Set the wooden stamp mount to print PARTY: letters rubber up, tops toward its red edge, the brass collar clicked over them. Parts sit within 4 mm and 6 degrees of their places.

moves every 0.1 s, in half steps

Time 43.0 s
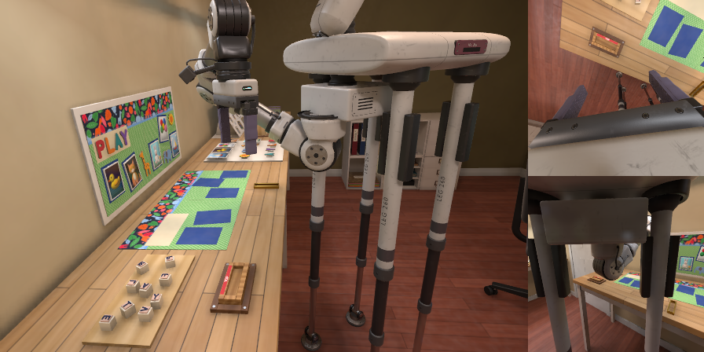C521 R483541395499600496451503587110e463517478

hold
B500501500
B499504500
B499509500
B498513500
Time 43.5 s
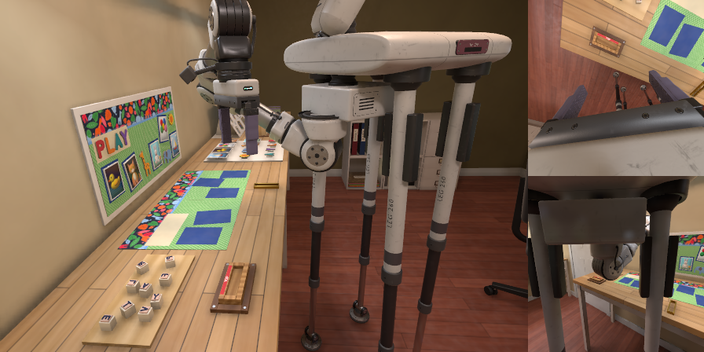C521 R484541394499600496451503587110e464517477

B498518500
B497522500
B497526500
B496529500
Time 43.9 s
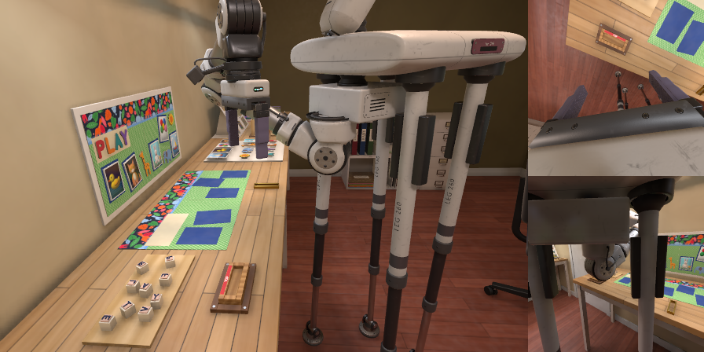C521 R489541387499600496451503587110e469517470

B496533500
B496536500
B495539500
B495541500
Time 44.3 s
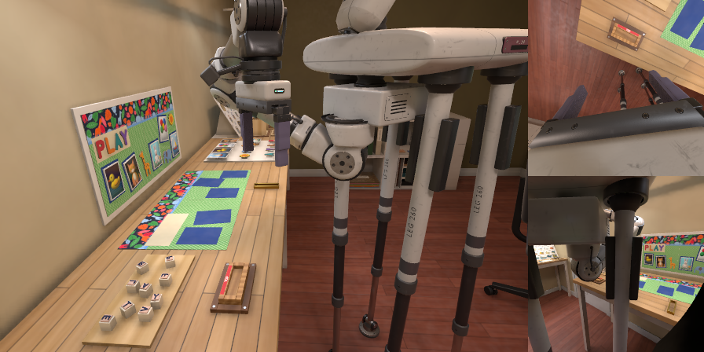C521 R498541376499600496451503587110e477517458

B494543500
B494545500
B494546500
B494547500
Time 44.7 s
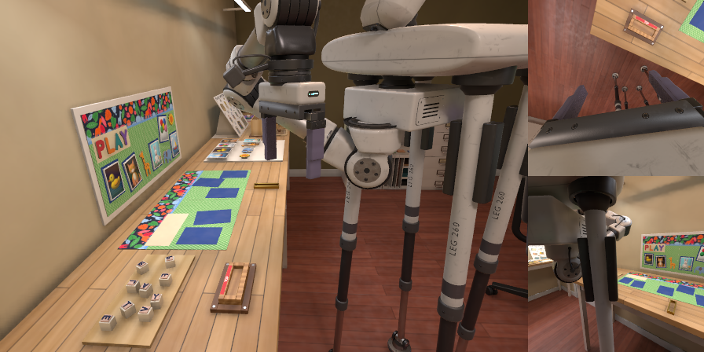C521 R507541363499600496451503587110e488517443

B494547500
B494547500
B495547500
B495546500
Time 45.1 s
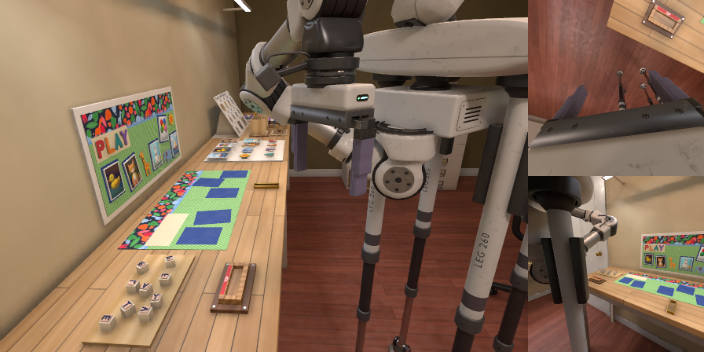C521 R519541347499600496451503587110e500517428

B494544500
B494542500
B495540500
B496538500
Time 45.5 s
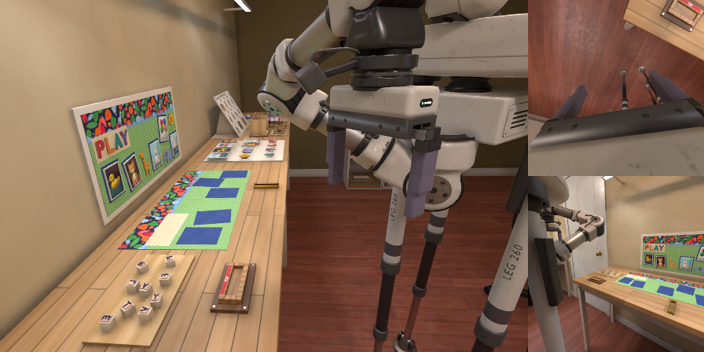C521 R530541331499600496451503587110e510517414

B496535500
B496531500
B496527500
B497524500
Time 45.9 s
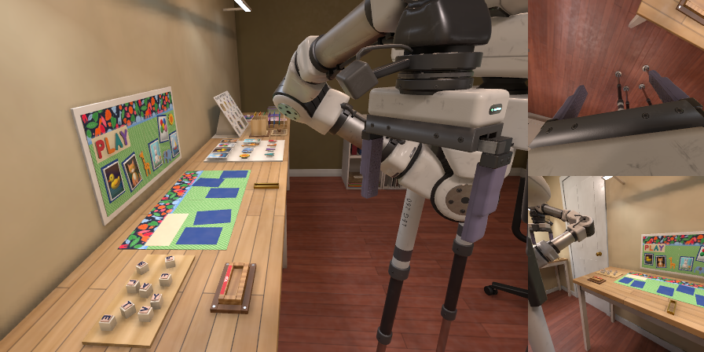C521 R538541320499600496451503587110e518517403

B497520500
B498516500
B498511500
B499507500
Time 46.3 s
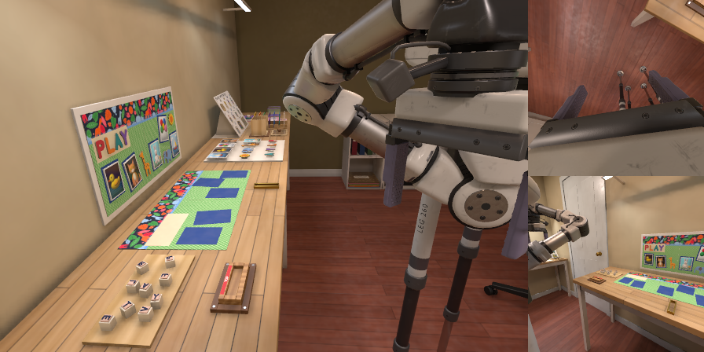C521 R542541315499600496451503587110e522517397

hold
hold
hold
R492506503500504500460
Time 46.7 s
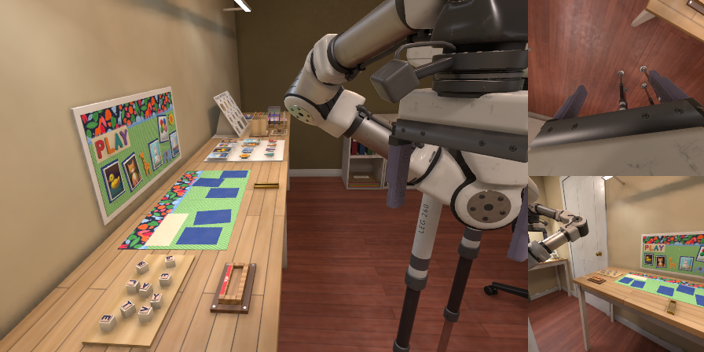C521 R543541314499600496451503587110e522517397

R479514508500512502460
R448532522498528506460
R419546534495546512500
R396556544497558514500
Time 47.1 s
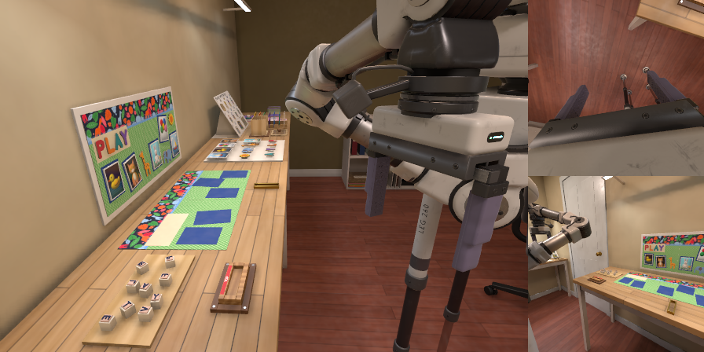C521 R536545317496600495463503593104e524519404

R386556547499564516460
R382556549501566516460e520510550
R382556551501566518460e517508537
R384556549503566518460
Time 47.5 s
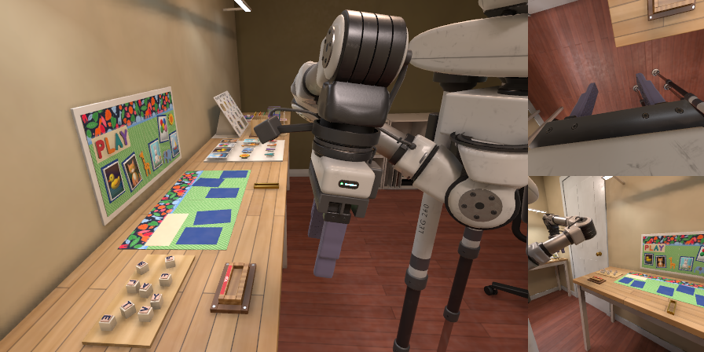C521 R510558328483598500512502599062e528521415

R384554549505566516467
R384554549507566515500
R384556549509566515500
R386556547511566515500
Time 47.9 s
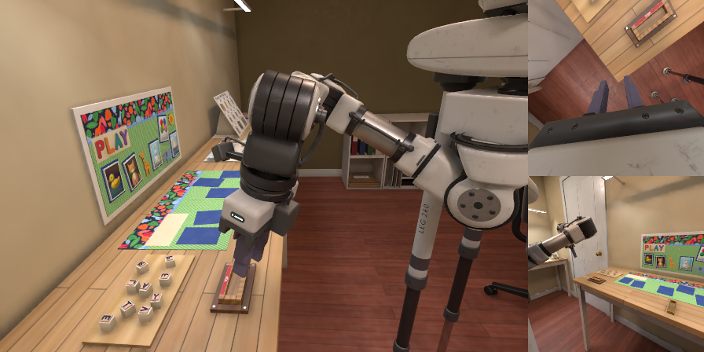C521 R487570339476596515555501583029e528521415

R386556545513566513500
R384554545513566511500e462522449
R386554545513566511500
R386556545515566509500
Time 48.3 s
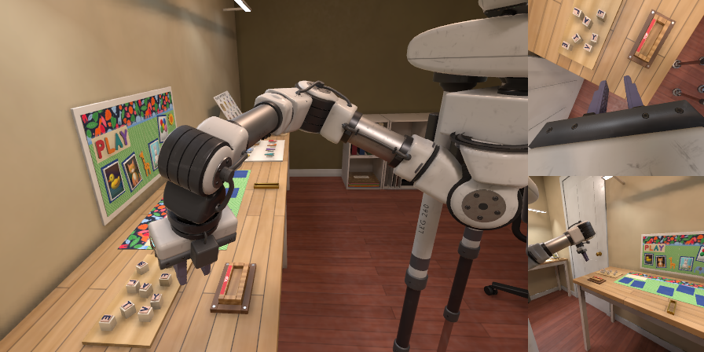C521 R464582349481592533587500550029e522525406

R388556544515566507500
R393554538516562505500
R405552533514556503500
R434538523510538503500
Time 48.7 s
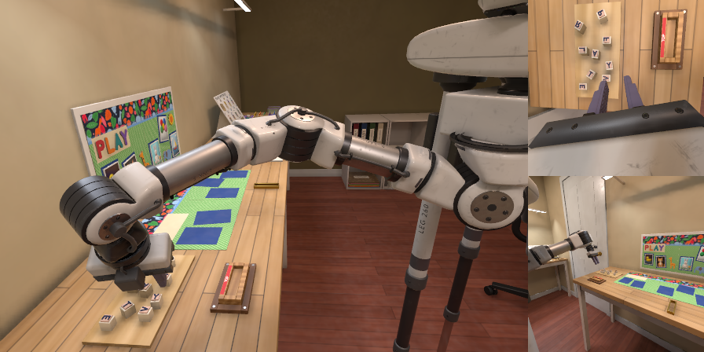C521 R443593358497588548600499508029e512535388

R465524511506520502500
R486508503502508502500
hold
hold
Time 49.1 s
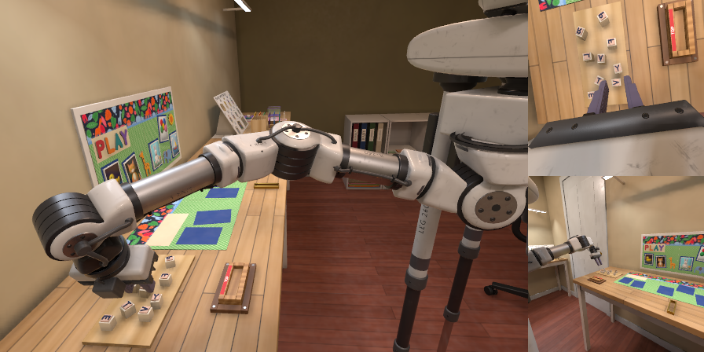C521 R438596360501586551600500498029e510540383

hold
hold
hold
R504504504500496500500
R505510510500494500500
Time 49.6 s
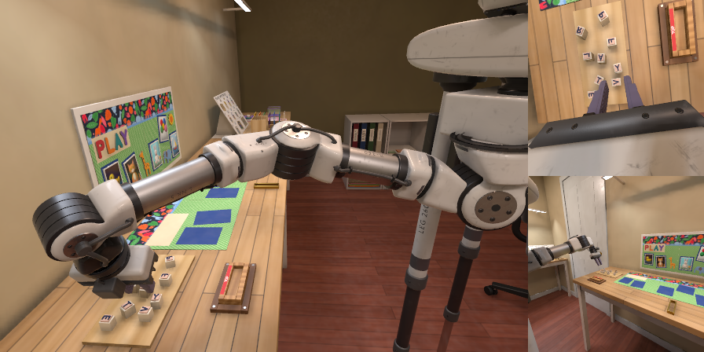C521 R438596360501586550600500499029e510539383

R507524519500492500500
R506536525500494500500
R504544528
R500542526
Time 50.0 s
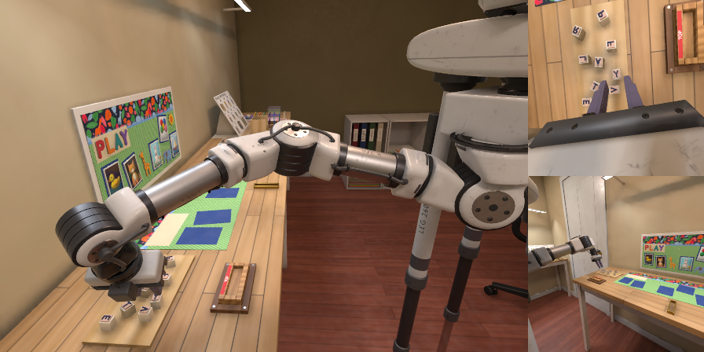C521 R439603364498586550600500503029e511541389

R498542524
R498540524
R501530518
R499518510
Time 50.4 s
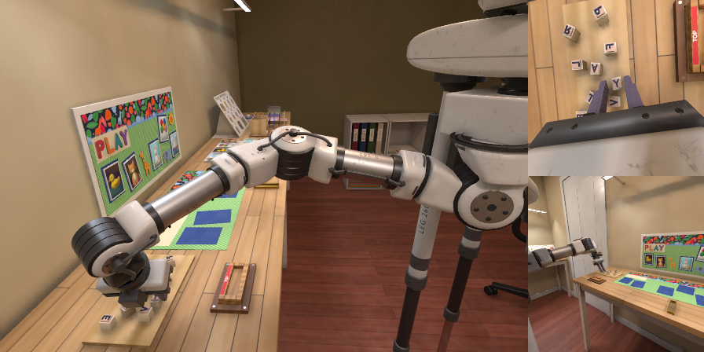C521 R439610369499586550600500503029e511544393

hold
R500502502
hold
hold
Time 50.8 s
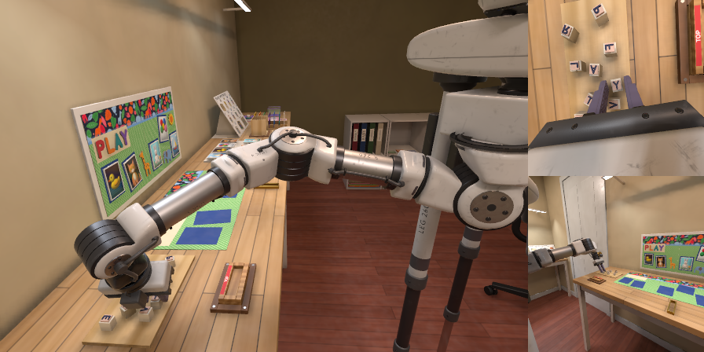C521 R439611369498586550600500503029e511544393

R500500500500500500482
hold
hold
hold
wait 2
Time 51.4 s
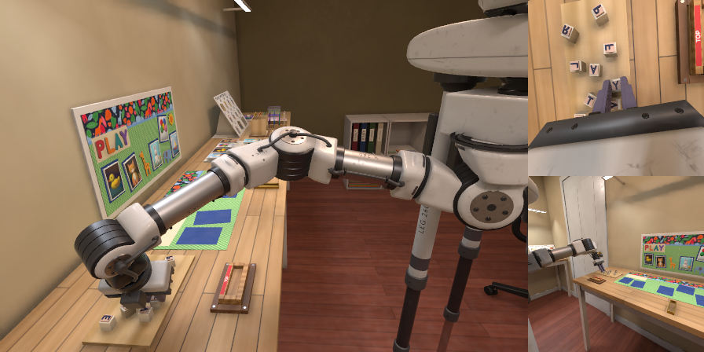C521 R439611369498586550600500503017e511544393

R500498500
R500492500
R500482500500498500490
R502464500
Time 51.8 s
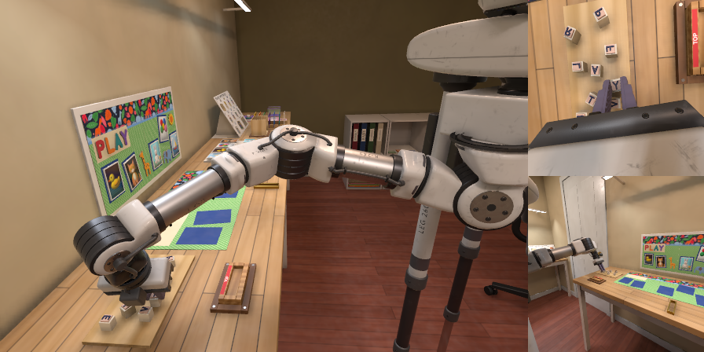C521 R439609369498586550600500504017e511544393

R506452500500492500500
R520456504500476500500
R538472507500458500500
R560486509500436498500
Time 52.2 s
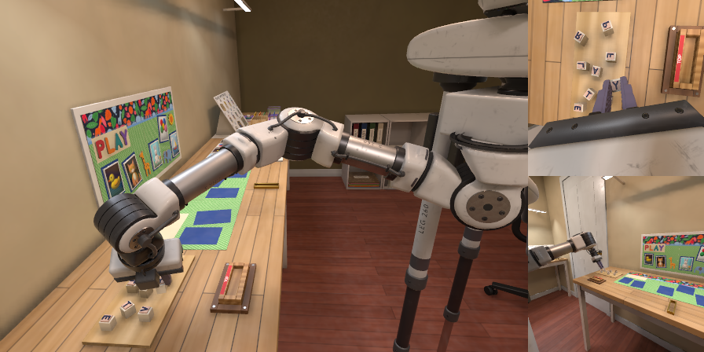C521 R444601370487586549597501524017e515536400

R571496510500420498500e560464609
R579502510500414498500e567492621
R580504508500414498500e571510620
R578504506500414498500e575530618
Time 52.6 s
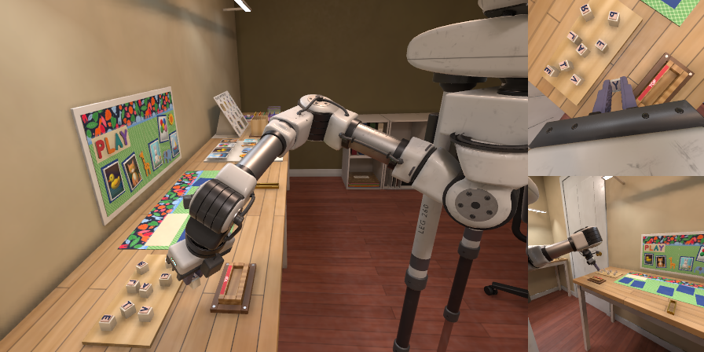C521 R458601371465586536572500570017e528532423

R578504504498414498500e584528609
R574506506498420498500e589522595
R566506505500428500500
R546506502500450500500
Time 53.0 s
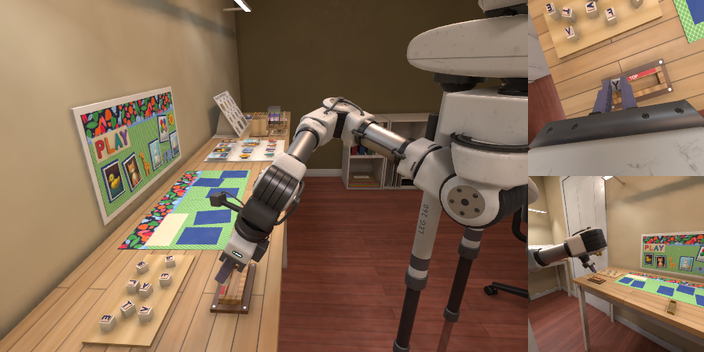C521 R475602372450586509518500598017e545537443

R526504500500472500500
hold
R502502500
R500502500500500498500
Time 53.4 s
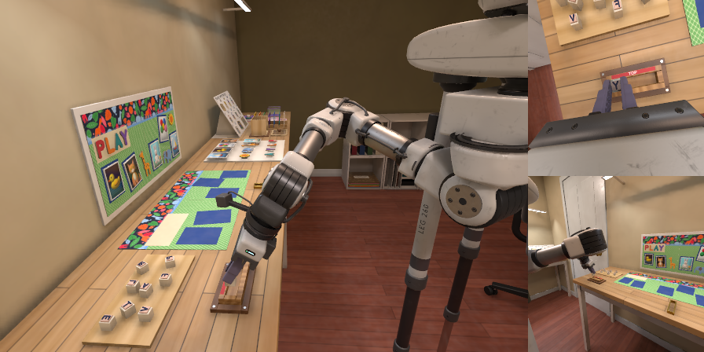C521 R477602372450586506511500599017e550538446

hold
hold
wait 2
R500504500500498500500
R500510498
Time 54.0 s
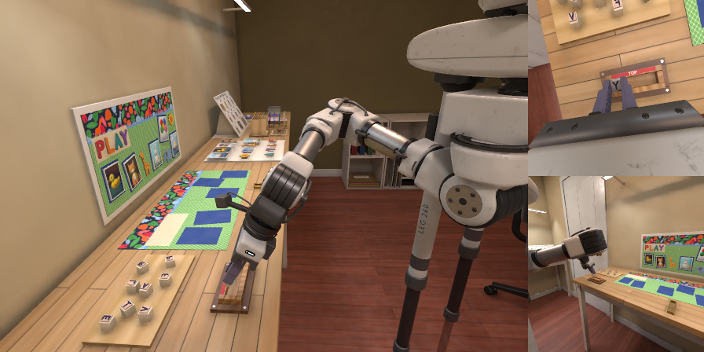C521 R477603372450587505510499600017e550538446

R500516498
R500520500
R500522500
R500522500
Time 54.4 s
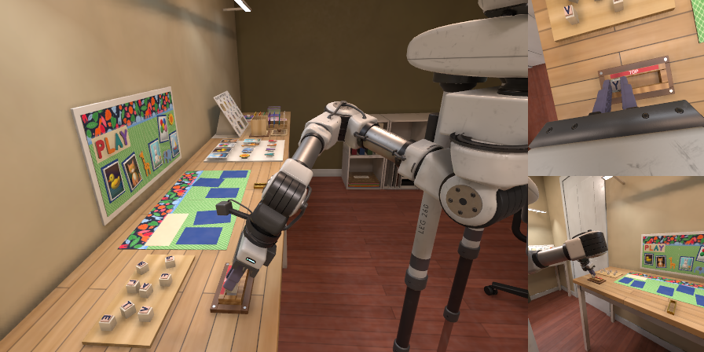C521 R477607372450587505510500600017e549540446

R500520498
R500514498
R500508498
R500504500
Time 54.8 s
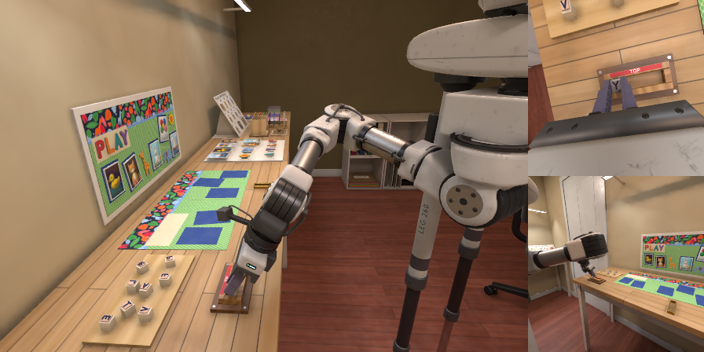C521 R477609372450586505510500600017e548542446

hold
hold
R500504500500500500513
hold
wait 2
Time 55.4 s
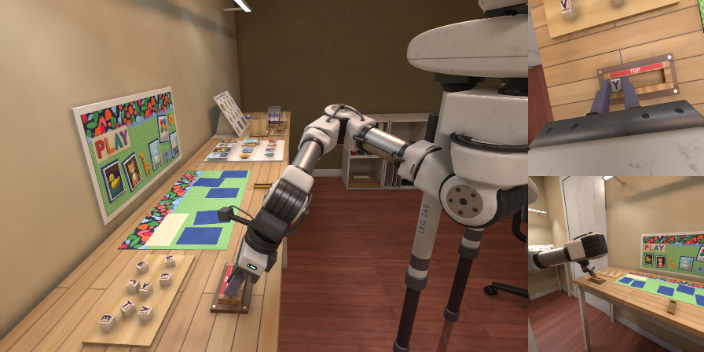C521 R477610372450586505510500600029e548542446

hold
hold
R500496502
R500490500
R498480500
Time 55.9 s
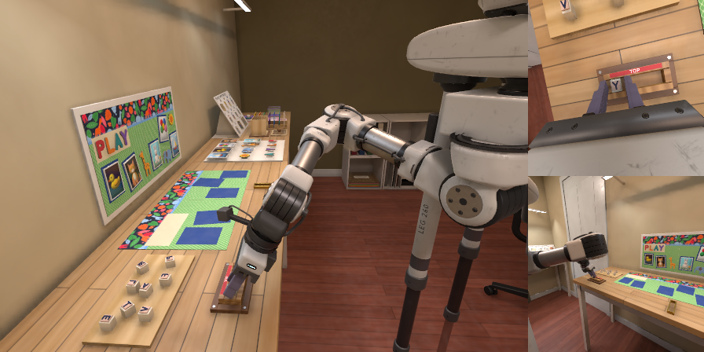C521 R477609372450586505510500600030e548541446

R494468498500502500500
R478466494500508500500
R453474488500516500500
R421486480500526500500
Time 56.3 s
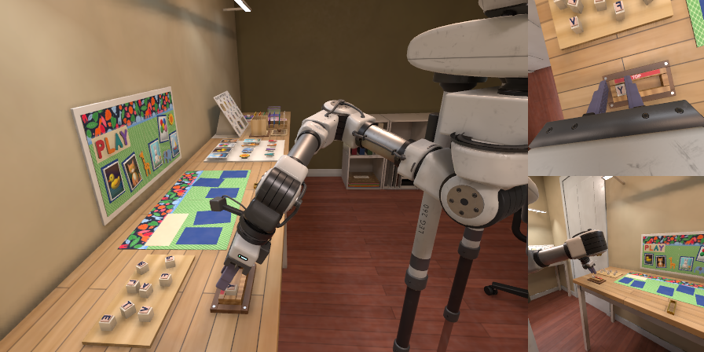C521 R472603371450586508515500599030e545539443

R394494474500534502500
R380498471500538502500
R376500470500540502500
R380500471500540502500
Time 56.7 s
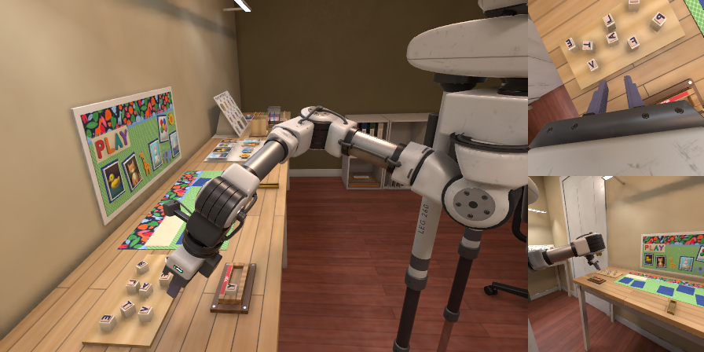C521 R449602366454586520539500592030e528540427

R388500471502538504500
R411502477502530502500
R445502486502518502500
R474502496500508502500
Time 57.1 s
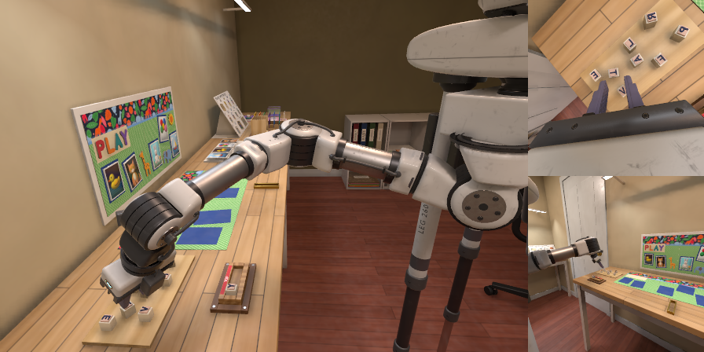C521 R431603361459586530558499582030e516544409

hold
hold
hold
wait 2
R498502500500502500497
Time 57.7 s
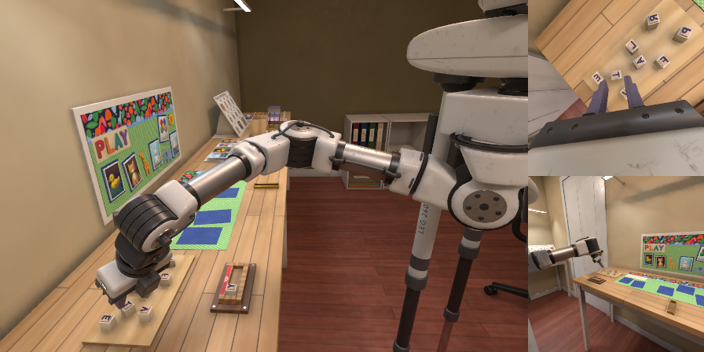C521 R430603361458586530559500581030e516544408

R496508502500504500500
R490518505500504500500
R485526509500504500500
R483530513
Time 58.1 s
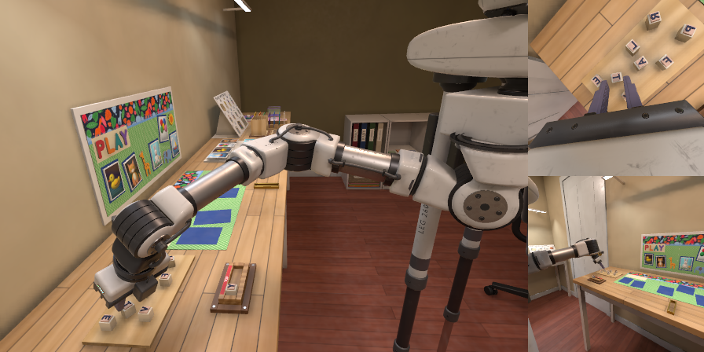C521 R428606362459586532561500579027e515546407

R485530513
R489524509
R494514504
hold
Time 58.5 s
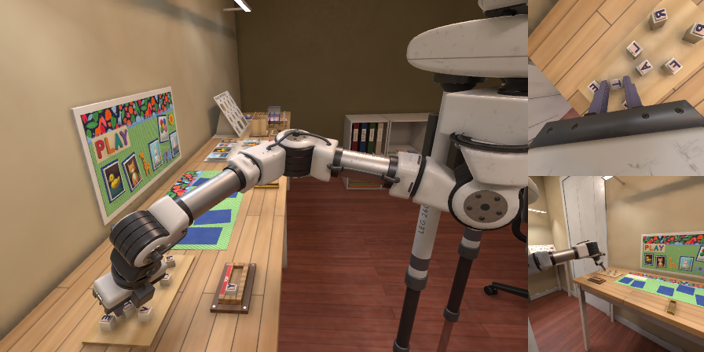C521 R426611364459586532561500579027e514549407

hold
hold
R500500502500500500488
hold
R500500500
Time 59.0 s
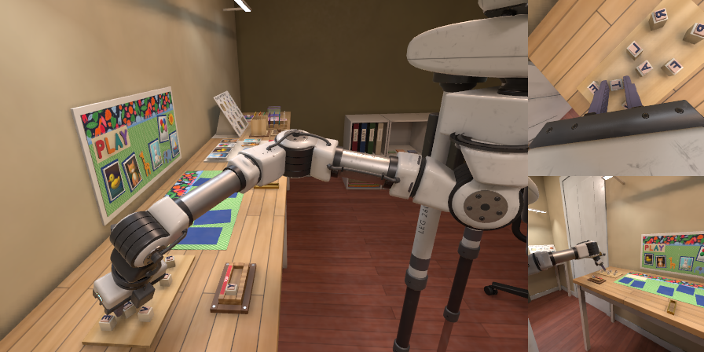C521 R426611364459586532561500579027e514549407

hold
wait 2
R500496500
R500488500500500500490
R502472500500498500500
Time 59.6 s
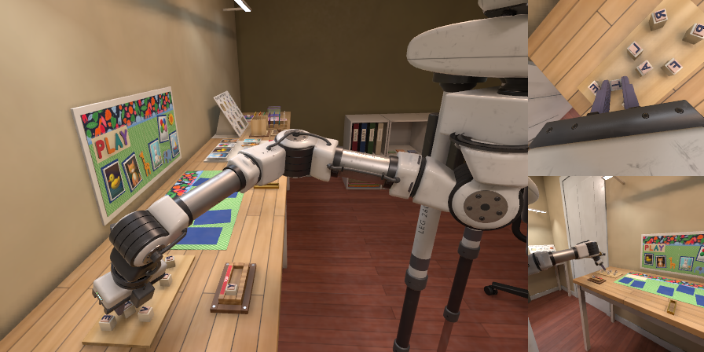C521 R426611364459586532561500579021e514548407

R504456500500496500500
R512452503500486500500
R523464508500472500500
R537478511500452500500
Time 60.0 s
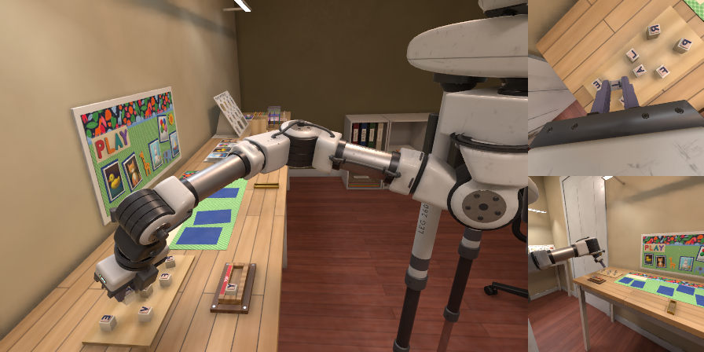C521 R428602364456585528553500585021e517543411

R551492514500434500500
R561500515500424498500
R565502515500420498500
R565502513498420498500
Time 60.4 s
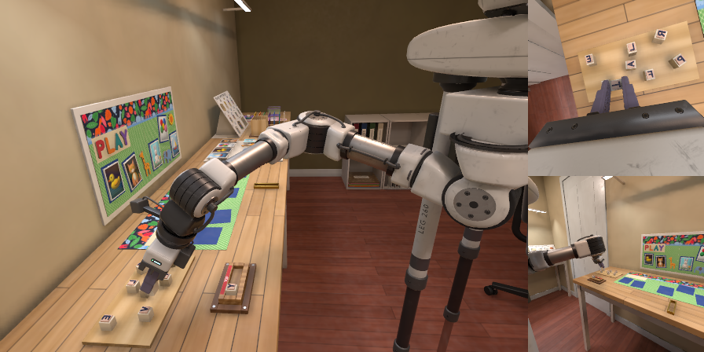C521 R440600367448585504506499600021e530543431

R565502513498420500500
R565502513498422500500
R565500513498422498500
R567502515498420498500
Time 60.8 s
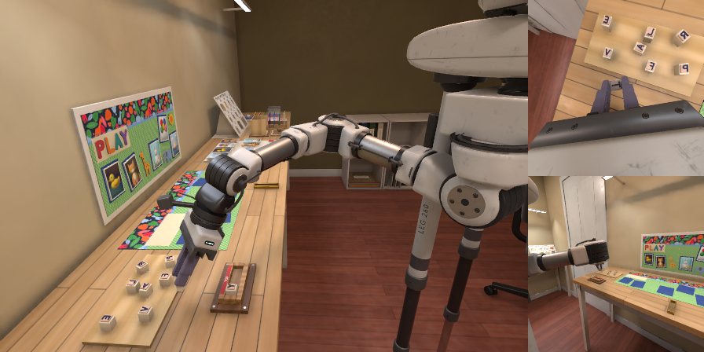C521 R453601370454586476453500588021e545548446

R567500515498420500500
R569502515500420500500
R569502515500420498500
R567504515500424498500
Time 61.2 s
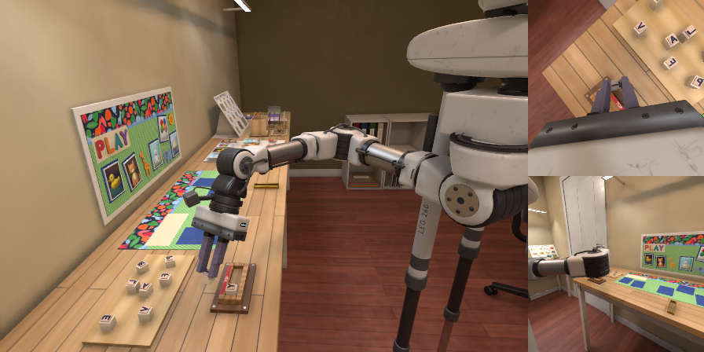C521 R467601373474585455413499550021e554558453

R563506515498428498500
R549506514500444498500
R531506508500464498500
R514504503500482500500
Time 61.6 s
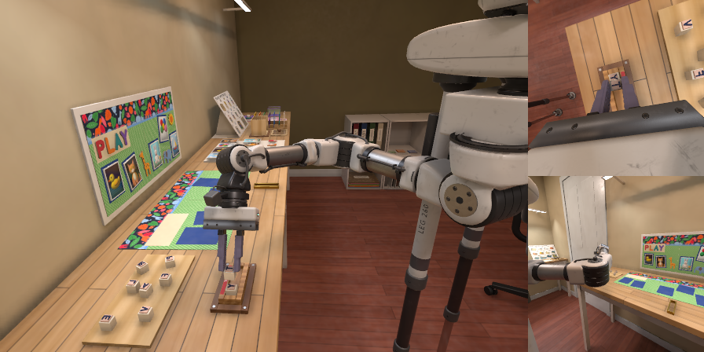C521 R477601375492585449401500515021e556564453

R504502500
hold
hold
R500500500
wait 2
R500502502
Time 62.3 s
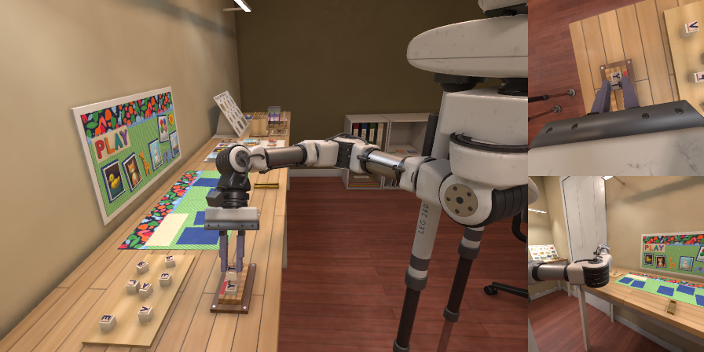C521 R478602375495585448400500510021e556564453

R500504504
R500510502
R500516502
R500522500
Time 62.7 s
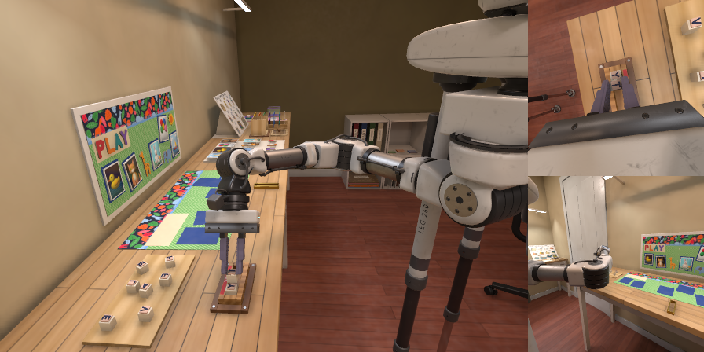C521 R478604376495585448400500510021e556565454

R500524500500502500500
R500524498
R500522498
R500516498
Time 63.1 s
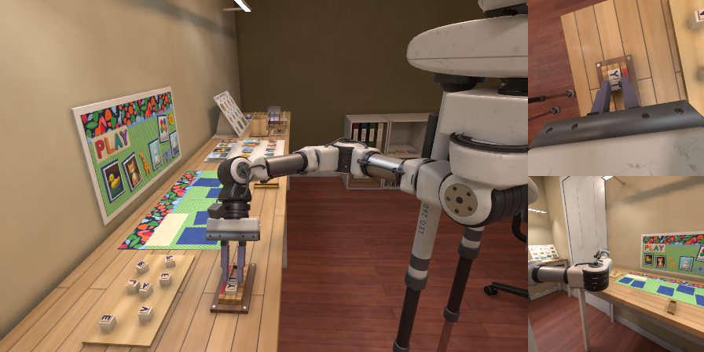C521 R478609376494585448401500511021e557568454

R500510498
hold
hold
R500502500500500498512
hold
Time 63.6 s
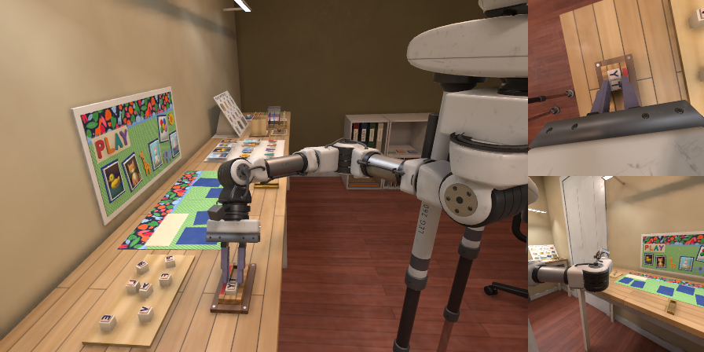C521 R478609375494585448401500511021e557568454

hold
hold
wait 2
R500498500
R500492500
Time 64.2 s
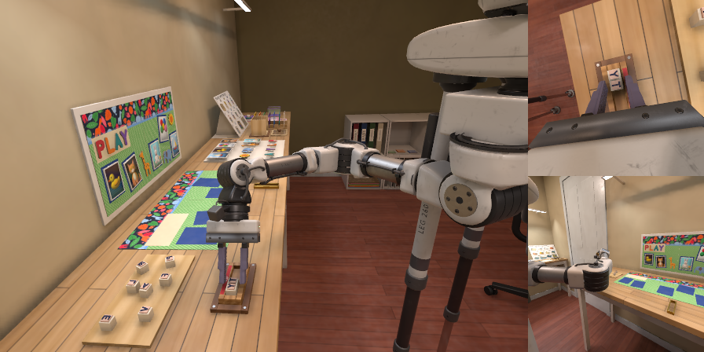C521 R478609375495585448401501511033e556568453

R498480500
R496468500500502500500
R488466503500514500500
R473474506500530500500
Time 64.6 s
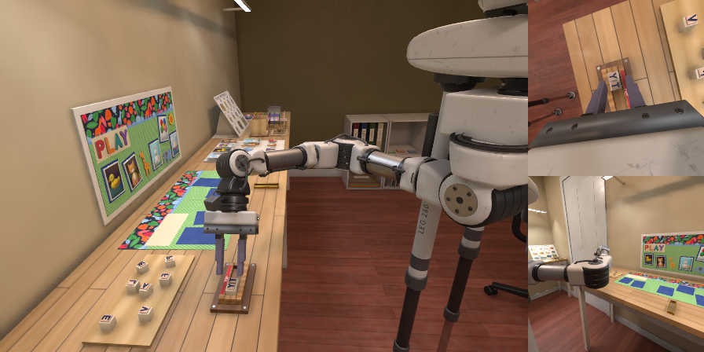C521 R476603376492585449401501517033e556565453

R455486513500548500500
R438496517500564500500
R430500521500576502500
R428500521502578502500
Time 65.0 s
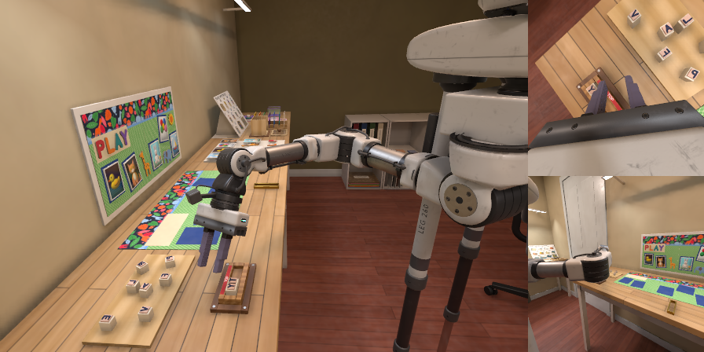C521 R464602380470585458419500559033e556559454

R430500521502578502500
R430500523500578500500
R430500525500578500500
R430498525500578502500e454464466
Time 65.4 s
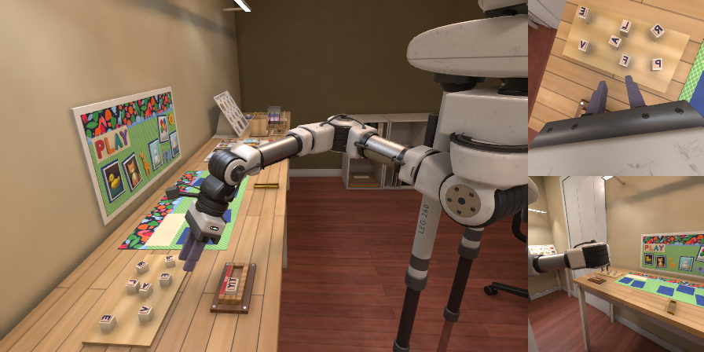C521 R450602384453586479461500592033e551549450

R432498523502578502500
R432500523500578502500
R434500523500578500500
R434500525500578500500
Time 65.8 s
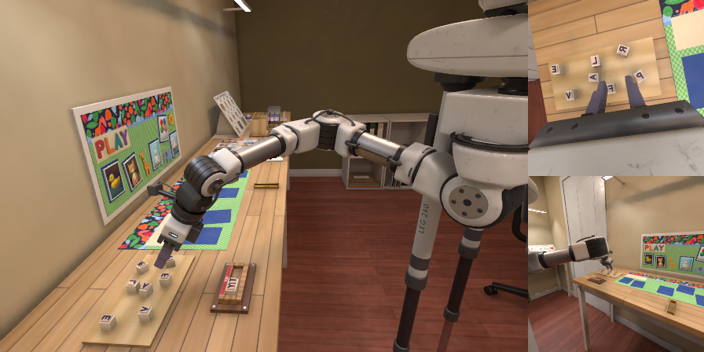C521 R436602389449586507514501599033e539544440

R438500523502576500500
R442502520502570502500
R457502515502556502500
R473502510502536500500
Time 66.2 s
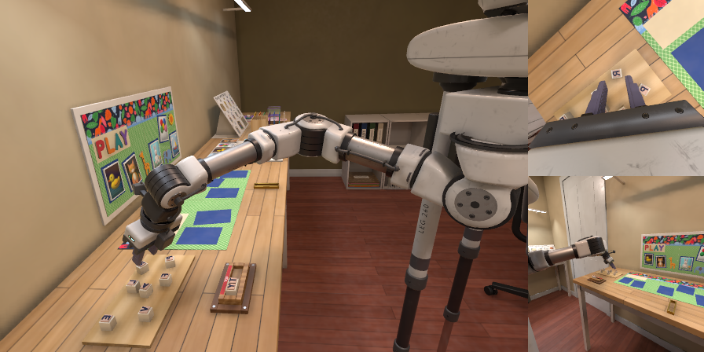C521 R426603393456585529555500583033e527543426

R490500505500518500500
hold
hold
R500502500
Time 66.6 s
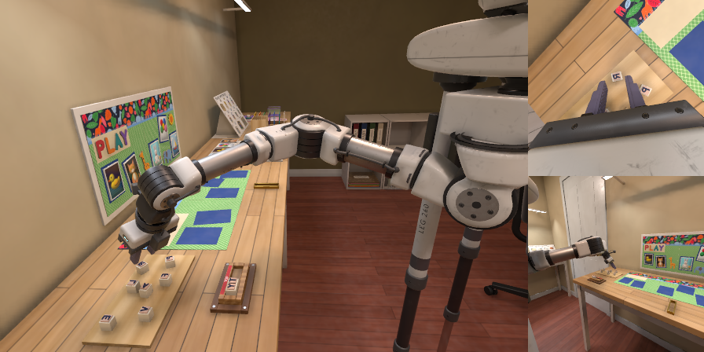C521 R425603393457585531559500581033e525544424

hold
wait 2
R498502502500498500500
R496508504
R491518509500496500500
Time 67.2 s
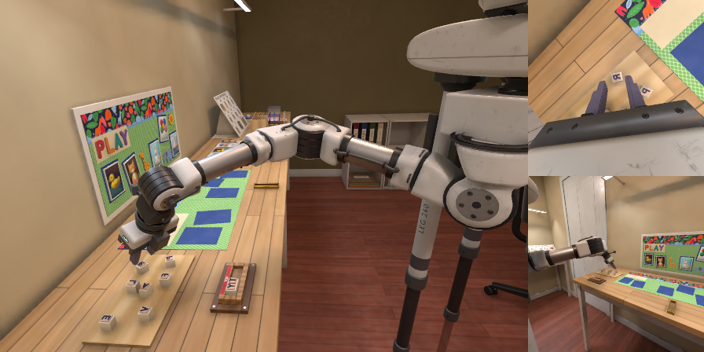C521 R424604394457585531558500581033e525544424

R487526511
R485532513
R485530509
R489524507
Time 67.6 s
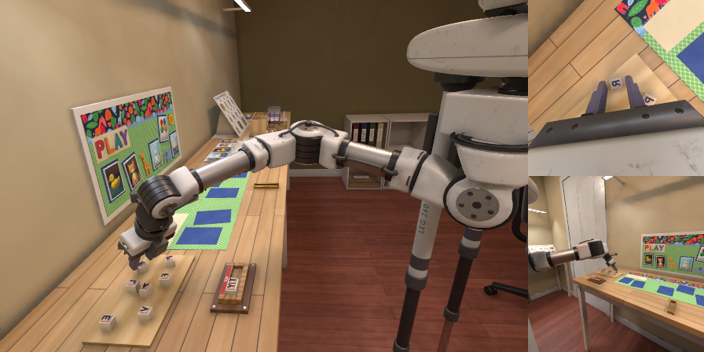C521 R422609396457585530557500582033e524548424

R492512505
hold
hold
hold
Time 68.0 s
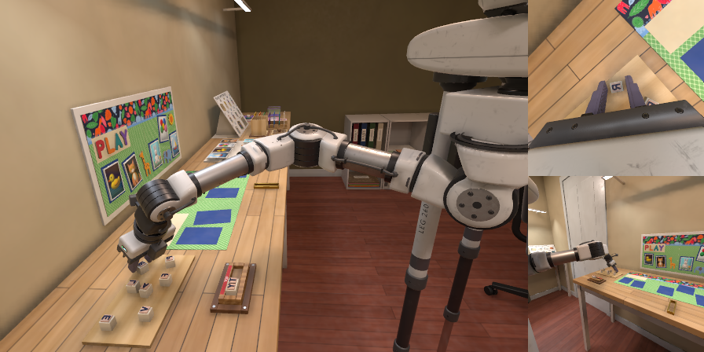C521 R421611397457585530557500582033e523549423

hold
R500500500500500500482
hold
hold
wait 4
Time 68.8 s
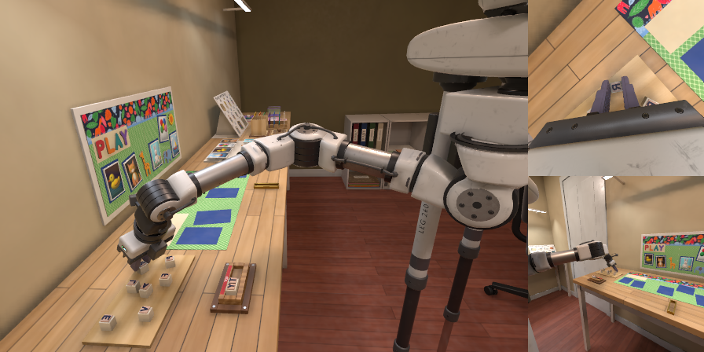C521 R421611397457585530557500582021e523549423

R500492498
R502482498500500500490
R504462498
R510450499500504500500
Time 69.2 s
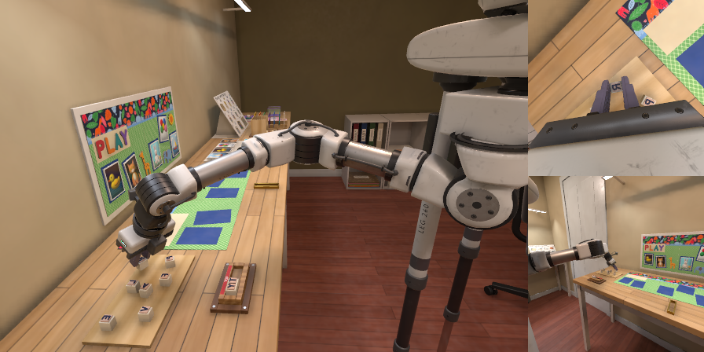C521 R421608396457585530557500582021e524547423

R533454492500518500500
R559472487500532498500
R590486479500548498500
R612496477500560498500
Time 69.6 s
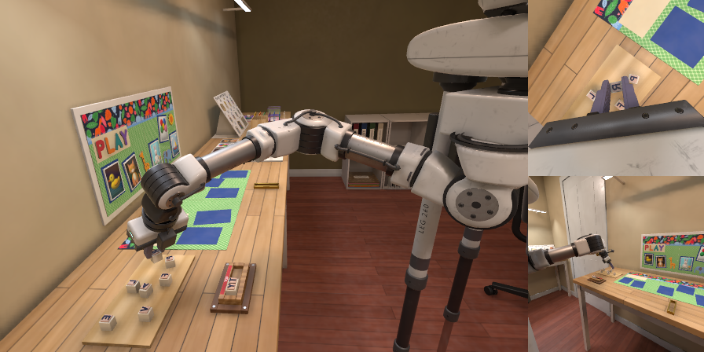C521 R435600393466585539576500565021e525541424

R624500473502568500500
R625502471502568498500
R625500469500566498500
R623502469500566498500
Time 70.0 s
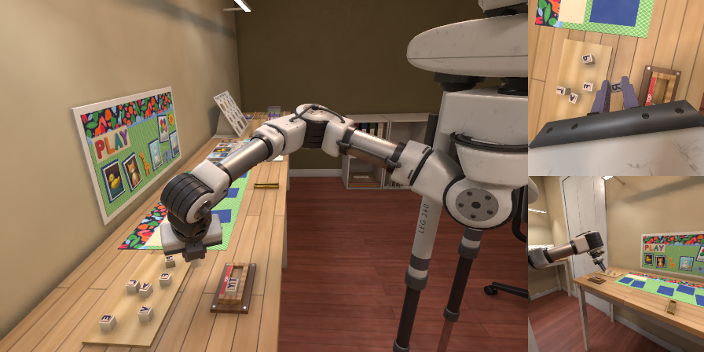C521 R460600387486585551597501525021e526538424

R616504473500562498500e503474490
R602508474500556498500e503474490
R572506481500540498500
R541506489500524498500
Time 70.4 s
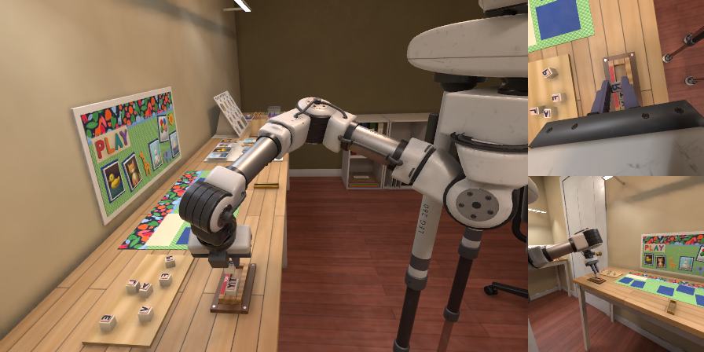C521 R477602382504585552600500492021e527534423

R516502495
hold
R500500500
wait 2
R502502502
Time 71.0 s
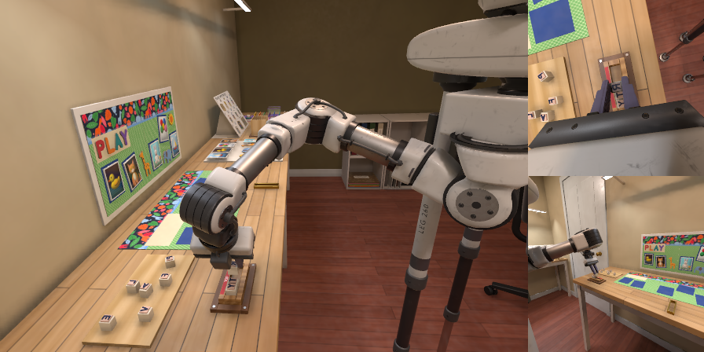C521 R479602382506585552599500489021e527534422

R504504504
R502510504
R500518502
R500522500
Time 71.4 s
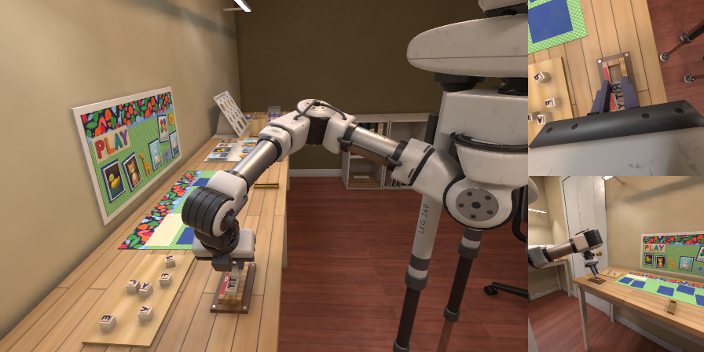C521 R479604383506585552599500489021e527535423

R500524500
R500524500
R500522498
R500516496
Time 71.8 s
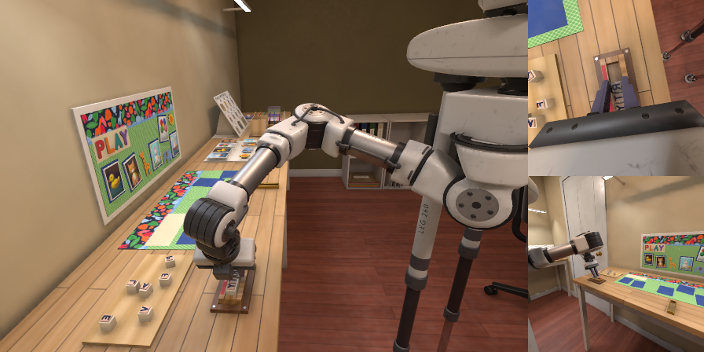C521 R479609382506585552599500489021e526537423

R500510498
hold
hold
R500502500500500500512
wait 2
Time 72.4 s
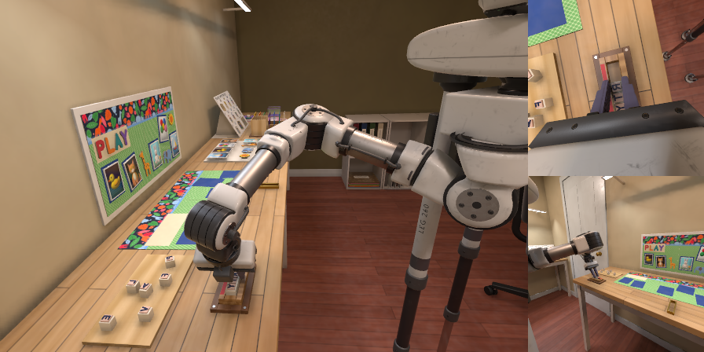C521 R479609382506585553599500489021e526538423

hold
hold
R500500500
R500498500
R500492500
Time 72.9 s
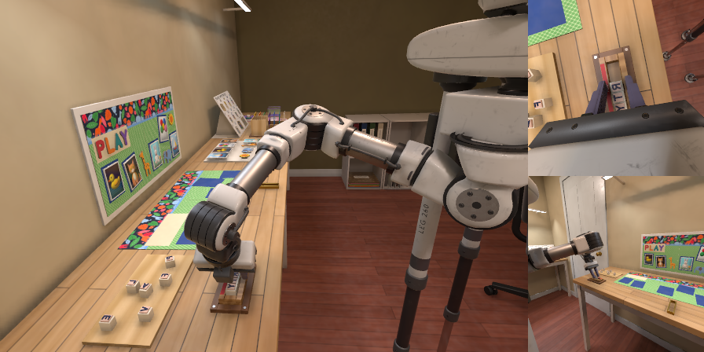C521 R479610382506585552599500489033e525538423

R498480500500498500500
R496468500500496500500
R484466499500486500500
R464474495500468500500
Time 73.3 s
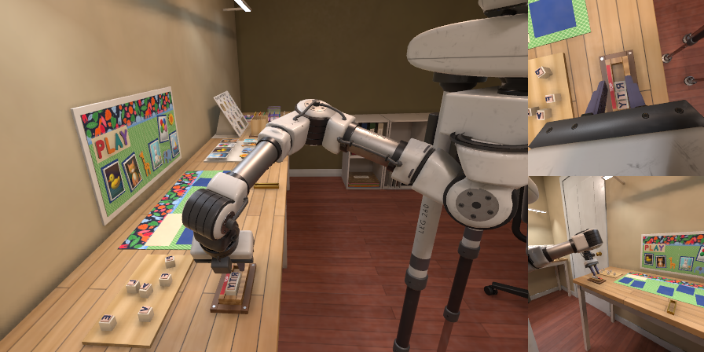C521 R478604382504585553600500494033e526535423

R440486491498448500500
R421494488498430500500
R409498487498418500500
R405500487500414500500
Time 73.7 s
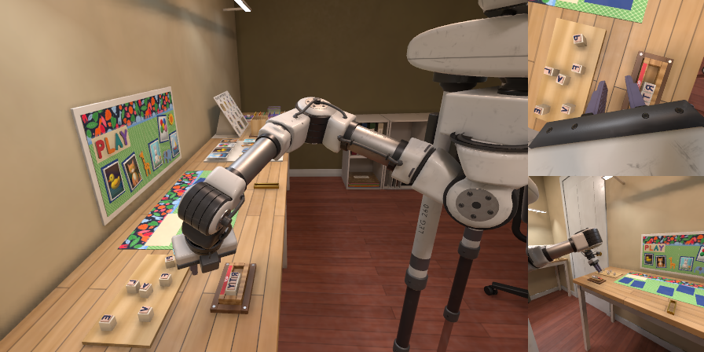C521 R463602380481586548593499538033e527534422

R405502485500414500500
R407502483498414500500
R411500483498418502500
R417500486498424502500
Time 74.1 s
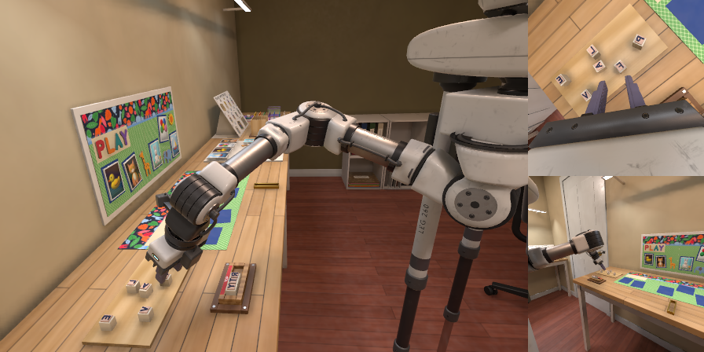C521 R442603377456586526550499586033e528536426

R435500489498440502500
R459500491498462500500
R480500494500480500500
hold
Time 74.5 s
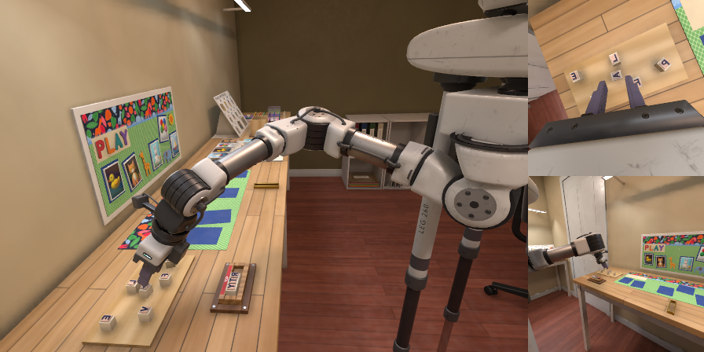C521 R435602375451586515528499596033e528540427

hold
hold
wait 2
R498504502498498500500
R496508504498494500500
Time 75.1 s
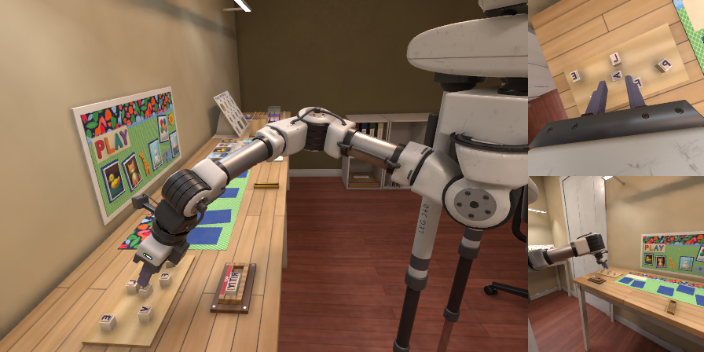C521 R434603375451586514527500596033e528540428

R489520507500492500500
R483528507500494500500
R480534504500496500500
R482530505
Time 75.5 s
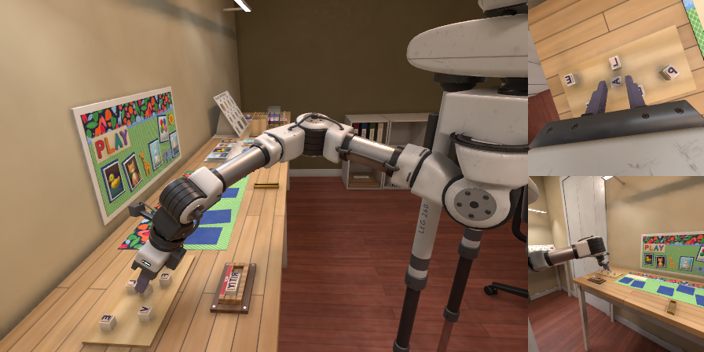C521 R431609376450586512523500597033e528544428

R486524503
R492514501
hold
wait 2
R500500500500500500482
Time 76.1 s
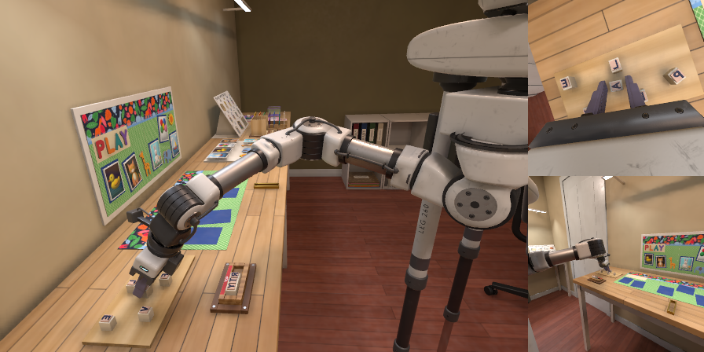C521 R430611377450586512523500597033e527546427

hold
hold
hold
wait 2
R500496500
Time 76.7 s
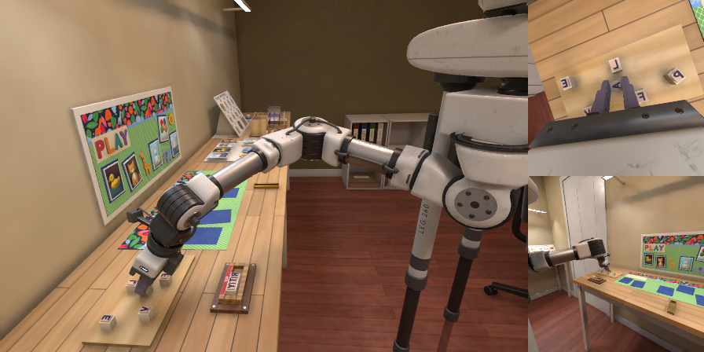C521 R430611377450586512523500597021e527546427

R500488500500500500490
R500472500500502500500
R504456502500504500500
R518452505500514500500
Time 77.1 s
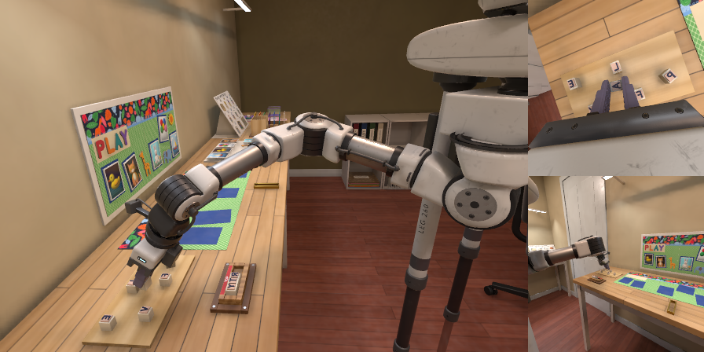C521 R430605377450586513525500597021e527543427

R539464509500532500500
R563478513502554500500
R587492519502574500500
R601498522500586500500
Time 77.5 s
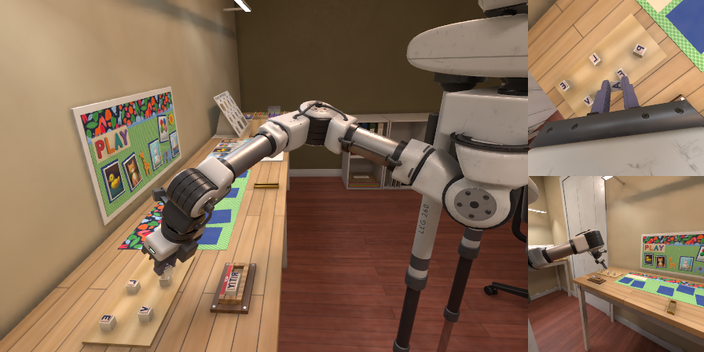C521 R442601379457586528555500584021e529536426

R604502524500590498500
R605502522500590498500
R607502520502588498500
R603502518502586498500
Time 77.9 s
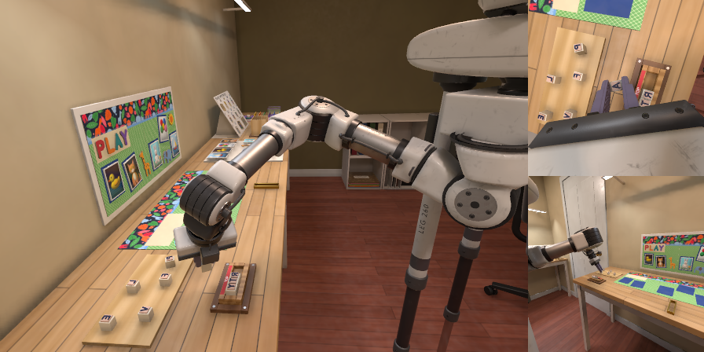C521 R466601384484586549596501529021e529533425

R597504515500580498500
R575506512500564498500
R548506508500540498500
R524504504500520498500
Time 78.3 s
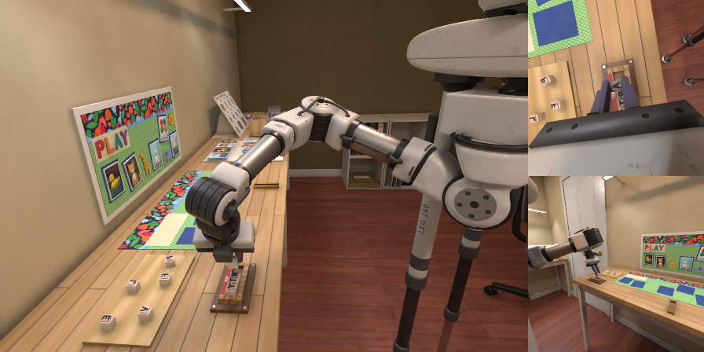C521 R479602386505586551600500491021e529534426

hold
hold
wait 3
R500502500
R500504502
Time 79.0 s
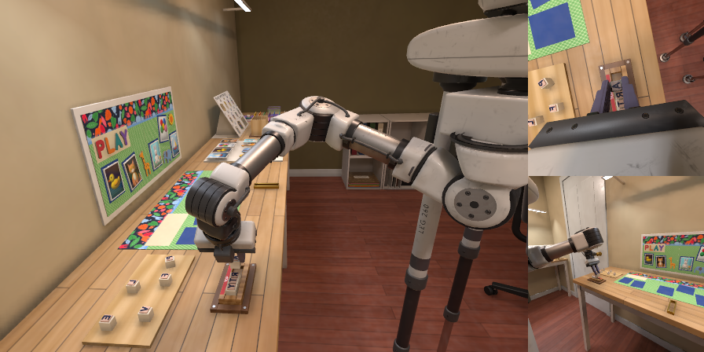C521 R479602386506586551599500490021e529534426

R500510502
R500518502
R500522500
R500524500
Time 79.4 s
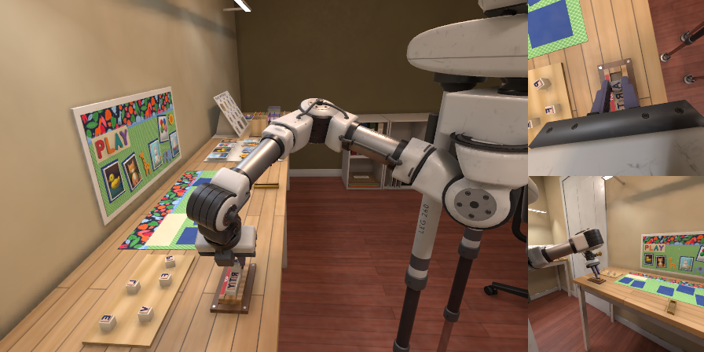C521 R479605387506586551599500490021e529535426

R500524498
R500522498
R500516498
R500510498
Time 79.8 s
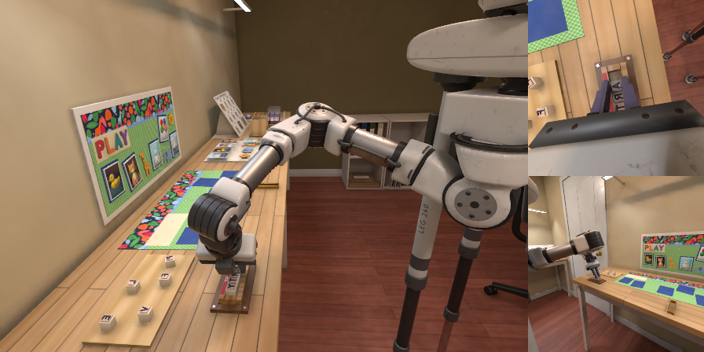C521 R479609386506586551599500490021e528537426

hold
hold
hold
R500502500498500500512
hold
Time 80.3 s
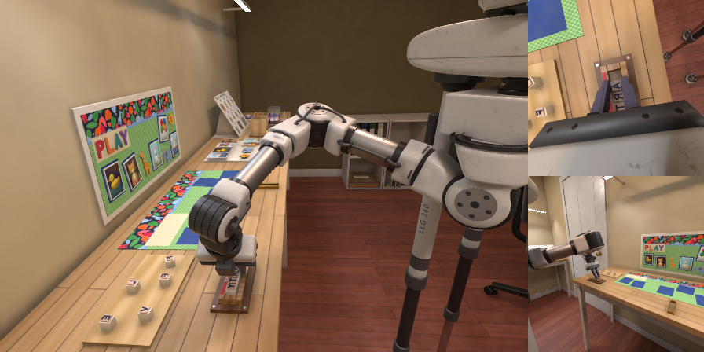C521 R479610386505586551599500490021e528538426

hold
hold
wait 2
R498496498
R498492498
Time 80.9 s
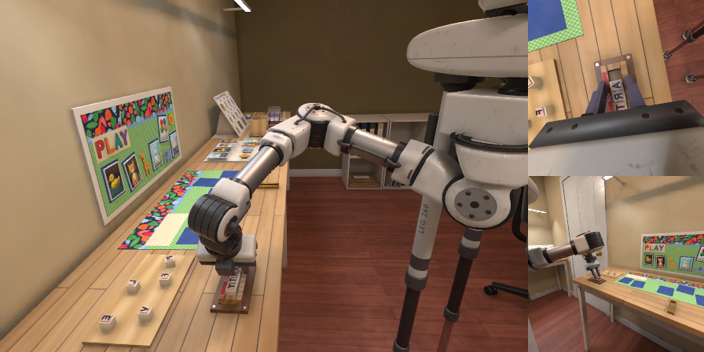C521 R479609386506586551599500490033e528538426

R498480500
R496468502
R482464505500496500500
R459472509500490500500
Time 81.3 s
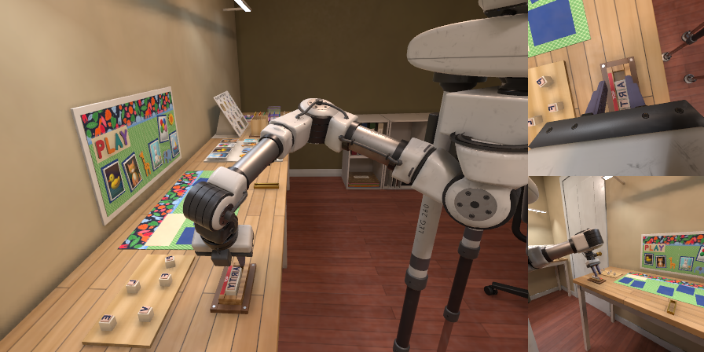C521 R477604387505586551600500492033e529535426

R433486517500482500500
R406494521500478500500
R392500524500474500500
R388500523500472502500
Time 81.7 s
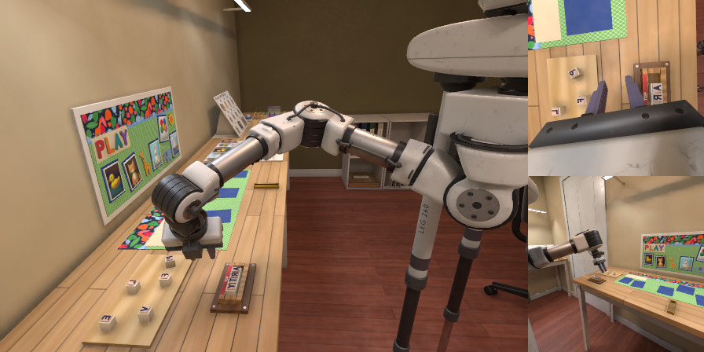C521 R458602391497586551600499507033e525536422

R394502526500472502500
R402500525500474502500
R422500518500480502500
R451500510500488502500
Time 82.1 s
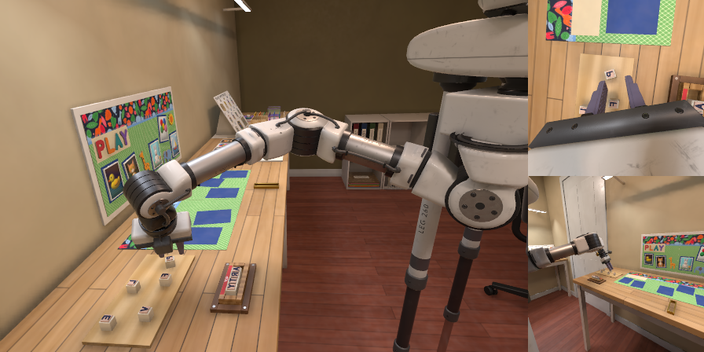C521 R440602396489586550597499523033e521539416

R476500504500494502500
hold
hold
hold
hold
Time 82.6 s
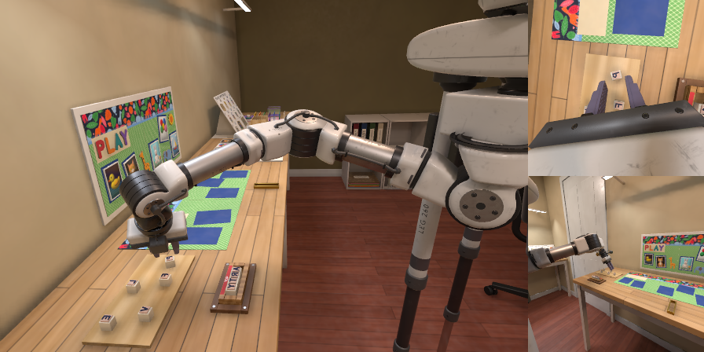C521 R438602396488586549597500524033e520540415

hold
R500504502500496500500
R498508506500494500500
R497518514500492500500
R496528520500492500500
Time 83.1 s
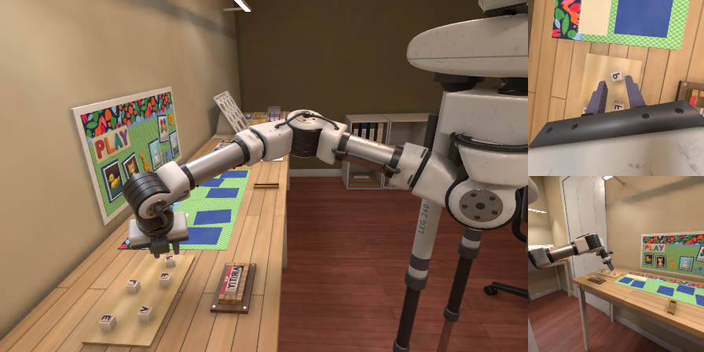C521 R438604397486586549596500528033e521540416

R494534522
R494534520
R495526514
R497514508
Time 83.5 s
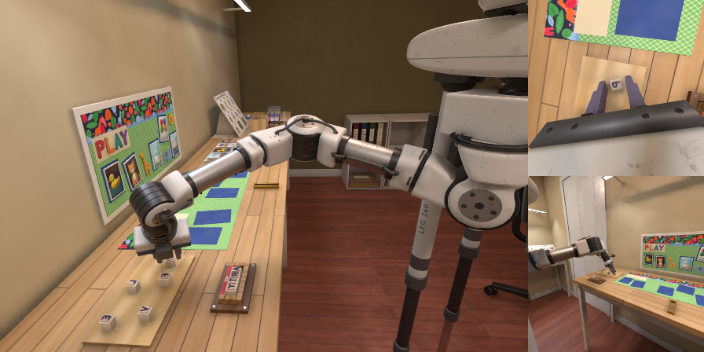C521 R437610401485586548596500530033e521543418

R498504504
hold
R500500500
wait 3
R500500500500500500482
hold
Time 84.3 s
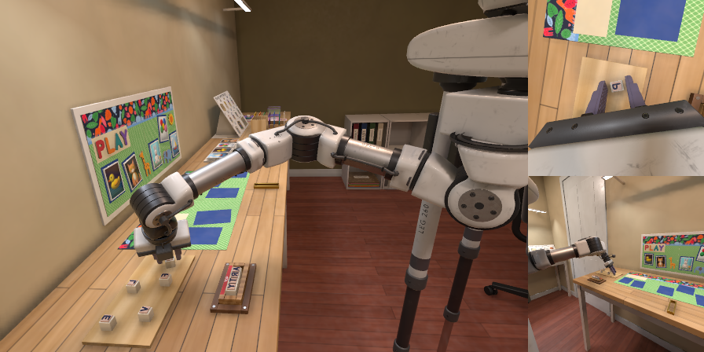C521 R437611401485586549596500530033e521544419

hold
hold
hold
hold
R500496500
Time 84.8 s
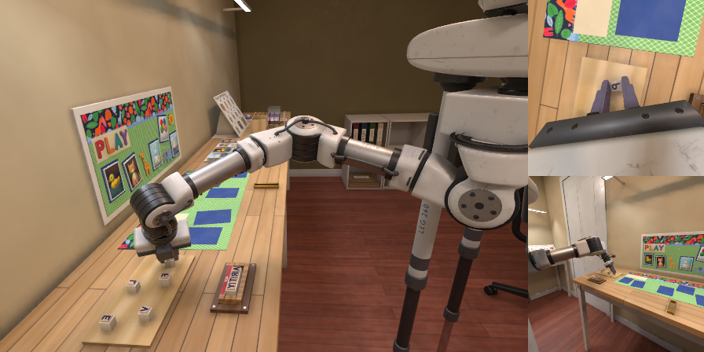C521 R437611401485586549596500530021e521544419

R500488500
R502472498500500500490
R506456498
R520452496500504500500
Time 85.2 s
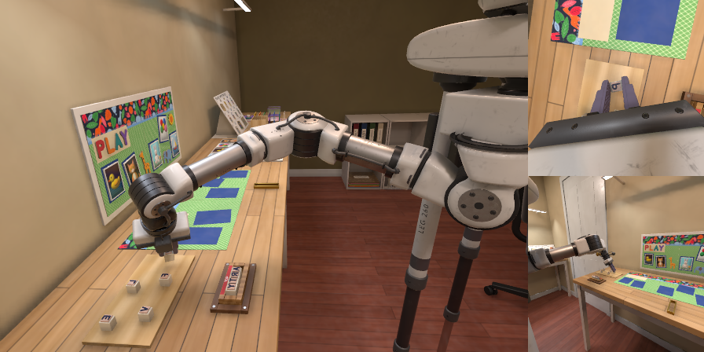C521 R438605401485586549596500529021e522541419

R543464491500512498500
R571478483500520498500
R596492477500528500500
R612498475500532500500
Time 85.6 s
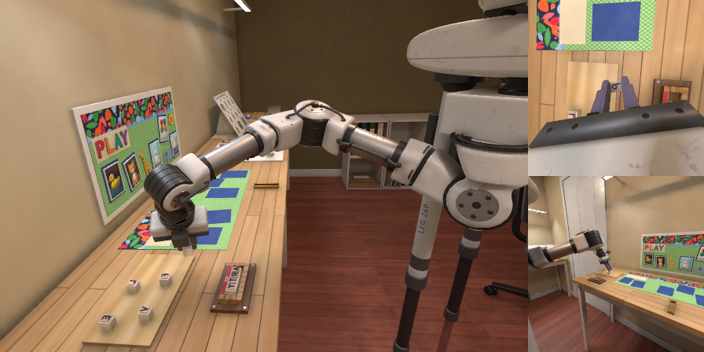C521 R453601397492586550599501515021e526536422

R616502473500532498500
R612504473500532498500
R604508476500530498500
R582508480500524498500e513502517
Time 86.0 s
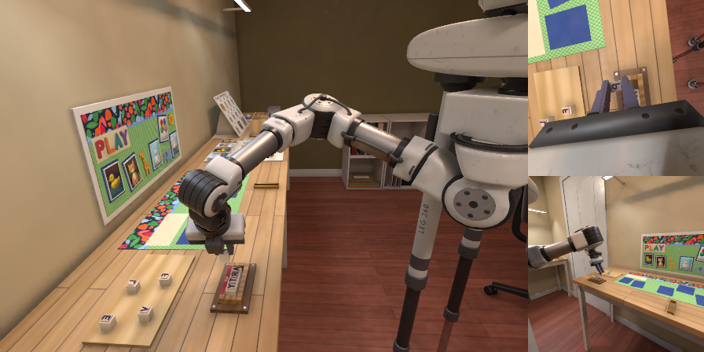C521 R475601392502586551600501494021e531533427

R551506488500514498500
R525504494500508498500
hold
hold
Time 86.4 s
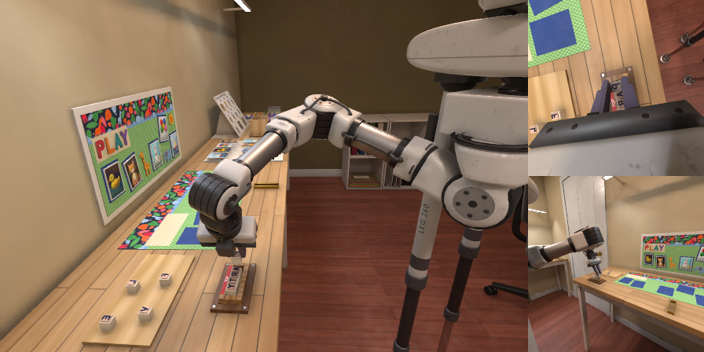C521 R480602391506586551599500489021e532533429

R500500500
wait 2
R500502502
R502504504
R502510504
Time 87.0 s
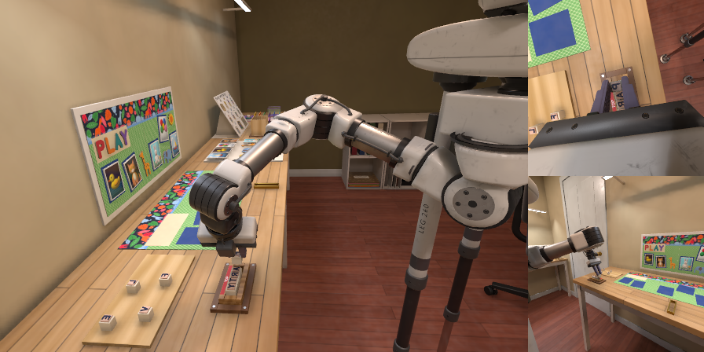C521 R480602391506586551599500489021e532533429

R500516502
R500522500
R500524500
R500524500
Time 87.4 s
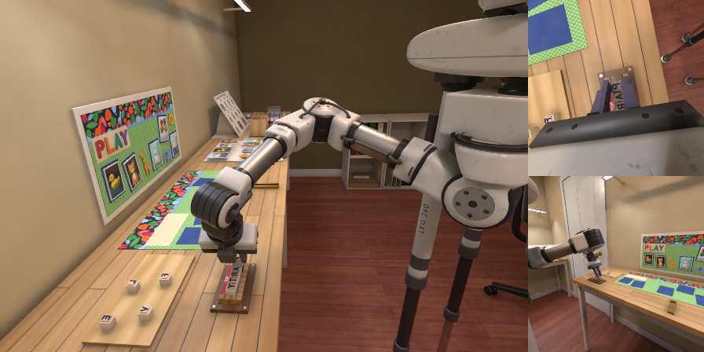C521 R480607391506586551599500489021e532535429

R500522498
R500516498
R500510498
hold
hold
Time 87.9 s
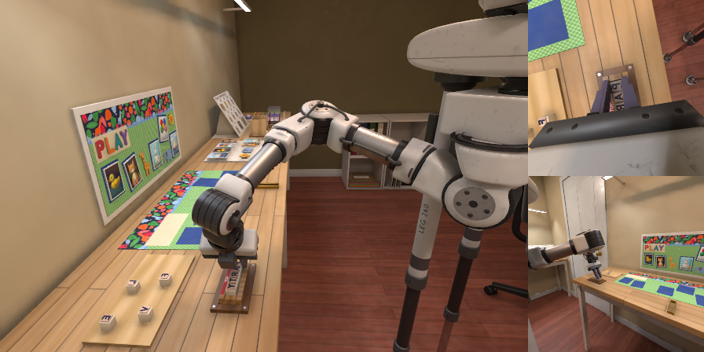C521 R480609391506586551599500489021e531537429

R500502500498500500540
R500502500498500500540
R500502500500500500540
R500502500500500500540
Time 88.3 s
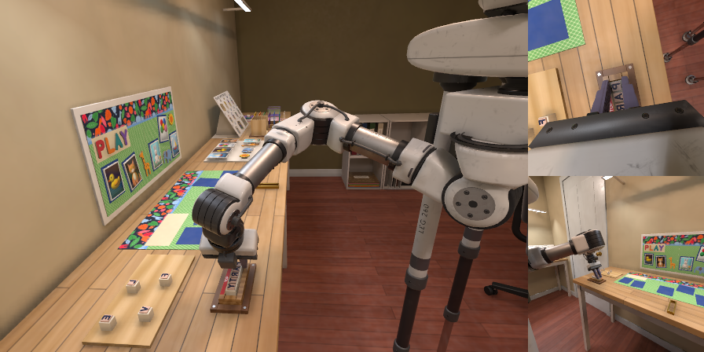C521 R480610391505586551599500489026e531537429

R500502500500500500540
R500500500500500500540
R500498500500500500540
R500500500500500500540
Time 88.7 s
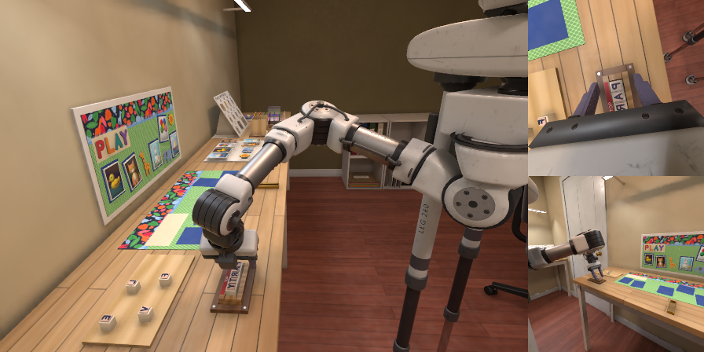C521 R480610391505586551599500489061e531537429

R500500500500500500540
R500500500500500500540
R500500500500500500529
hold
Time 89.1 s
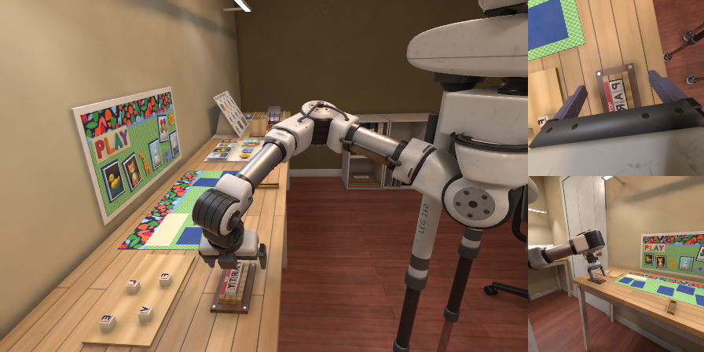C521 R480610391505586551599500489110e531537429

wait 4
R500498500
hold
R500496500
R500492500
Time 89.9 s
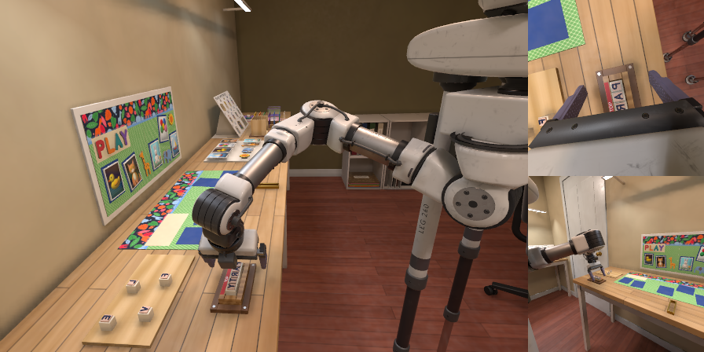C521 R480610391505586551599500489110e531537429

R500480502
R502470506
R502468522
R506476547
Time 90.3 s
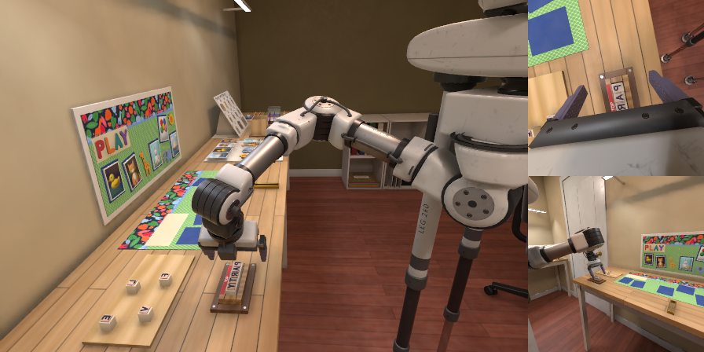C521 R480604393505586551599500489110e533534430

R510486579
R516494608
R517498624
R518500626
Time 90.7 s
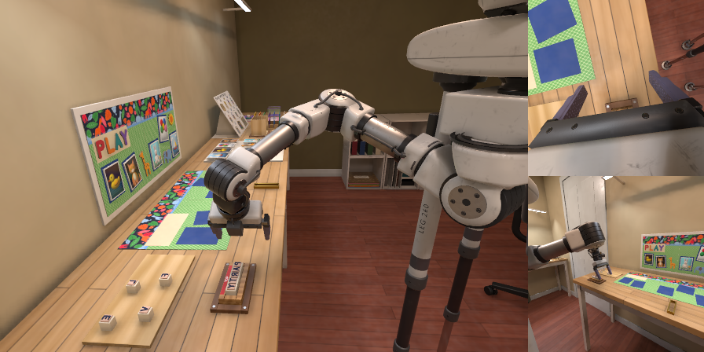C521 R483602409505586551599500489110e545531441

R516500626
R517500624502500500500e571502544
R517500624
R519500624
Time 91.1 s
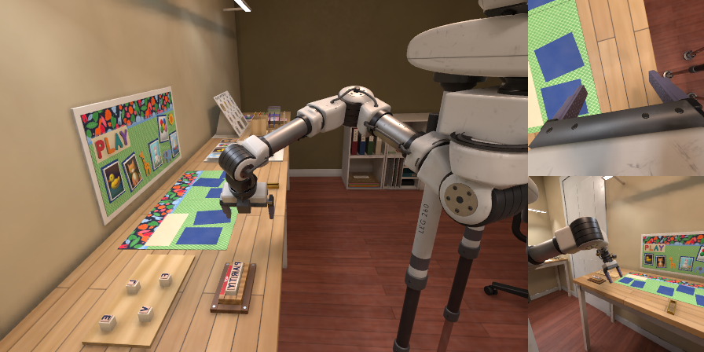C521 R487602438505586551599500490110e560531450

R518500626
R516498626
R517500624502502500500
R517500624
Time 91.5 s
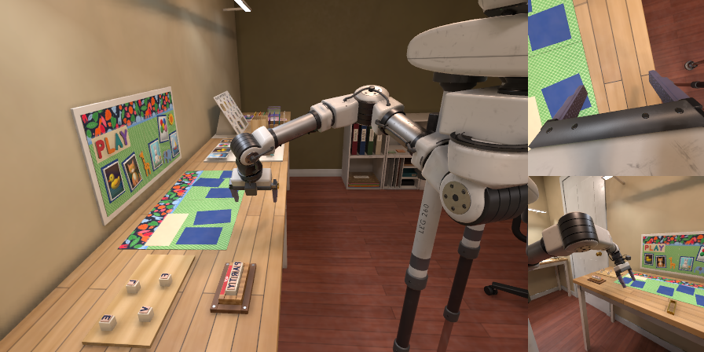C521 R490602460505586551599500489110e572532455

R517500624
R517498624
R517500624
R517502624
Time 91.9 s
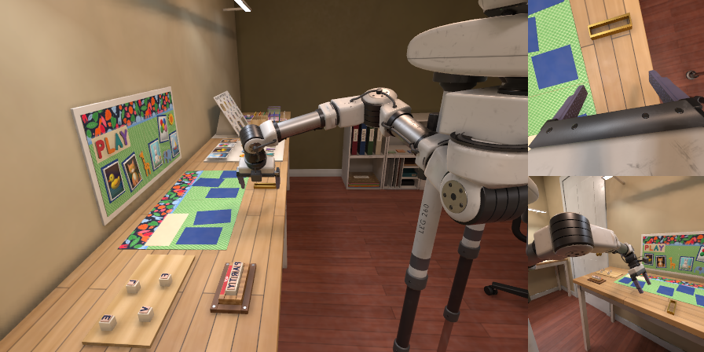C521 R494602489506586551599500488110e578534457

R515508619
R515514612502500500500
R511514587
R508510555
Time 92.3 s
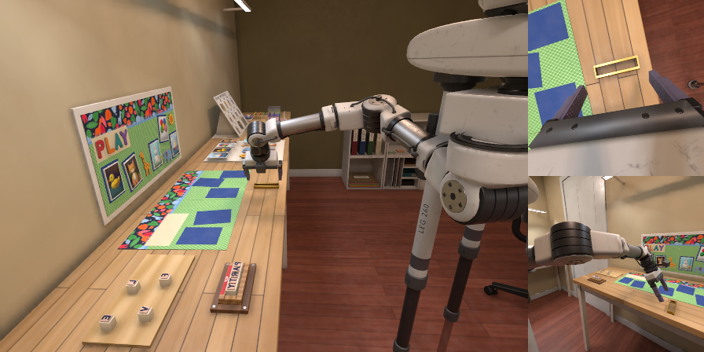C521 R498605511507585552599499488110e579539459

R502506524
hold
hold
hold
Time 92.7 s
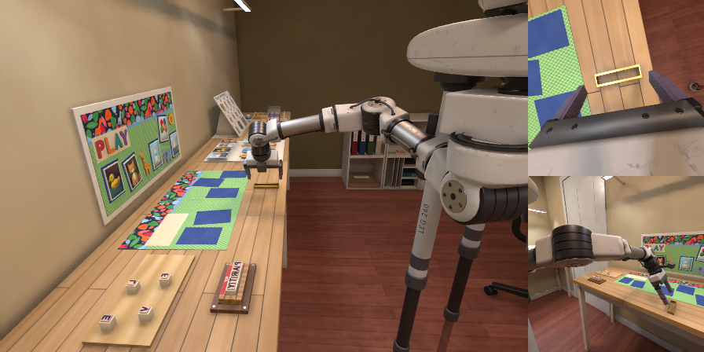C521 R498606514506585552599500489110e579540459

hold
hold
R500504500
R502510502500498500500
R503522508
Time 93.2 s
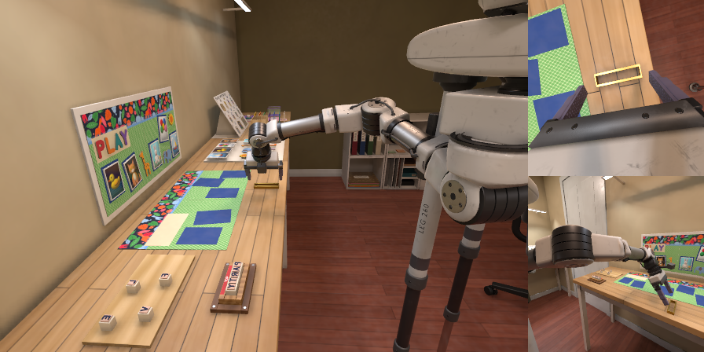C521 R498607514506585552599500489110e579540459

R505532514
R504538520
R502538522
R501526518
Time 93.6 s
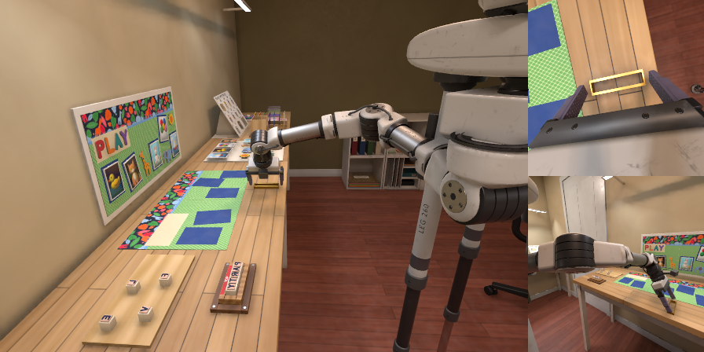C521 R499614518506585552599500489110e579545460

R499516510
R502506504
hold
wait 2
R500500500500498500460
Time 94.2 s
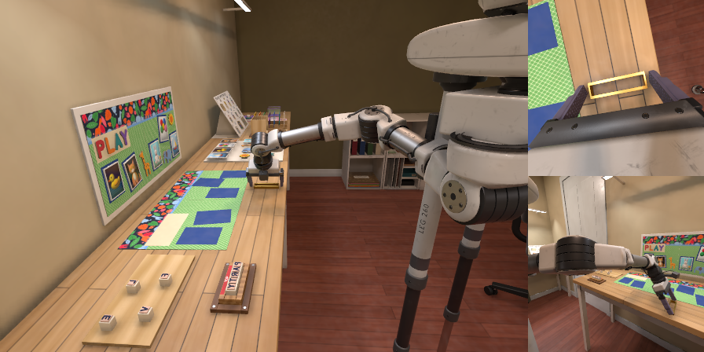C521 R499615519506585552599500489110e579546460

R500500500500498500460
R500500500500500500460
hold
hold
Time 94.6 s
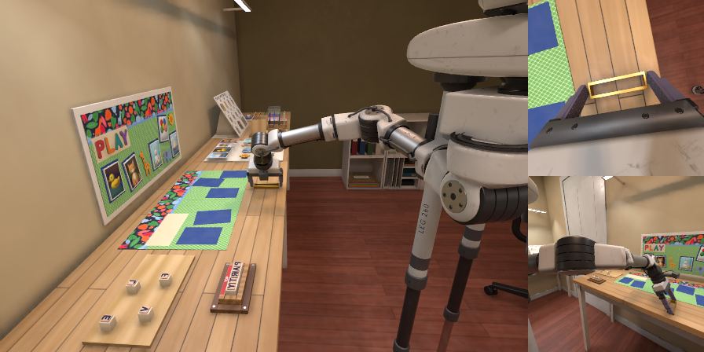C521 R499615519506585552599500490099e579546460

R500500500500500500460
R500500500500500500490
R500500500500500500490
R500494500500500500490
R500484500
R500464498
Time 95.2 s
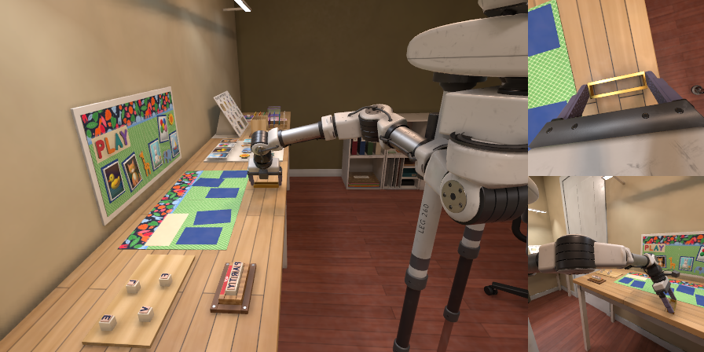C521 R499613519506585552599500490098e579545460

R498444496
R495440486
R488452467
R479474434
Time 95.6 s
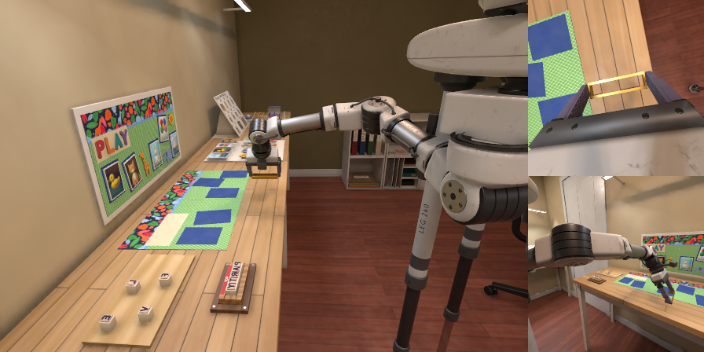C521 R497603515505585552599500490098e579540459

R467488401
R463500381
R463500375
R466502373500494500500
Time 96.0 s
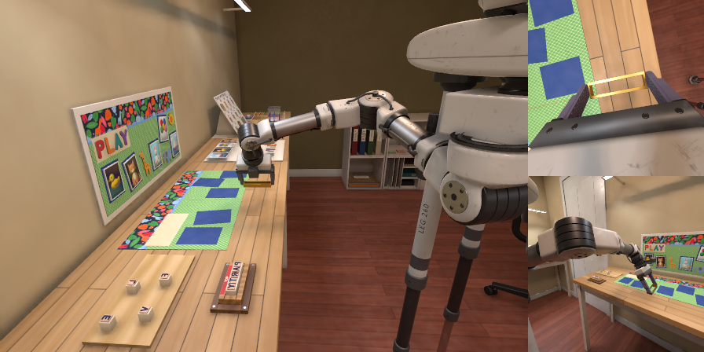C521 R490602491505585553600500490098e576535457

R468500373500486500500
R472500373502472500500
R474500374504456498500e496502500
R474502372506446500500e502520506
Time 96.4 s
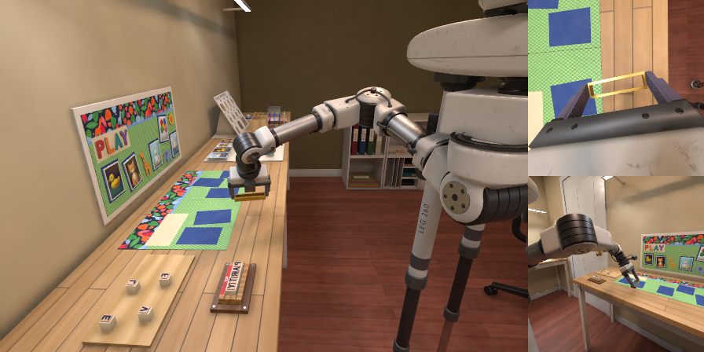C521 R485602468495584555600500509098e573533455

R476502372508442503500e500514504
R480500374508440503500
R482498372506440502500
R484500370506440502500
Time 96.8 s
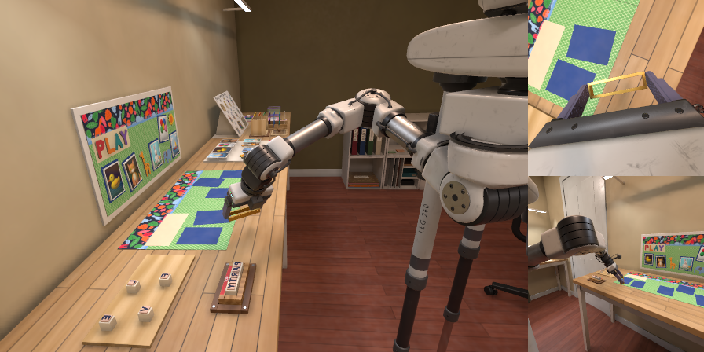C521 R480602442471581552588500548098e572534455

R488502369506440504500
R492500369506440506500
R494500369504440506500
R496502367504440506500
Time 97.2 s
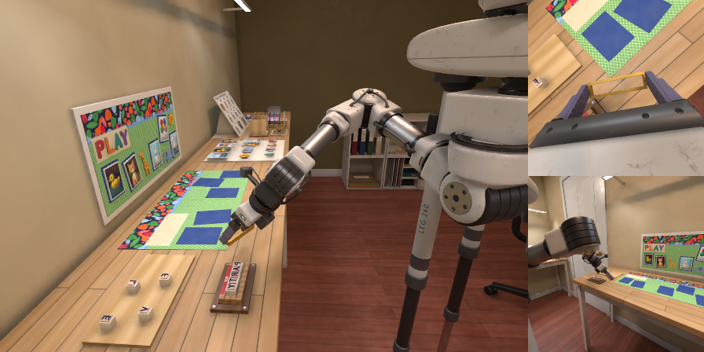C521 R478602412447577536556500583098e569533454

R498504367504440506500
R502504372504442506500e473504492
R505508380502446506500e473506492
R505510406500456506500e478512494
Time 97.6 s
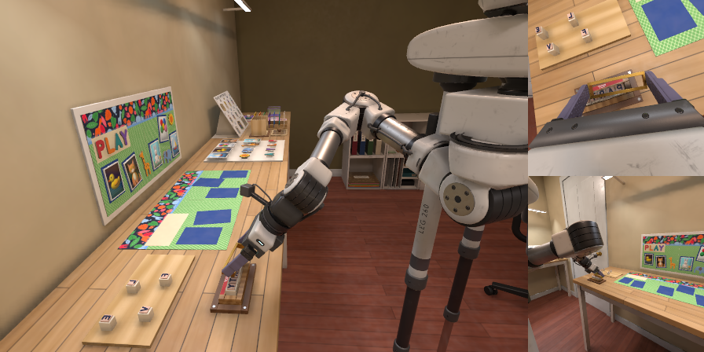C521 R478603386433573513519500598098e563534452

R504508442500472504500e486510497
R502504474
R501500492500496500500
R500500498
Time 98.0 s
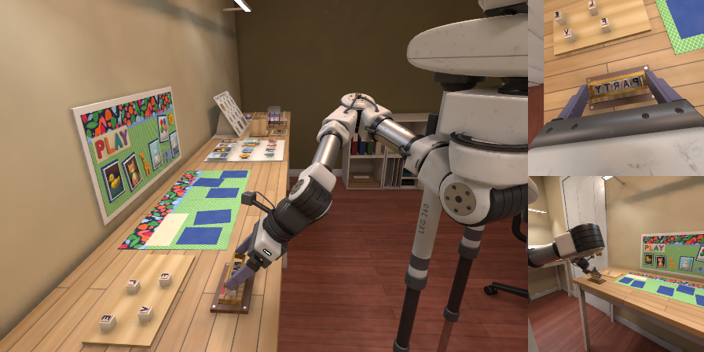C521 R478604381431572507510500599098e561536452

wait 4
R502500498
R502502498
R502506498
R500506500
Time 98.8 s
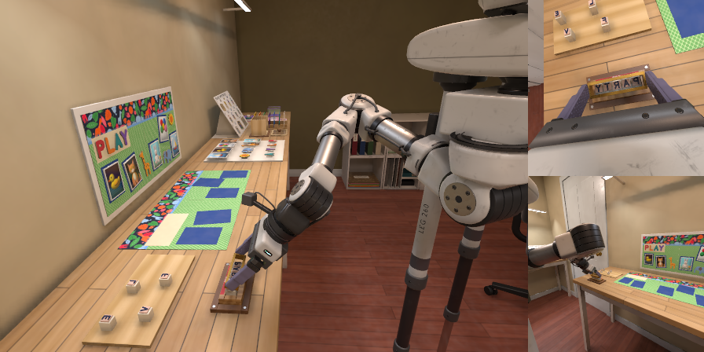C521 R479605380431572507510500599098e560536452

R498506500
R496504502
R494502502498500496500
R496502500499500488500
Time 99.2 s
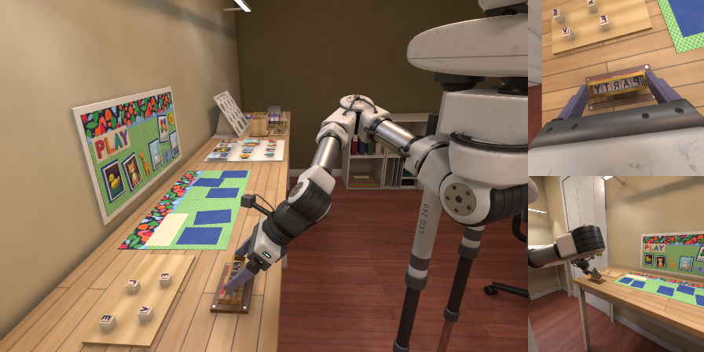C521 R478606381432573507510500599098e560537452

R496502498497500482500
R498502498498500478500
R500504500498500478500
R502506500499500482500
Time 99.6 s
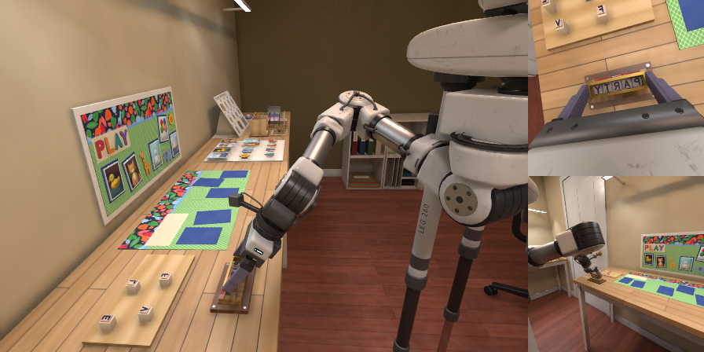C521 R478606381443582506510500599098e558534450

R500508500499500488500
R500506500
hold
hold
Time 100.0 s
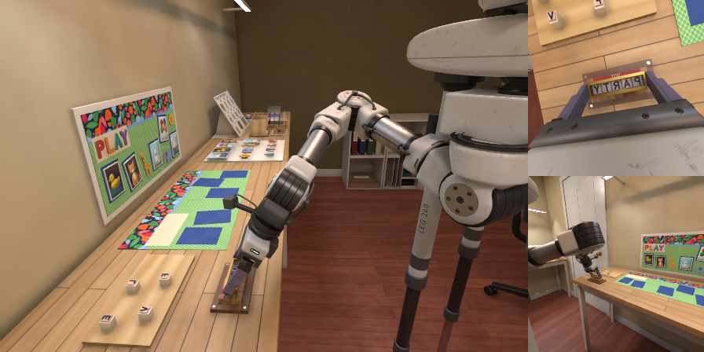C521 R478608380448585505510500599098e557534449

hold
R500504502
R500510502
R498516500
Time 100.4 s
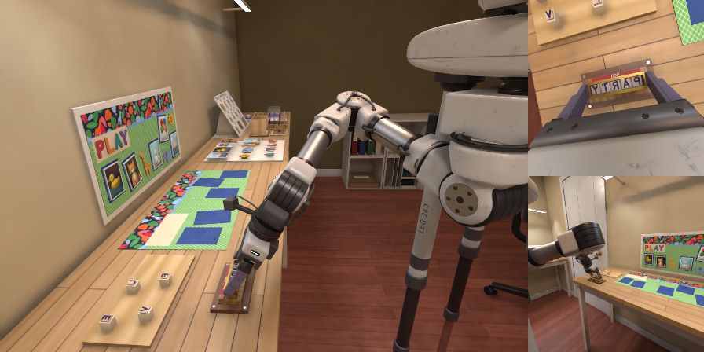C521 R478609381448585506510500599098e557534449

R496518500
R496522500
R496528500
R494530500
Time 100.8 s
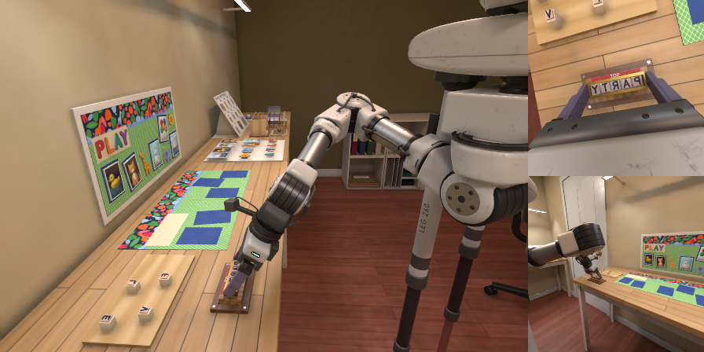C521 R478609381447584506510500599098e556535449

R494532500
hold
hold
R496522500e496502498
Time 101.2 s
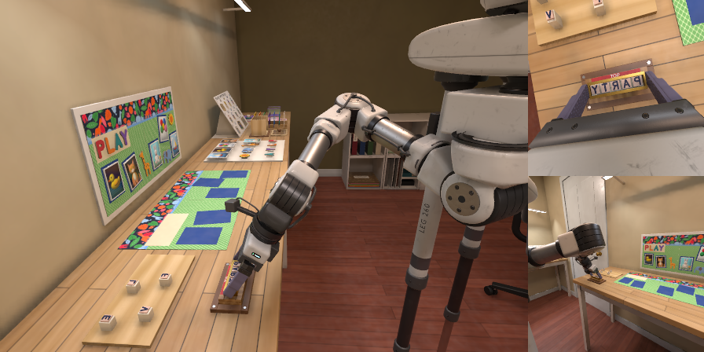C521 R477609381446584506510500599099e556535449

R498512500
R500502500
R502494500
R502490498
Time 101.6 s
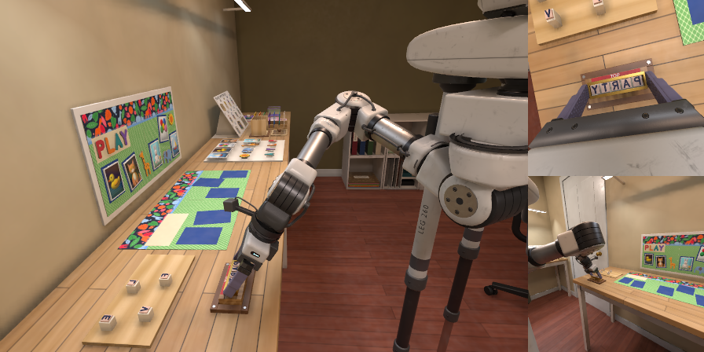C521 R477609381448585505510500599098e557534449

R502486498
R502490500
hold
R502498500
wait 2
R502502500
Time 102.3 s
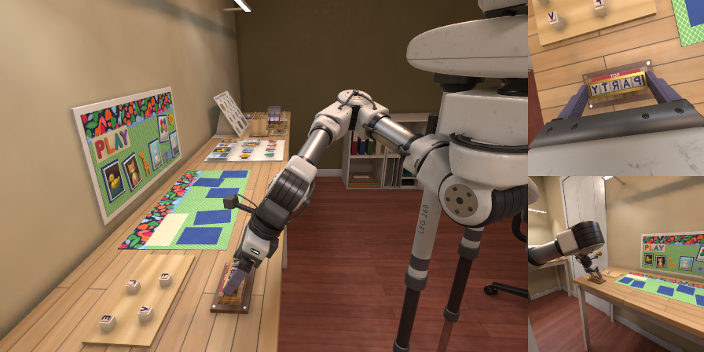C521 R477608381447585505510500599098e557533449

R502504500
R502506500
R502508500
hold
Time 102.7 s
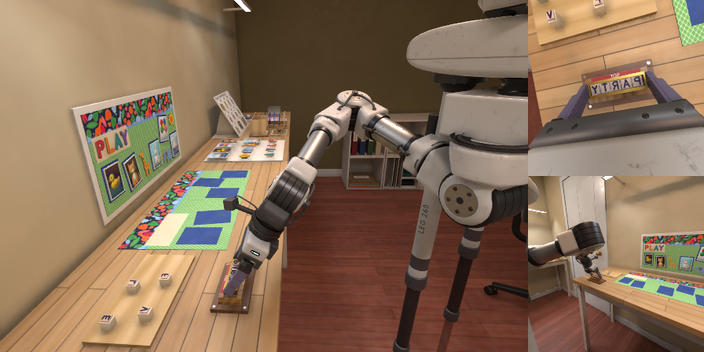C521 R477609381447585506510500599098e557534449

hold
hold
R502500500500500500512
hold
hold
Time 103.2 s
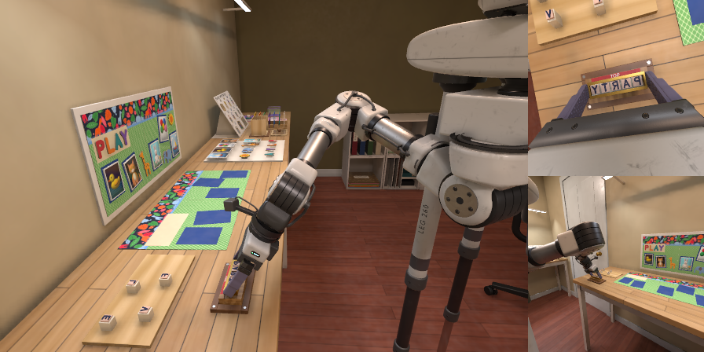C521 R478609381447585506510500599098e557534449

hold
hold
hold
R498498500
R500486500e502510504
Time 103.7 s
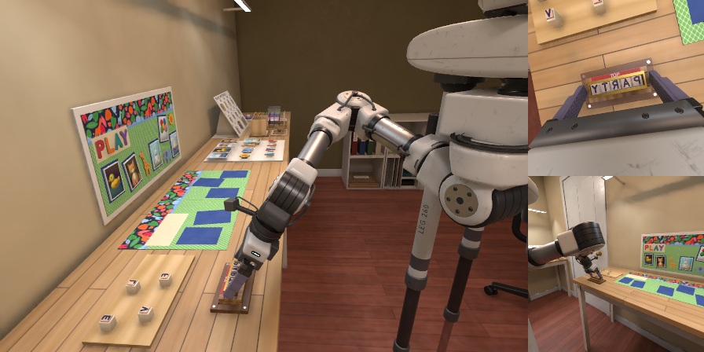C521 R478609381447585506510500599110e557534449

R500468498e505518510
R506444498e515500509
R512426499e524476504
R522422498e523492508
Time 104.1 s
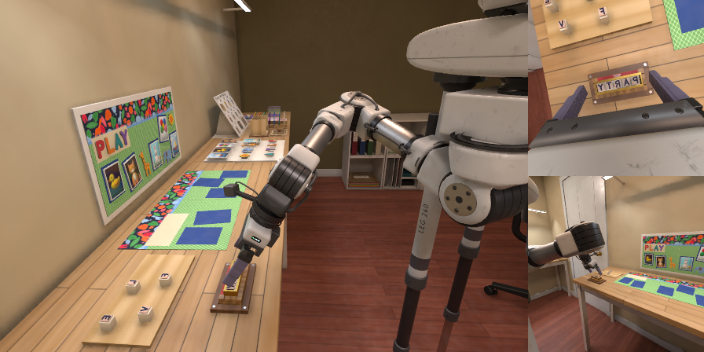C521 R479599380447585506510500599110e560533450

R530432496e521506512
R532442496
R530448498500500498500
R522462498
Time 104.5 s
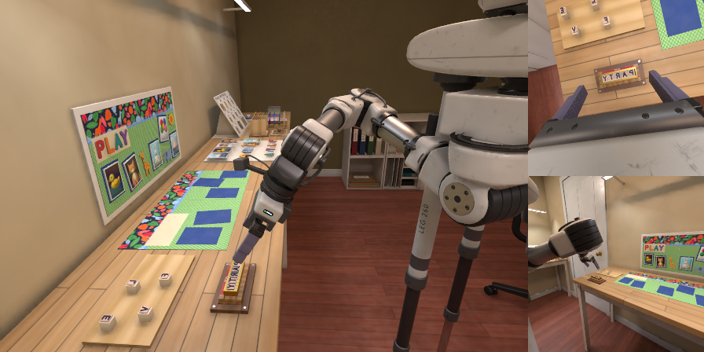C521 R484587380447585506510500599110e564532452

R514478499
R506492498
hold
hold
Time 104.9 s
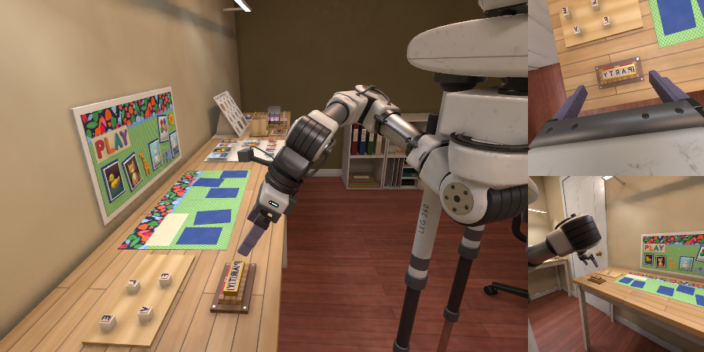C521 R487583380448585506510500599110e566531452

hold
hold
hold
hold
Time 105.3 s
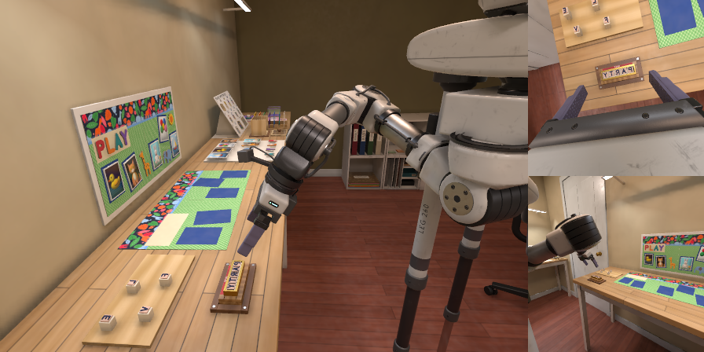C521 R487583380448585506510500599110e566531452

hold
hold
hold
hold
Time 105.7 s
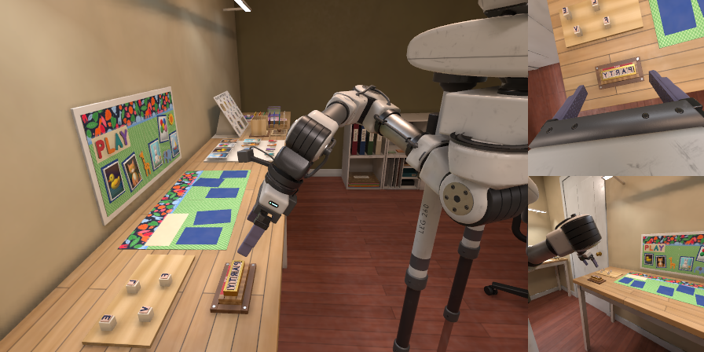C521 R487583380448585506510500599110e566531452

done
